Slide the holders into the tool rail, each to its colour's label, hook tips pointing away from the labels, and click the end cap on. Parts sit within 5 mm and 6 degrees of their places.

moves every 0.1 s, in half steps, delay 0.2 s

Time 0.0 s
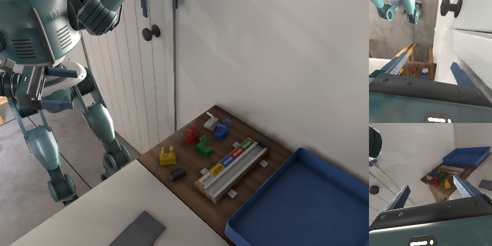C543 R427624414597520517515512402110e321666395 L480609503500600500580500560110e441589449

hold
B501498500
B505494500
B511488500
B517483500
B521477500
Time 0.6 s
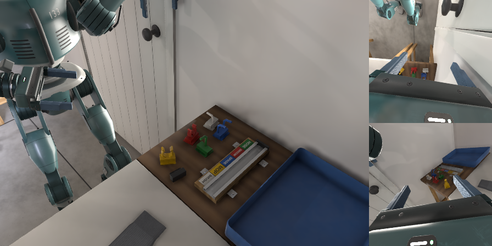C543 R427624412597520517515511402110e321666394 L479609501500600500580500560110e441589448

B525473499
B528469499
B531467500
B532465500
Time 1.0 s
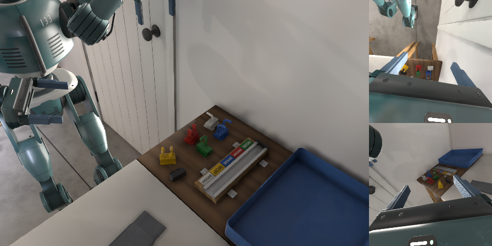C543 R424624398597520517515511402110e318666381 L477609487500600500580500560110e438589435

B532464500
B532465499
B531467499
B529469500
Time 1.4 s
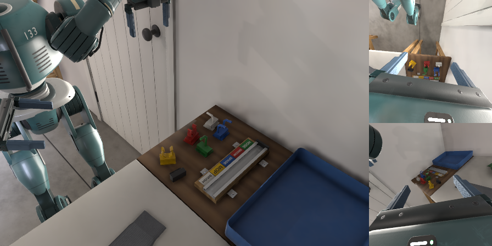C543 R420624377597520517515512402110e314666361 L473609466500600500580500560110e434589415

B525472500
B522476500
B517481500
B512487500
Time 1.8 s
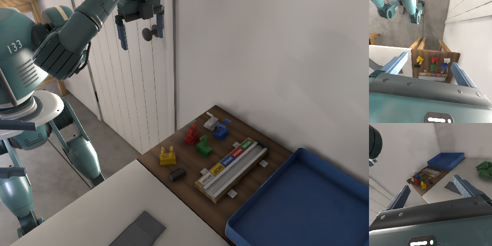C543 R416624357597520517515512402110e310666340 L469609447500600500580500560110e430589393

B507492499
hold
hold
hold
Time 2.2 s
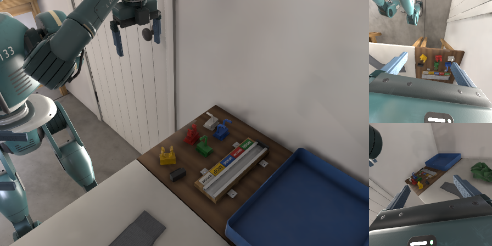C543 R415624352597520517515512402110e309666335 L468609441500600500580500560110e429589388

hold
hold
hold
hold
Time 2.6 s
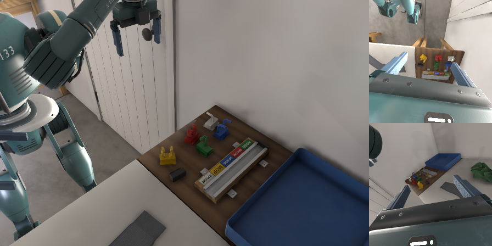C543 R415624352597520517514512402110e309666335 L468609442500600500580500560110e429589388

L512494502523518506460e507530493
L522486499549538512460e512566486
L535480493566550518460e511588483
L548472489576556520460e508598487
L563466484582560521460e503590492
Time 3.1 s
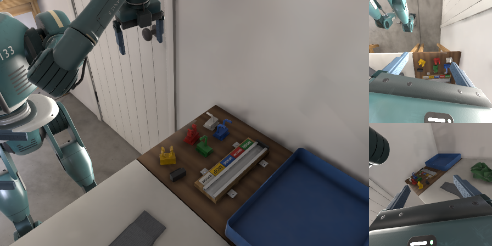C543 R415624352597520517514512402110e309666334 L471607441497597524590493543096e431601385

L576460477582558521460e510588502
L588456467584556521500e528600514
L600454459584556521500e540602527
L607454450584554521500e543590533
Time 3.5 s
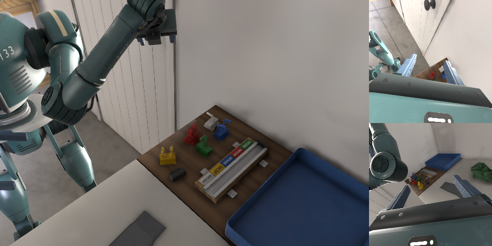C543 R415624352597520517514512402110e309666335 L483600438504570571600494501065e432616385

L612452443584550519500e537572534
L617456435584546517500e529558533
L618460431583542515500
L618462429583538515500
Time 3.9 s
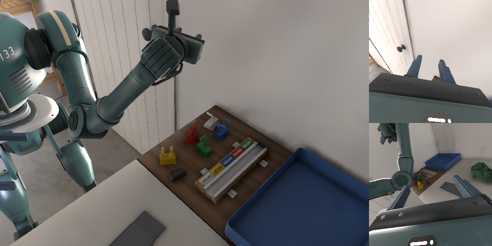C543 R415624352597520517514512402110e309666335 L509588424534510593590526465043e442638393

L619464427587536515500
L617466427591532514500
L614470429595528513500
L605472435597522511500
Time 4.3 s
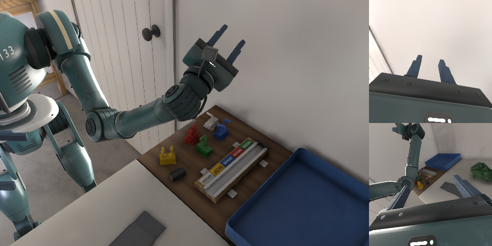C543 R415624352597520517514512402110e309666335 L534581408559461571575559470043e450646401

L594476442600516509500
L579478448602510506500
L566482454603504502500
L548488463604500498500
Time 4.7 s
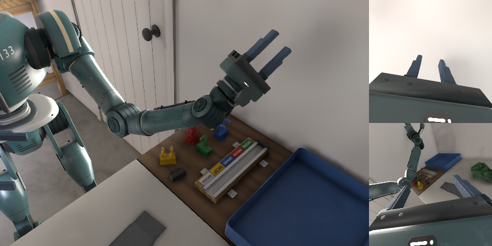C543 R415624352597520517515512402110e309666335 L556576393570431520568572513043e462652416

L533494469604496494500
L518500474603492490500
L505508479604490484500
L495518483602490479500
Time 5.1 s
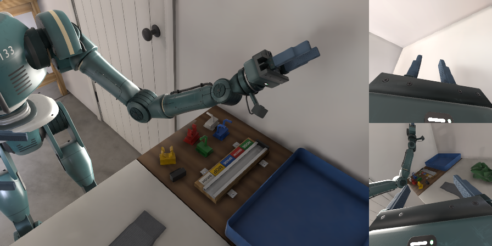C543 R415624352597520517515512402110e309666335 L566576384569433473568546557043e471652431

L485528490601492475500
L477542492601494473500e533400651
L471554502600494471500
L466566509598498467500
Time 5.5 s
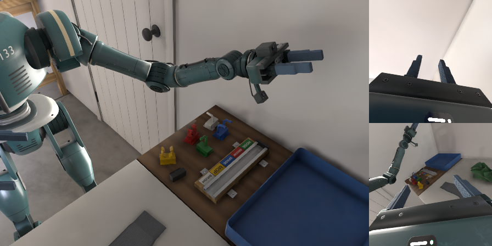C543 R415624352597520517515512402110e309666335 L565583380564464432562473574043e484636467

L465576519598502467500
L459586528598508467500
L453592531599514465500
L449598539597522462500
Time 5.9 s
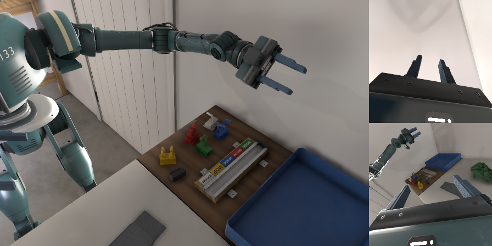C543 R415624352597520517515512402110e309666334 L560597382562499422549422540043e484622483

L446602546595528464500
L441604554592534466500
L436602559590538467500
L431600564585544473500
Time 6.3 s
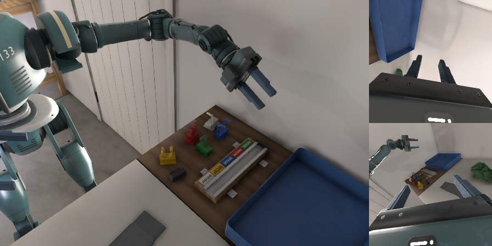C543 R415624352597520517515512402110e309666334 L548621393556543429520410461043e479616495

L429596566581550476500
L425594565574558479500
L419588564569562484500
L415582564563566487500
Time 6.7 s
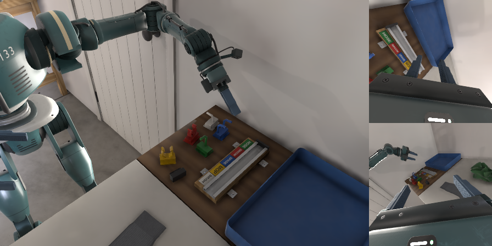C543 R415624352597520517515512402110e309666334 L533643407547571448482450415043e473611504

L416574558556566491500
L430558546543556495500
L446540532529544498500
L471522518514524500500
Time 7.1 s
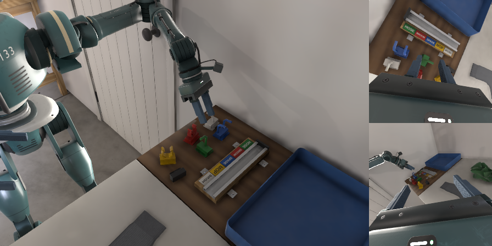C543 R415624352597520517515512402110e309666334 L517659420535586463443489419043e469607509

L491506505506508501500
hold
hold
L500500498
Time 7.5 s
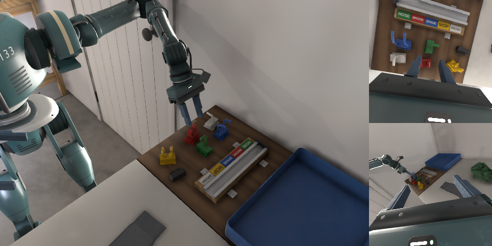C543 R415624352597520517515512402110e309666334 L510664424529591469427500432043e467605511

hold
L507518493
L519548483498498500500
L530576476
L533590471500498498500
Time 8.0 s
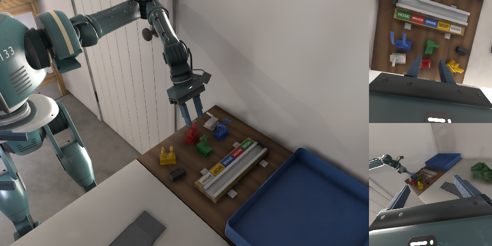C543 R415624352597520517515512402110e309666334 L511667423529591469427500431043e469607509

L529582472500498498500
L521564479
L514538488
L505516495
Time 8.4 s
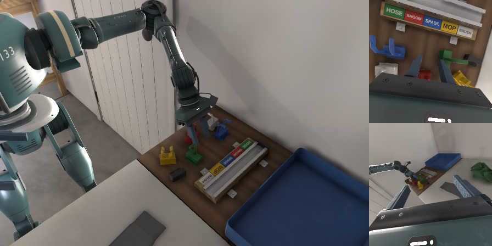C543 R415624352597520517514512402110e309666334 L517683418530590469428500431043e474614503

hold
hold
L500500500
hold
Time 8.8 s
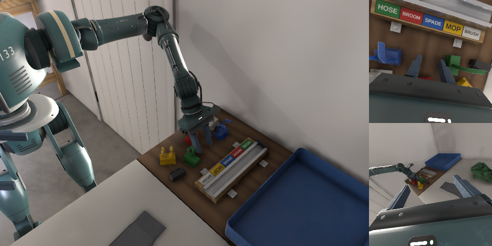C543 R415624352597520517515512402110e309666334 L518688416530590469428500430043e476617500

L495484505
L484456514
L468436509500496500500
L449436492500494500500
L440454470502492500500
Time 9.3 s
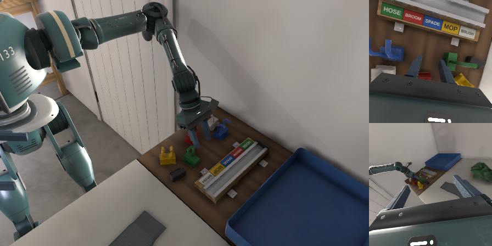C543 R415624352597520517515512402110e309666334 L516682418530590469429500430043e475614502

L443478453502490500500
L463516450502490502500
L500556462
L520572475
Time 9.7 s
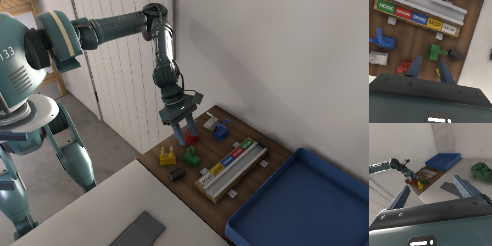C543 R415624352597520517514512402110e309666334 L504675409532591472434501425043e477617499

L521562483e512518476
L514538490e506510485
L507514495
hold
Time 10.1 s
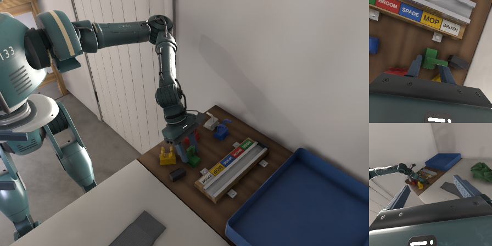C543 R415624352597520517514512402110e309666335 L508687405532591473434500425043e479622493

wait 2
L500500500500500500460
L500500500500500500460
L500500500500500500461
hold
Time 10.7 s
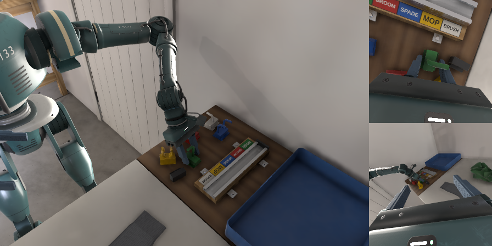C543 R415624352597520517515512402110e309666335 L508688405532591473434500425039e479622493

hold
hold
L500482500500498500500
L500454498500496500500
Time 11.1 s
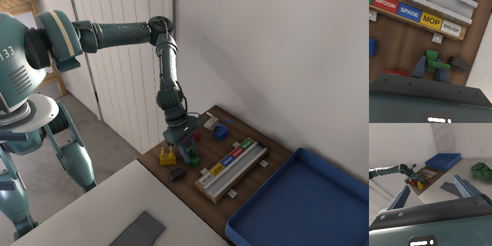C543 R415624352597520517514512402110e309666335 L508688405532591473434500425025e479622493

L503436478500476500500
L507436442500444500500
L511452415500418500500
L512474407500404500500e528548332
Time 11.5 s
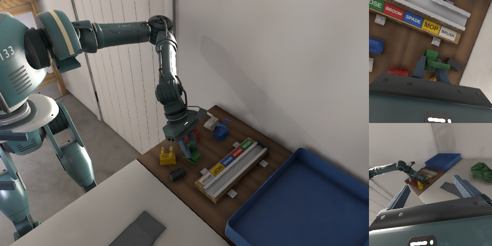C543 R415624353597520517515511402110e309666335 L508680403534591475440500420025e480622491

L509488406500398498500e511532326
L507496406500398498500
L506506412500408498500
L508516422500424500500
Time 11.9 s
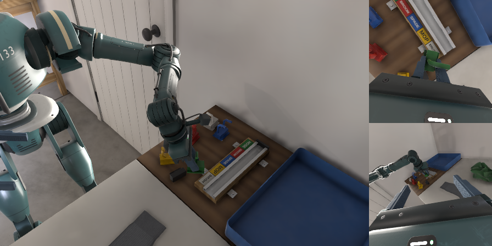C543 R415624352597520516514512402110e309666335 L510672381542591505514500401025e484633448

L509522431498438500500
L511534453498456498500
L515546482498474498500
L514540500498488500500
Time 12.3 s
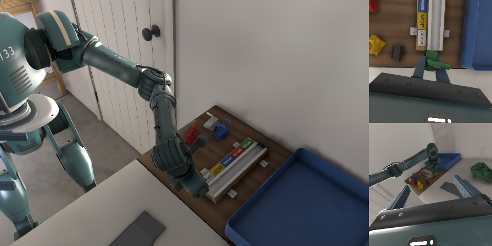C543 R415624352597520516514512402110e309666335 L512676365533591526563499423025e476633422

hold
hold
hold
L503502507
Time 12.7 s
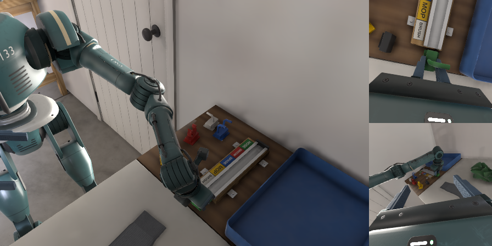C543 R415624352597520517514512402110e309666335 L514682364531591529570498428025e474634421

L507502509
L509502509
L509500507500502500500
L509500509
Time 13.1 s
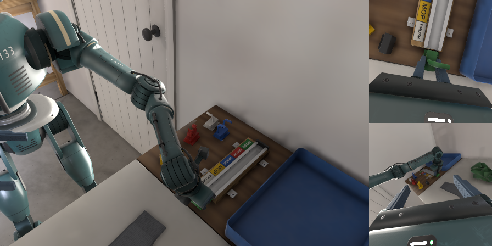C543 R415624352597520517515512402110e309666335 L515682366531591528569498428025e475634422

L509500509
hold
hold
hold
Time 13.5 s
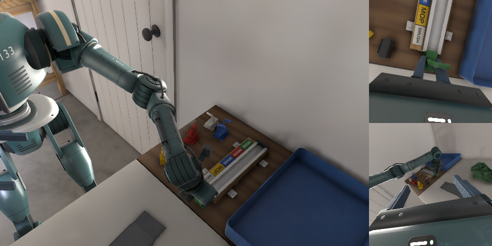C543 R415624352597520517515512402110e309666335 L517682367531591528569499428025e476635424

L523498522
L546498544
L560498560
L563498562
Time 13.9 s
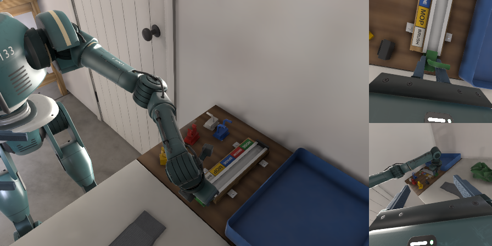C543 R415624352597520517514512402110e309666335 L520682370531591528569499428025e478634427

L565498563
L563496562
L563496562
L565496563
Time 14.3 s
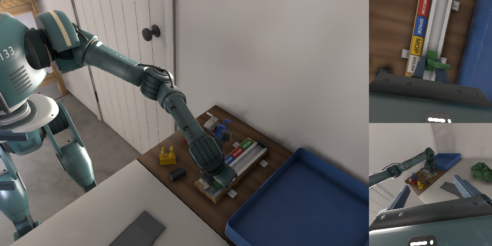C543 R415624352597520517515512402110e309666335 L533682384531591529569499428025e481633436

L565496563
L563496562
L563496562
L561496560
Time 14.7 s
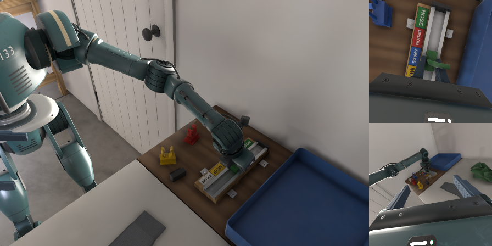C543 R415624352597520517515512402110e309666335 L547682398531591529569499428025e483632441

L555496553
L542496541
L525496522500500498500
L507496507
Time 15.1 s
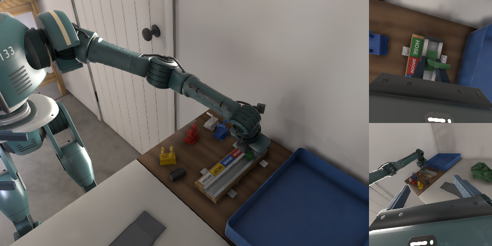C543 R415624352597520517514512402110e309666335 L559682409531591529569499428025e484629441

hold
hold
L500498498500500500517
hold
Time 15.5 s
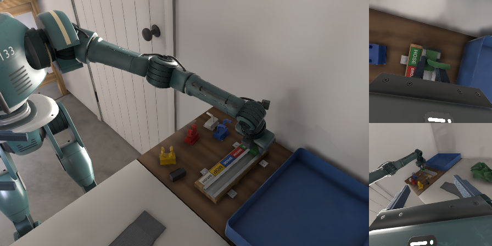C543 R415624352597520517514512402110e309666335 L562682412531590529569499428025e484629441

hold
hold
hold
hold
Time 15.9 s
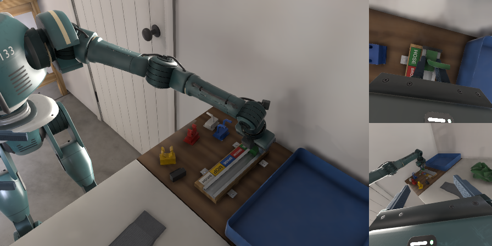C543 R415624352597520517515512402110e309666335 L562682412531590529569500428025e484628440

hold
hold
L496498499
L486476496
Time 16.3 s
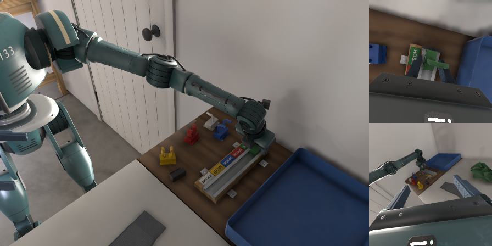C543 R415624352597520517515512402110e309666335 L562682412531590529569499428042e484628440

L471454493
L444444493500498500500e512490567
L419446498500494502500
L399462511500490502500
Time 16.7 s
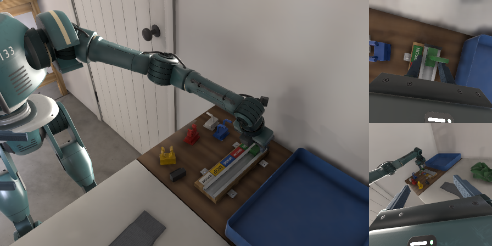C543 R415624352597520517515512402110e309666335 L559677411532590529569499428042e485628445

L387482523500488502500
L384494531500486502500
L384500533500486502500
L382500532500486502500e493492558
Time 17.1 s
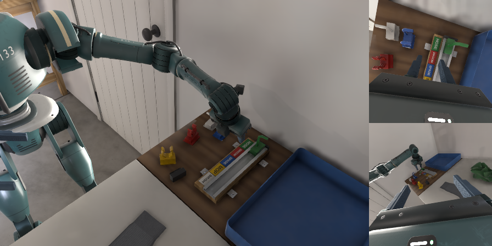C543 R415624352597520517515512402110e309666335 L538669413530591530573498432042e486628462

L386500531501488504500e494480552
L403500525501490504500
L426502519500492502500
L458502512
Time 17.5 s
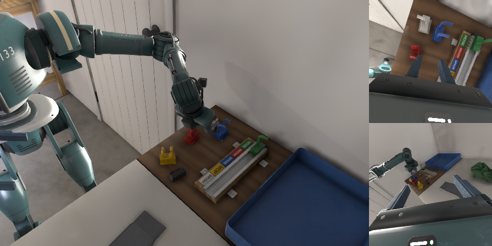C543 R415624352597520517515512402110e309666334 L511668421526591532579499439042e484626478

hold
hold
hold
L507528507
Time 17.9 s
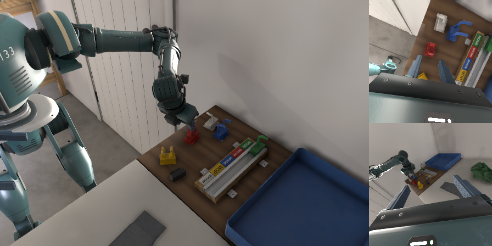C543 R415624352597520517515512402110e309666334 L503668423525591532581498441042e484626480

L513554518
L518570525
L520572525
L515560521
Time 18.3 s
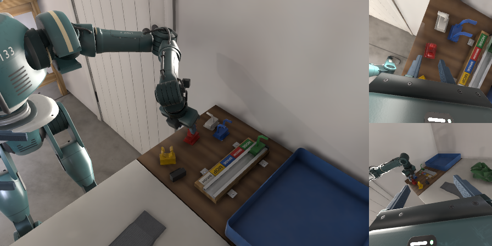C543 R415624352597520517515512402110e309666334 L505676425525591533581499442042e483627483

L512542516
L505522509
hold
L500500500
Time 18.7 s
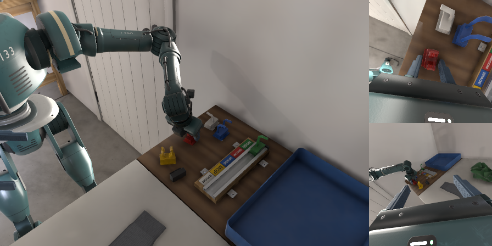C543 R415624352597520517515512402110e309666334 L508688429525591533581499441042e482628485

hold
L500500500500500500460
L500500500500500500460
L500500500500500500463
hold
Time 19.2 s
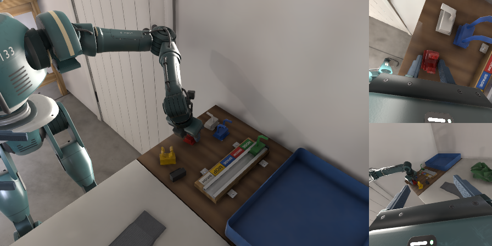C543 R415624352597520517515512402110e309666334 L508688430525591533581499441033e482628485

hold
hold
L500494498
L500468498
L500442488
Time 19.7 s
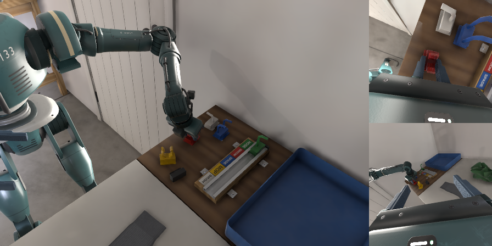C543 R415624352597520517515512402110e309666334 L508688430525591533581499441025e482628485

L501434454500502500500
L503444413502506502500
L507464388502508502500e521512392
L507484378500510500500e518488383
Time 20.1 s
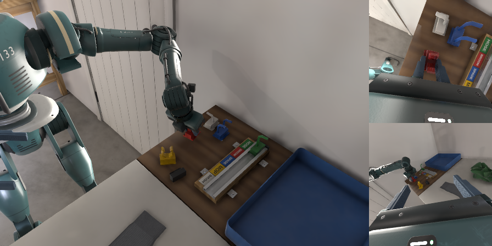C543 R415624353597520517515511402110e309666334 L508678425525591532581499441025e483627482

L507494376500512498500e511472388
L507498376498512498500e500484383
L507502376498510498500e488494385
L507508376498510500500
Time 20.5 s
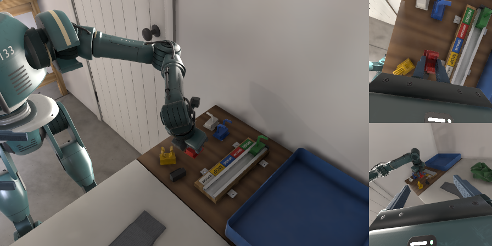C543 R415624352597520516514511402110e309666335 L510673400526591532576500435025e487626457

L513518381498510500500
L516532395498508498500
L517544440498506498500
L515548482
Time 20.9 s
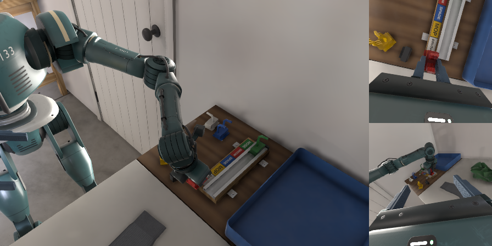C543 R415624352597520516514512402110e309666335 L512675370529591529571500430025e479626425

L512534502
L504514503500500500500
hold
hold
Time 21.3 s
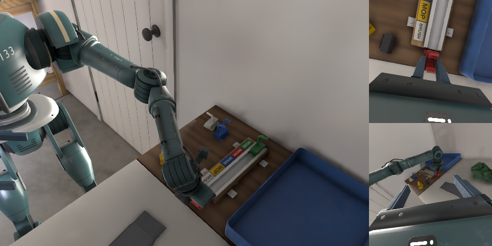C543 R415624352597520517515512402110e309666335 L515682365530591528569499428025e477628422

hold
hold
L505500505
L509500509
L512500512498500500500
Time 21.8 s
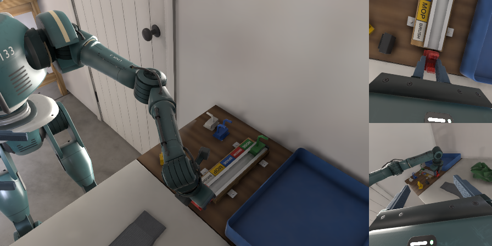C543 R415624352597520517514512402110e309666335 L514682365530591528569499428025e477628422

L512500512
hold
hold
L500500500
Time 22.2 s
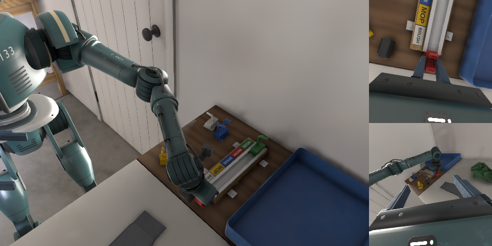C543 R415624352597520517515512402110e309666335 L517683368530591528570499428025e478628424

hold
L503500505
L523500522
L542500543
L556500557
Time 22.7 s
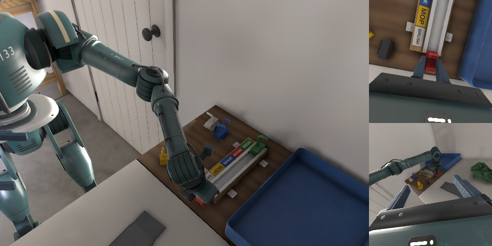C543 R415624352597520517514512402110e309666335 L518683368531591528569499428025e479628426

L561500560
L563500562
L563500562
L563500564e513488532
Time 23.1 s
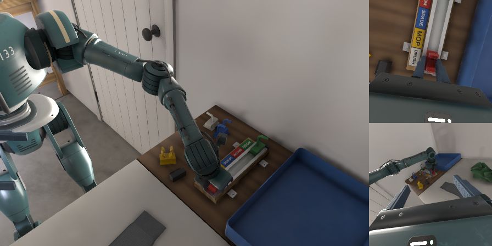C543 R415624352597520517515512402110e309666335 L530683381530591528569499428025e482628435

L563500562
L563500562
L560500558
L547500548
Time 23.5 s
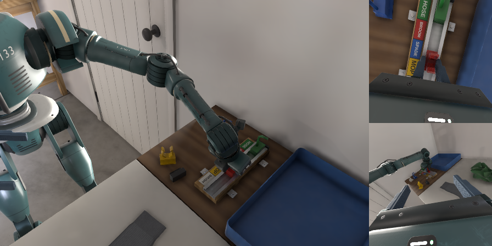C543 R415624352597520517515512402110e309666335 L542683393530591528570499428025e484626440

L532500531
L516500515
L505500505
hold
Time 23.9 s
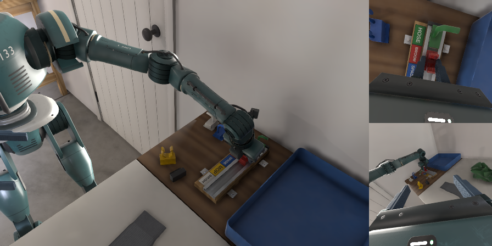C543 R415624352597520517514512402110e309666335 L553682403530591528569499428025e485626443

hold
L500500500500500500517
hold
hold
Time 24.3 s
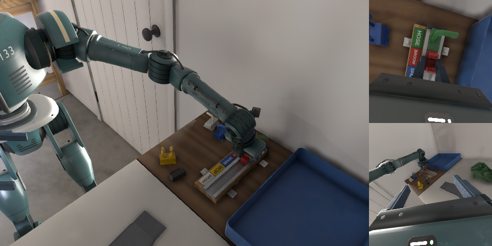C543 R415624352597520517514512402110e309666335 L553682404530591528569499428026e485626443

hold
L498496498
L491476493
L481452489
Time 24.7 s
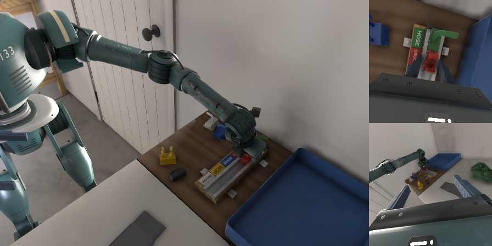C543 R415624352597520517515512402110e309666335 L553682404530591528569499428042e485626443

L459434502500498500500
L440430523
L428442549502496498500
L419456566504492499500e500486601
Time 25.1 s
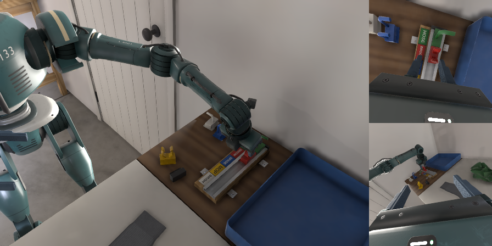C543 R415624352597520517515512402110e309666335 L547672403530591528570499428044e486623447

L419476577504492499500e495486598
L429494580504492501500
L455518566502494500500
L485534544502496500500
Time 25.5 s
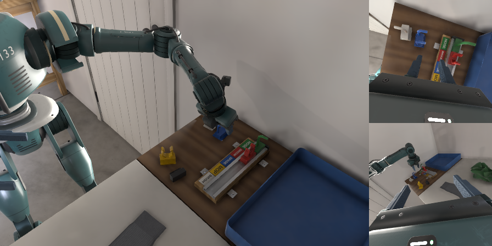C543 R415624352597520517515512402110e309666335 L529664420531590532574499432042e486619473

L499528522
L499512506
hold
hold
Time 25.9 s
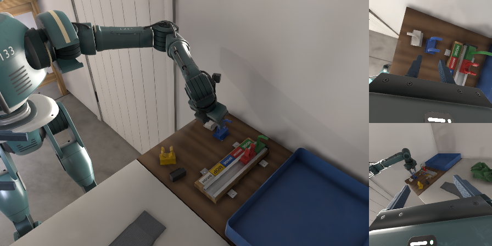C543 R415624352597520517514512402110e309666335 L527669426530590533575499433042e485620479

L509526509
L517552519
L522568526
L524570526
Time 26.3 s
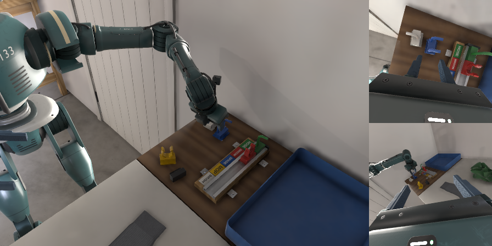C543 R415624352597520517515512402110e309666335 L528673427530590533575500433042e485620479

L519560521
L514542516
L507520507
L502506502
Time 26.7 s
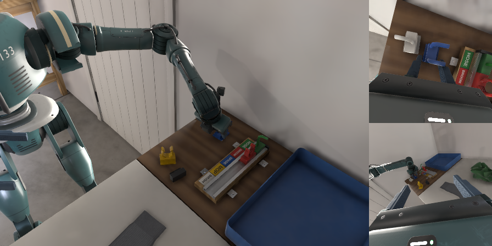C543 R415624352597520517515512402110e309666335 L533687433530590533575500433042e484623481

hold
hold
L500500500500500500460
L500500500500500500460
L500500500500500500460
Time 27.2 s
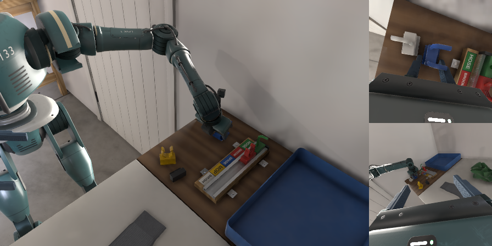C543 R415624352597520517515512402110e309666335 L533688433530590533574500433042e484624481

hold
hold
hold
L500494500
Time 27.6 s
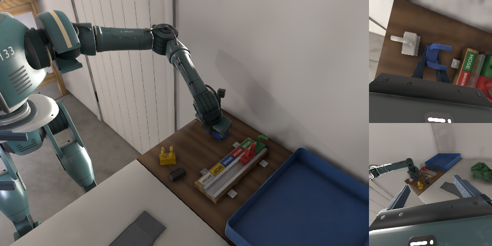C543 R415624352597520517515512402110e309666335 L533688433530590533574500433025e484624481

L500470498
L497444491
L486434459
L475440425500502500500
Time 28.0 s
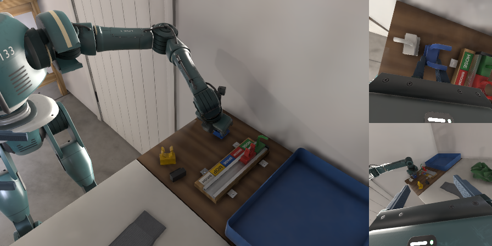C543 R415624352597520517515512402110e309666335 L533684433530590533575500433025e484623481

L469462398e516500426
L467482388500502500500e514502409
L463494385500504500500
L463500385500504500500
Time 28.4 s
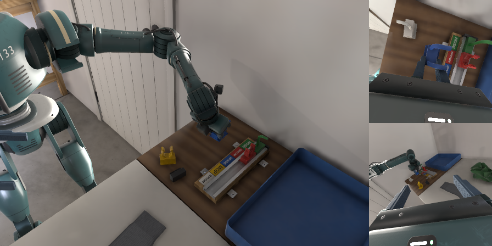C543 R415624352597520517514511402110e309666335 L526673412530590532574499432025e487622467

L465500385500504500500
L465500385500504500500
L465502387498504498500
L465506387498504498500
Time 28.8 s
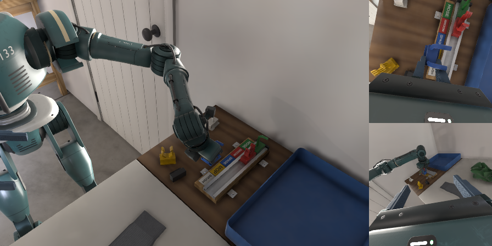C543 R415624352597520517514512402110e309666335 L518672387531590532572500430025e485624444

L470518394500504500500
L478532409
L492544448498502500500
L506544487
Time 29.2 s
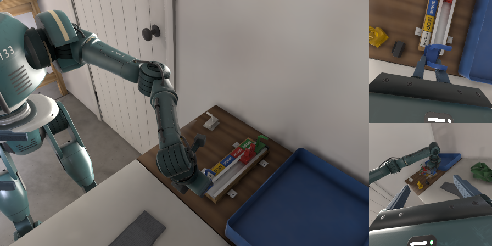C543 R415624352597520516514512402110e309666335 L511676365532589531570500429025e476626421

L509528505
hold
L500500500
hold
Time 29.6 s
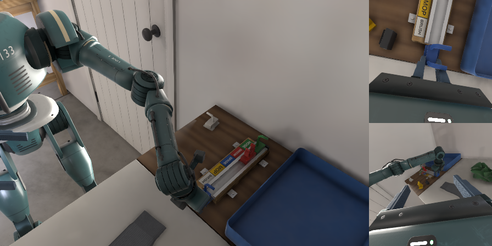C543 R415624352597520517515512402110e309666335 L512682363533590530570499428025e475628419

hold
L503500505
L507500507
L510500512
L512500512
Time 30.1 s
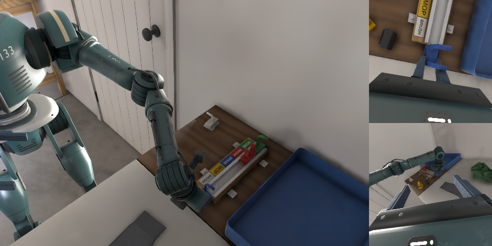C543 R415624352597520517515512402110e309666335 L512682363533590530570499428025e475628420

L509500507
hold
hold
hold
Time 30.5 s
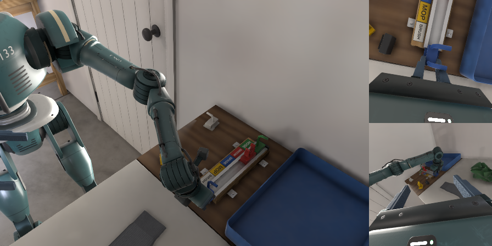C543 R415624352597520517515512402110e309666335 L515682365532590530570499428025e476628421

L526500526
L553500553e526488542
L570498570500500498500e529488551
L572498570
L572498572
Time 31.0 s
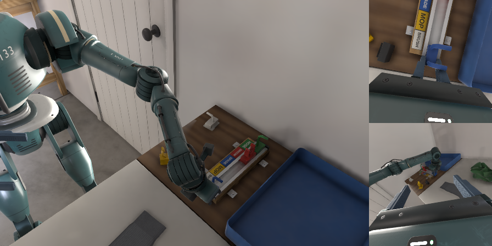C543 R415624352597520517515512402110e309666335 L522682373533590530570499428025e480627429

L572498572
L561498560
L546498546
L525498524
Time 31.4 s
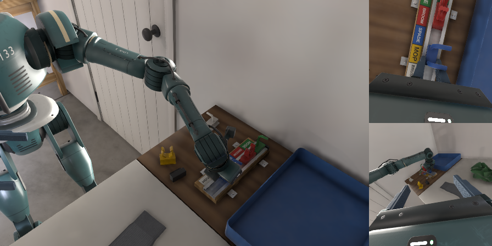C543 R415624352597520517515512402110e309666335 L536682386533589530570499428025e483627436

hold
hold
L500498500500500500517
hold
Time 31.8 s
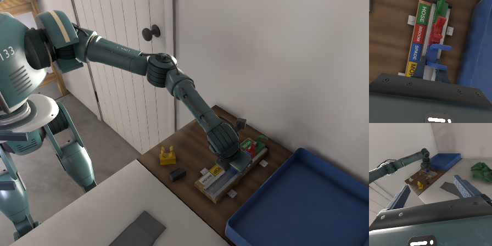C543 R415624352597520517514512402110e309666335 L542682393533589531570499428025e484626439

L498500500
hold
L498496498
L487472490
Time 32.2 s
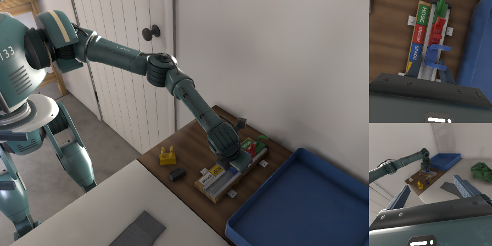C543 R415624352597520517515512402110e309666335 L542682393533589530569499428042e484626439

L472448484500502500500
L445444491500508500500
L418452504500516502500e513484561
L400466517500526502500e512488577
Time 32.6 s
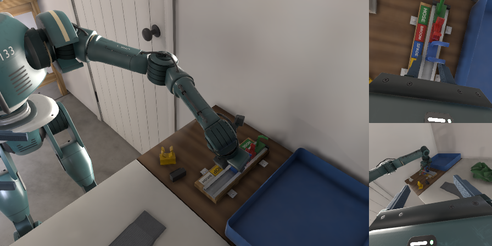C543 R415624352597520517515512402110e309666335 L538675390533589530569499427042e485623443

L391482526500534502500e508496580
L384496531499542504500e503498583
L380500532499546506500
L377500534499546506500
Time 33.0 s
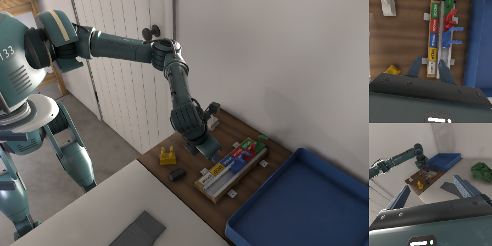C543 R415624352597520517515512402110e309666335 L519669393538590523555499416042e487622455

L379500534499544504500
L392502532501536504500
L411502527501524504500
L443502517502514502500
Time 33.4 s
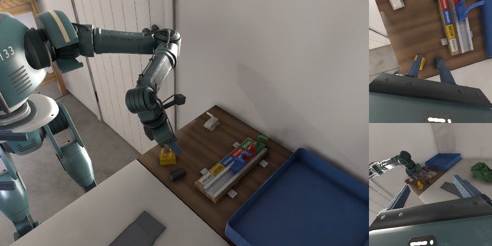C543 R415624352597520517515512402110e309666335 L493668401541591508523498403042e487621469

L474502508
hold
hold
L502504498
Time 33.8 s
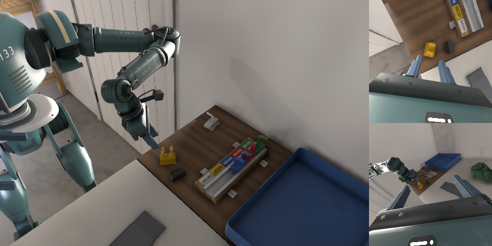C543 R415624352597520517515512402110e309666335 L480668405541591504511499401042e486622472

L512526500500498502500
L522552501
L530570505
L532572505500498500500
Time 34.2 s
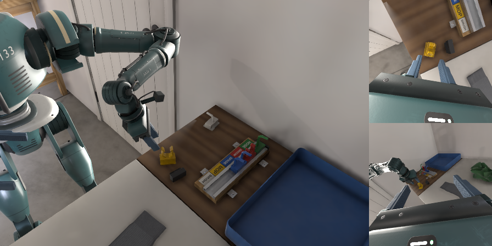C543 R415624352597520517515512402110e309666335 L481672405540592505512500401042e486623473

L526560504
L518542501
L508522501
L502506500
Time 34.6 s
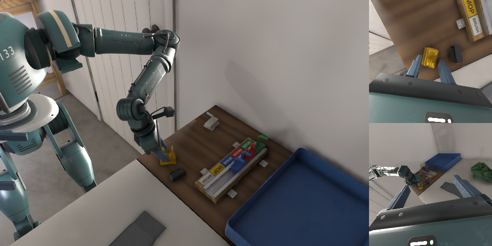C543 R415624352597520517514512402110e309666335 L487686405540592505513500401042e485626475

hold
hold
hold
L500500500500500500460
L500500500500500500460
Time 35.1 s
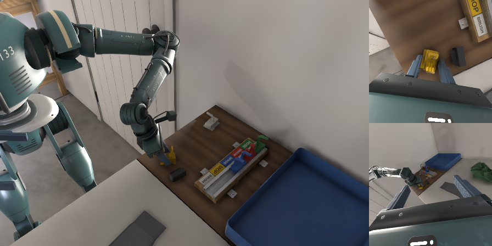C543 R415624352597520517515512402110e309666335 L488688406540592505513500401042e485627475

L500500500500500500462
hold
hold
hold
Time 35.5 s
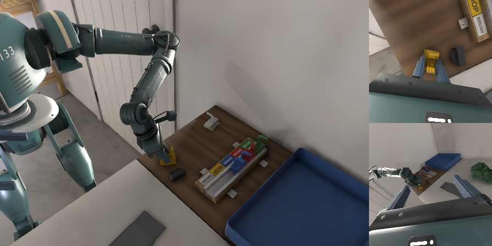C543 R415624352597520517514512402110e309666335 L488688406540592505513500401025e485627475

L500494500
L500470500
L503444492500496500500
L522436463500484500500e510482459
L539442431500472500500
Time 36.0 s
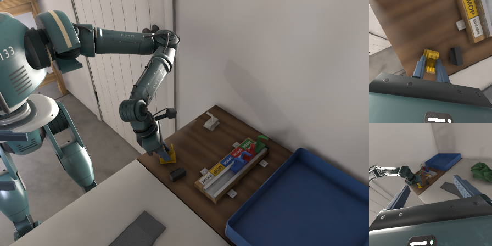C543 R415624352597520517515512402110e309666335 L488684405540592505513500401025e485626475

L548462410500462500500
L554482401500456500500
L556494397498454498500
L556502399498454498500
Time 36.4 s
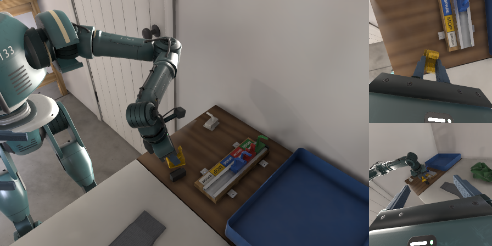C543 R415624352597520516514512402110e309666335 L497673390537592514536500407025e487624460

L554514411498462498500
L550526423498470498500
L544536448498478498500
L532544479498488498500
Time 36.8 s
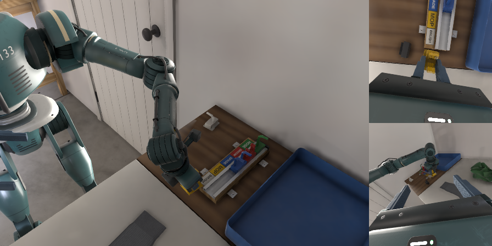C543 R415624352597520516514512402110e309666335 L510675368530592526565500424025e480626428

L520540499
L510522504500500498500
hold
L500500500500500500500
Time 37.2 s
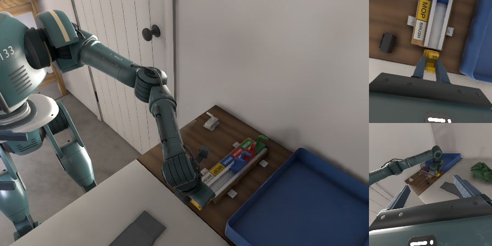C543 R415624352597520517514512402110e309666335 L514682365530592527569499428025e477628423

hold
L503500505
L507500507
L509500509
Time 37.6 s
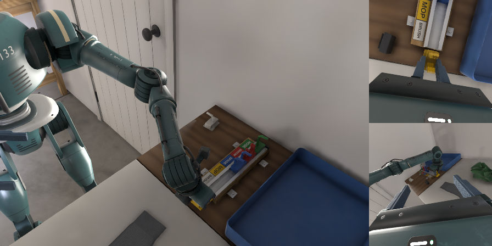C543 R415624352597520517515512402110e309666335 L514682365530592527569499428025e477628423

L510500512
L509500509
L505500505
hold
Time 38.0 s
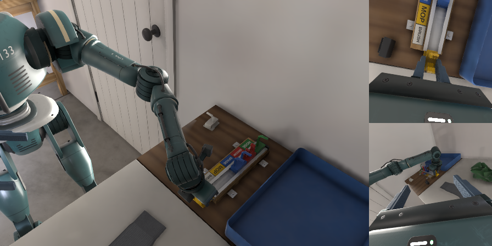C543 R415624352597520517515512402110e309666335 L516682368530592527569499428025e478628425

hold
L525500524
L551500550e520488538
L566500567e523488548
L566498567
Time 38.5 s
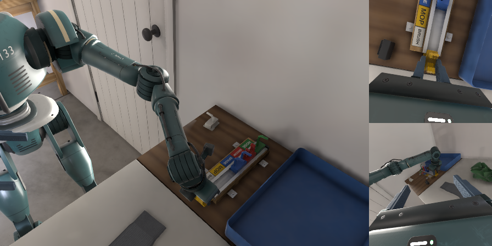C543 R415624352597520517515512402110e309666335 L520682371530591527569499428025e480627429

L556500557
L542498541
L521498521
L507498507
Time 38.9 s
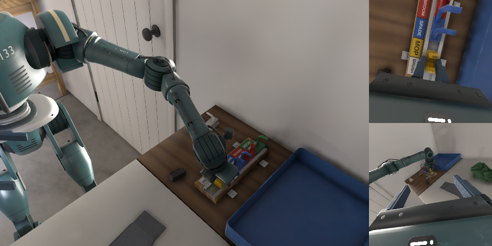C543 R415624352597520517515512402110e309666335 L533682384529592527569499428025e483626437

hold
hold
L500500500500498500517
hold
hold
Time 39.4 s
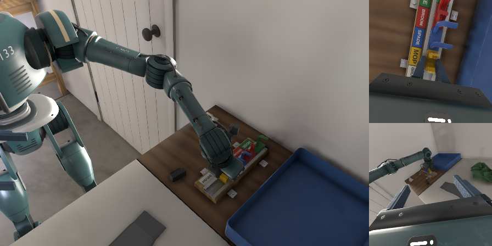C543 R415624352597520517514512402110e309666335 L535682386529592527569499428025e483626437

hold
hold
hold
L495484495
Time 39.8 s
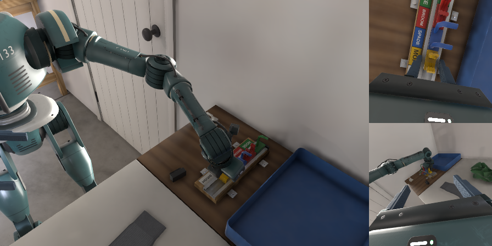C543 R415624352597520517515512402110e309666335 L535682386529592528570499428042e483626437

L485454490
L473432506495482503500
L462428537489450508500
L460440561482422511500
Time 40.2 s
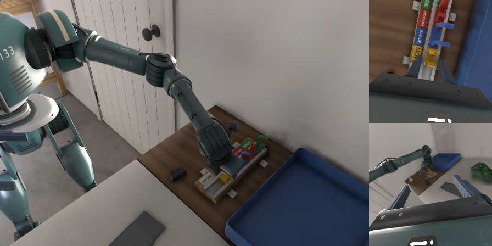C543 R415624352597520517514512402110e309666335 L533676385529592528571499429042e484624437

L461458569478404513500
L468472564474396508500e510500578
L473480557475394504500e505500588
L478482553474394498500e499502597
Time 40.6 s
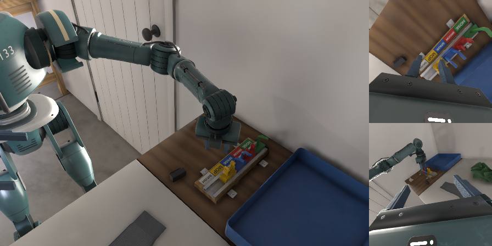C543 R415624352597520517515512402110e309666335 L524664398504598521600498492042e487622453

L482484552475394492500e492500602
L486484550478396488500
L488484551480396483500
L492486553485394479500
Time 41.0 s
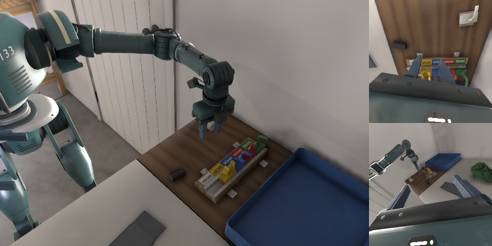C543 R415624352597520517515512402110e309666335 L520661410501600501576498565042e486621474

L493486556489394478500
L495492560494396475500
L494500568498396473500
L497512570504396474500
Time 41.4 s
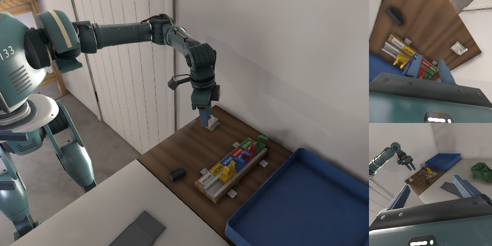C543 R415624352597520517515512402110e309666335 L519658420517598498517499599042e482619488

L503530571510396477500
L509544560511406479500
L512550542510426485500
L510540524507452491500
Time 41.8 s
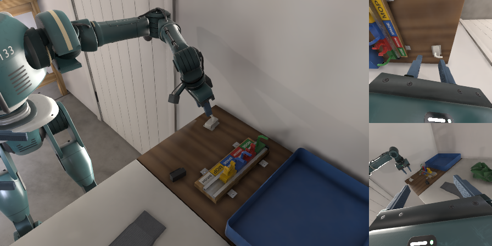C543 R415624352597520517515512402110e309666335 L519662435530593520444500583042e479616495

L504520511505480497500
L502504502
L500500500500500500500
hold
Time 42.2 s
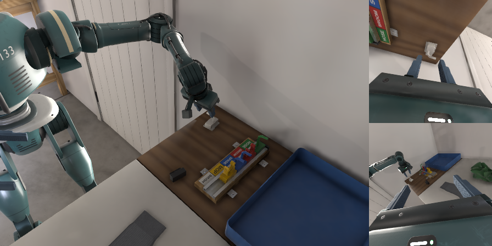C543 R415624352597520517514512402110e309666335 L520669440527590533422501563042e480619493

hold
L507524507
L516552517
L520568525
L522570528
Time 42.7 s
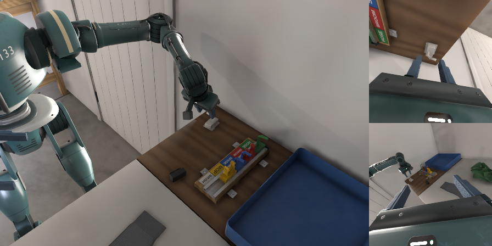C543 R415624352597520517515512402110e309666335 L522674441527590533422501563042e479620493

L517558523
L512542514
L507520507
L502506502
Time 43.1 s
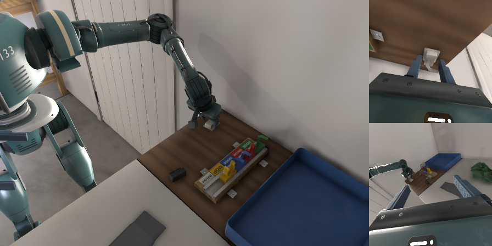C543 R415624352597520517515512402110e309666335 L526687446527590533422500563042e479621494

hold
hold
L500500500500500500460
L500500500500500500460
L500500500500500500462
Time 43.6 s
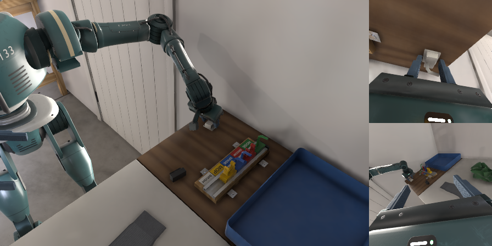C543 R415624352597520517514512402110e309666335 L526688447527590533422501563042e479621494

hold
hold
hold
L500482498500504500500
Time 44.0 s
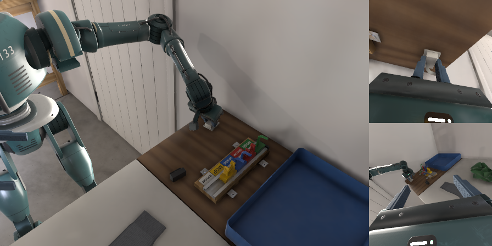C543 R415624352597520517515512402110e309666335 L526688447527590533422501563025e479621494

L501452496500510500500
L498434471500532500500
L497438431500566500500
L495454404500592500500
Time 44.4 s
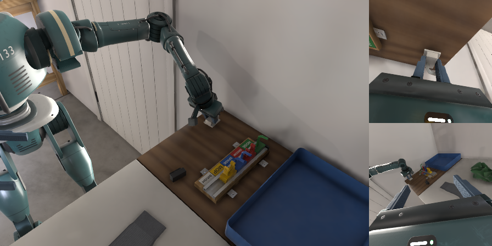C543 R415624352597520517515512402110e309666335 L526681446529590531427501568025e478620495

L494476398500604500500
L491490399500608498500
L491498401500608498500e505498493
L488500405500608500500
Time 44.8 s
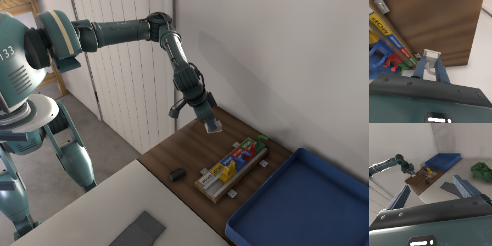C543 R415624352597520517514512402110e309666335 L525673425543590506487500599025e479619494

L488498411500608500500
L483500414500608500500
L483500414500608500500
L481498414500610500500
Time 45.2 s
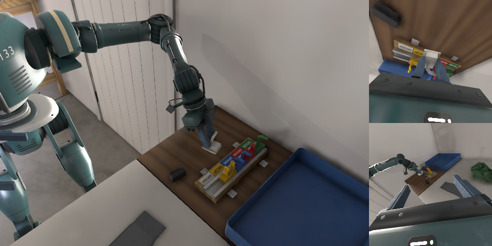C543 R415624352597520517514512402110e309666335 L521673403531590470571499571025e481621491

L479500416500610498500e521522432
L479500416500608498500
L479502412500608498500
L481510412498602498500
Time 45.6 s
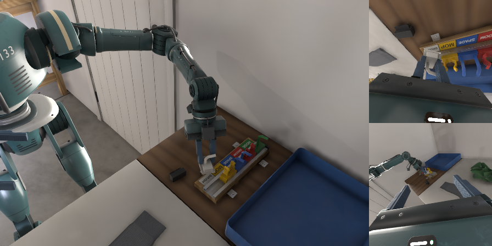C543 R415624352597520517514512402110e309666335 L517673387504591458600499507025e484625481

L487522417498590498500
L494532432500572498500
L501542466500546498500
L509542495500522498500
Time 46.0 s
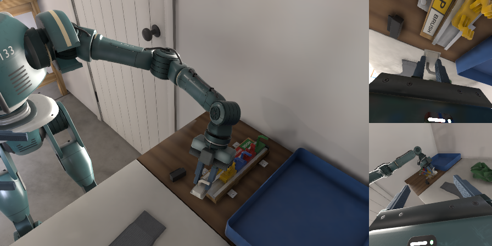C543 R415624352597520516514512402110e309666335 L513677366473591468576499435025e485630446

L509526507
hold
hold
hold
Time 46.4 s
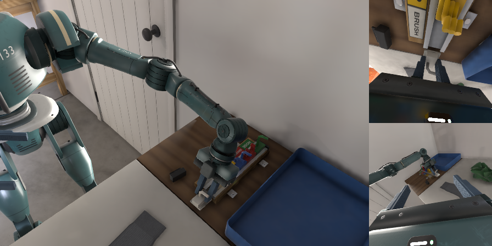C543 R415624352597520517515512402110e309666335 L514682366471591471569499428025e483631441

L505502505
L511502508
L512500512
L510500512
L509500507
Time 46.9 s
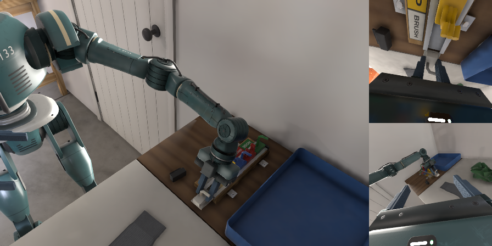C543 R415624352597520517515512402110e309666335 L516683367471591471570499428025e483631441

L504500503
hold
hold
L523500524
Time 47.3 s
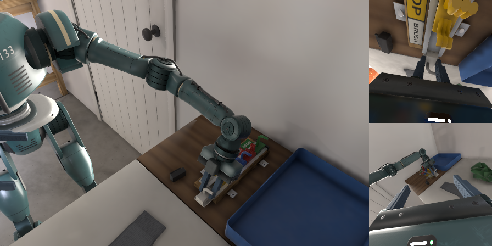C543 R415624352597520517514512402110e309666335 L517683369471591471570499428025e484631441

L544500543
L546500546500500500500
L535500534
L519500519
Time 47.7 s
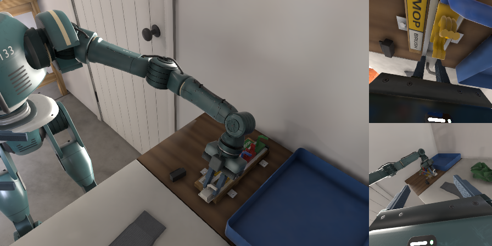C543 R415624352597520517515512402110e309666335 L522683373471591471570499428025e484630442

hold
hold
L500500500
L500500500500500500540
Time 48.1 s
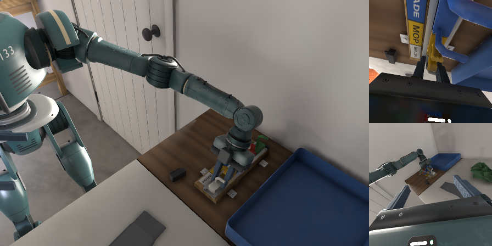C543 R415624352597520517514512402110e309666335 L527683378471591471569499428025e484629441

L500500500500500500540
L500500500500500500540
hold
hold
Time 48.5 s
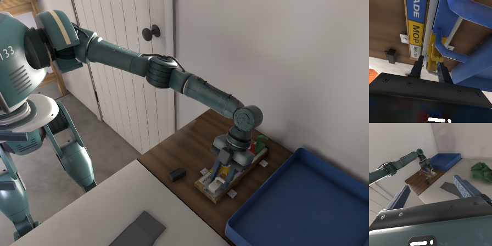C543 R415624352597520517515512402110e309666335 L527683378471591471570499428043e484629441

hold
hold
hold
L500496502
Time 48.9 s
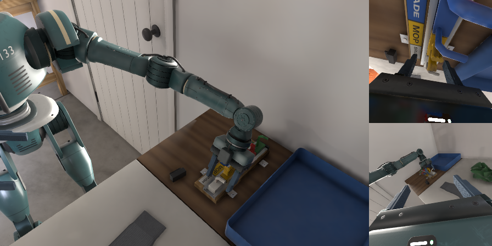C543 R415624352597520517515512402110e309666335 L527683378471591471570499428065e484629441

L498476512
L496452524500496500500e515482547
L486440526502482498500
L474438526505466497500
L462446524507452495500
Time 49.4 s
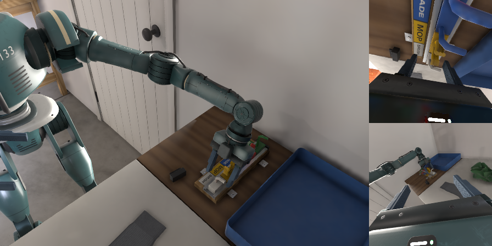C543 R415624352597520517515512402110e309666335 L526677380472591471570499429065e485627446

L450462521509436495500
L438476519510426498500
L434482520512420500500
L432486520512416502500
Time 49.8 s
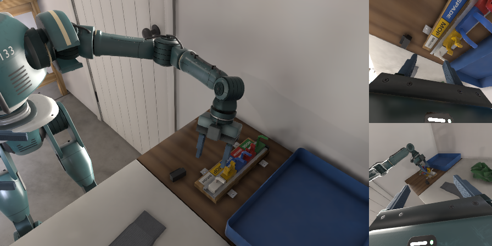C543 R415624352597520517515512402110e309666335 L517666386490594467594498465065e486624471

L424492521514412502500
L417498524514412504500e498488512
L439516515509428505500
L469536505507450505500
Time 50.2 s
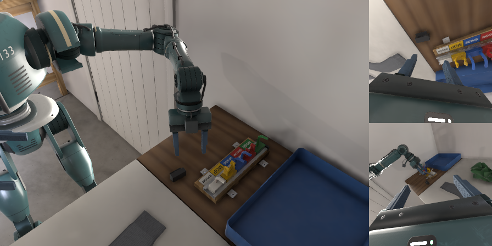C543 R415624352597520517515512402110e309666335 L503663390507596474598498519065e485622478

L488534498503472505500
hold
L498500500
hold
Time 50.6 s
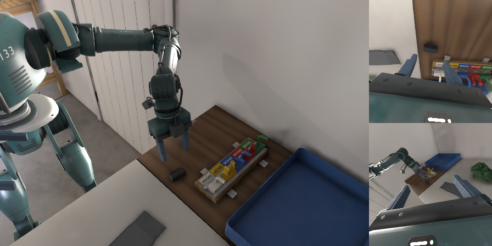C543 R415624352597520517514512402110e309666335 L495668392513598482583499556065e485623477

L500502500
L505522497502500500500
L507550491
L508572487
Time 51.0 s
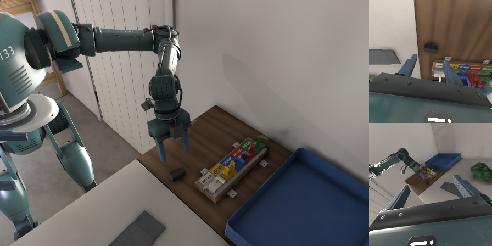C543 R415624352597520517515512402110e309666335 L495669392513598482583499556065e485623477

L508578487
L508566489
L507550491
L505528495
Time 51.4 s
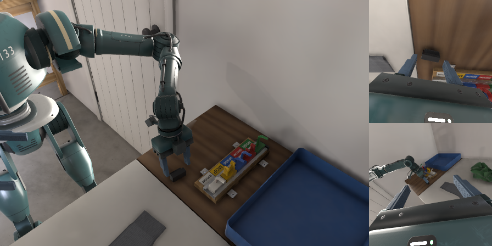C543 R415624352597520517514512402110e309666335 L496684390513598483583499556065e485627474

hold
hold
hold
hold
L500500500500500500460
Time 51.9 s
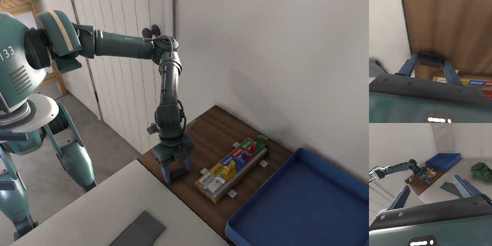C543 R415624352597520517515512402110e309666335 L497689389513598483583499556065e485630473

L500500500500500500460
L500500500500500500460
L500500500500500500460
L500500500500500500490
L500500500500500500490
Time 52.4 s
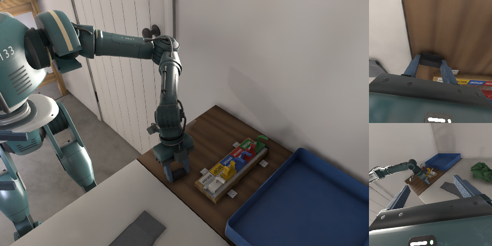C543 R415624352597520517514512402110e309666335 L497689389513598483583499556050e485630473

L501490496500504500490
L504466486500516500500
L511452469500540500500
L521464443500574500500e508494451
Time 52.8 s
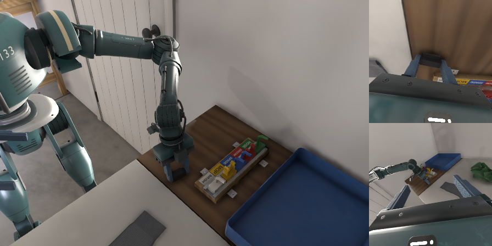C543 R415624352597520517515512402110e309666335 L497689388513598483583499555049e485630473

L526486425500596500500e507500426
L526498425500604500500e503506415
L529504432500604500500e498502409
L537510441498598498500
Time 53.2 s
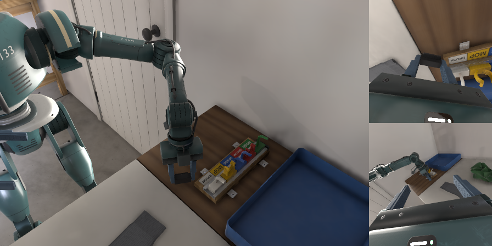C543 R415624352597520517514511402110e309666335 L501681377503598480600499509049e486629463

L544516450498590498500
L545522481498564498500
L543522513500534498500
L529514523500514498500
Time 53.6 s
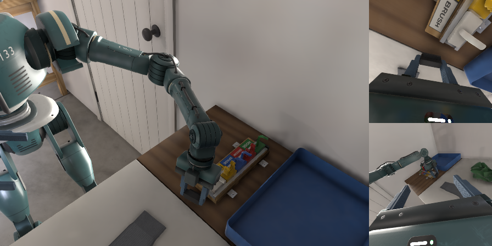C543 R415624352597520517514512402110e309666334 L509683364488598484580500440049e484629442

L511506510
hold
L500500500500500500500
hold
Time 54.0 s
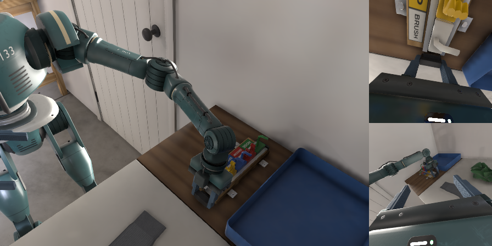C543 R415624352597520517515512402110e309666335 L515686366487598486570499428049e483630438

hold
L503500505
L509500507
L513500510
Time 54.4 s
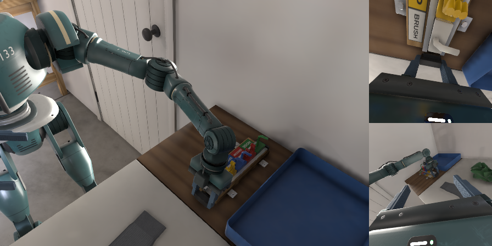C543 R415624352597520517515512402110e309666335 L515686366487598486569499428049e483630438

L512500512
hold
L503500505
hold
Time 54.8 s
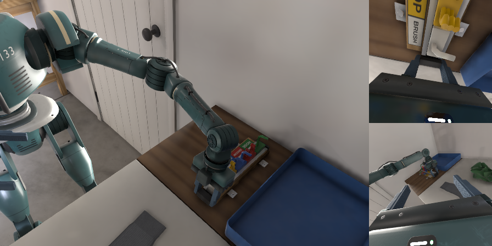C543 R415624352597520517514512402110e309666335 L517686368486598486569499428049e483629439

hold
L507500507
L512500512
L518500517
L523500522
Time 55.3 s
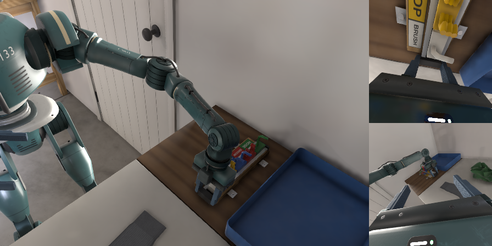C543 R415624352597520517514512402110e309666335 L517686369486598485569499428049e484629439

L526500526
L528500527
L530500527
L528500527
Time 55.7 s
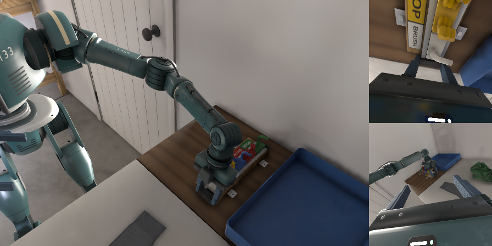C543 R415624352597520516514512402110e309666335 L518686369484598485569499427049e483630440

hold
hold
L516500515
L507500505
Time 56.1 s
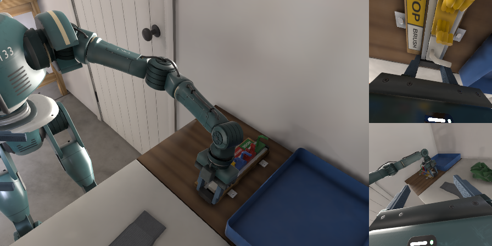C543 R415624352597520517514512402110e309666334 L518686370484597484569500427049e484630440

L502500500
L496500497
L496500497
hold
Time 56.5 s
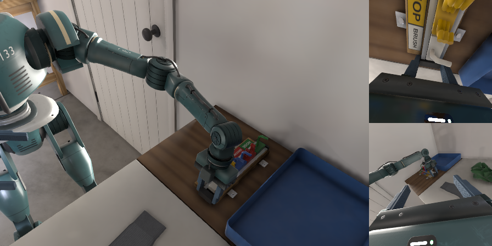C543 R415624353597520517515512402110e309666335 L518686370486598485569499428049e484630440

hold
L496500497500500500517
hold
hold
hold
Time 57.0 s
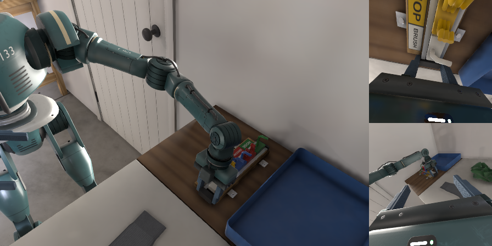C543 R415624352597520517515512402110e309666335 L518686370486598486569499428049e484630440

hold
hold
L502486500
L505460505
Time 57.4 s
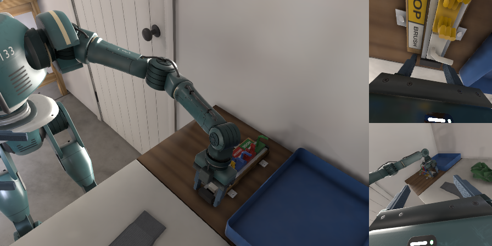C543 R415624352597520517514512402110e309666335 L518686369486598486569499428066e483630440

L508432511
L507410517e509458518
L505396521e511448518
L498392524e509454520
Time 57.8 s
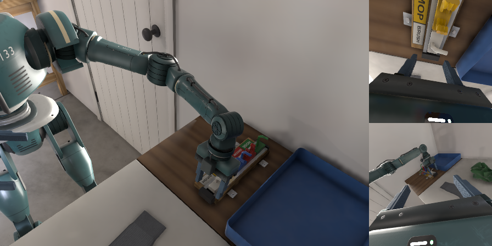C543 R415624352597520517515512402110e309666335 L519676371486598486569499428066e484627441

L494404523
L495424519
L496450512
L497478504
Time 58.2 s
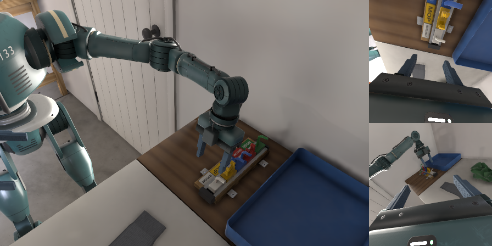C543 R415624352597520517515512402110e309666335 L519652376487598486570499428066e487616446

hold
L500502500
hold
hold
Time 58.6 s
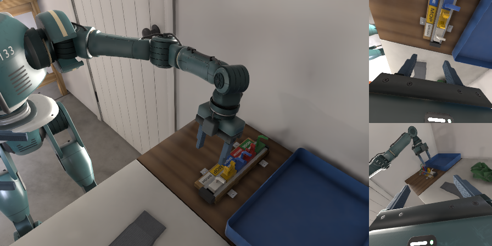C543 R415624352597520517514512402110e309666335 L518649377486598486570499428066e487615446

hold
hold
hold
hold
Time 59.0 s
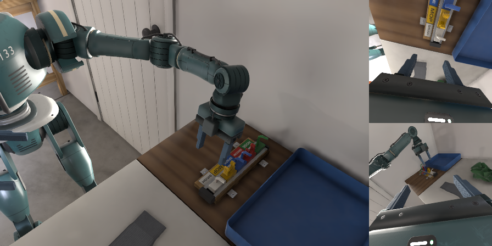C543 R415624352597520517515512402110e309666335 L518650377486598486570499428066e487615446

hold
hold
hold
hold
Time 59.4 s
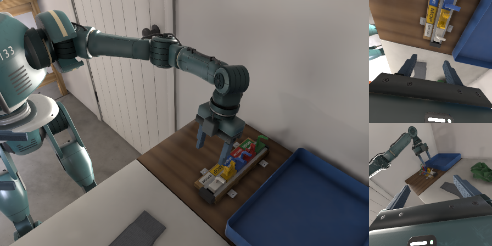C543 R415624352597520517515512402110e309666335 L518650377486598486570499428066e487615446

done
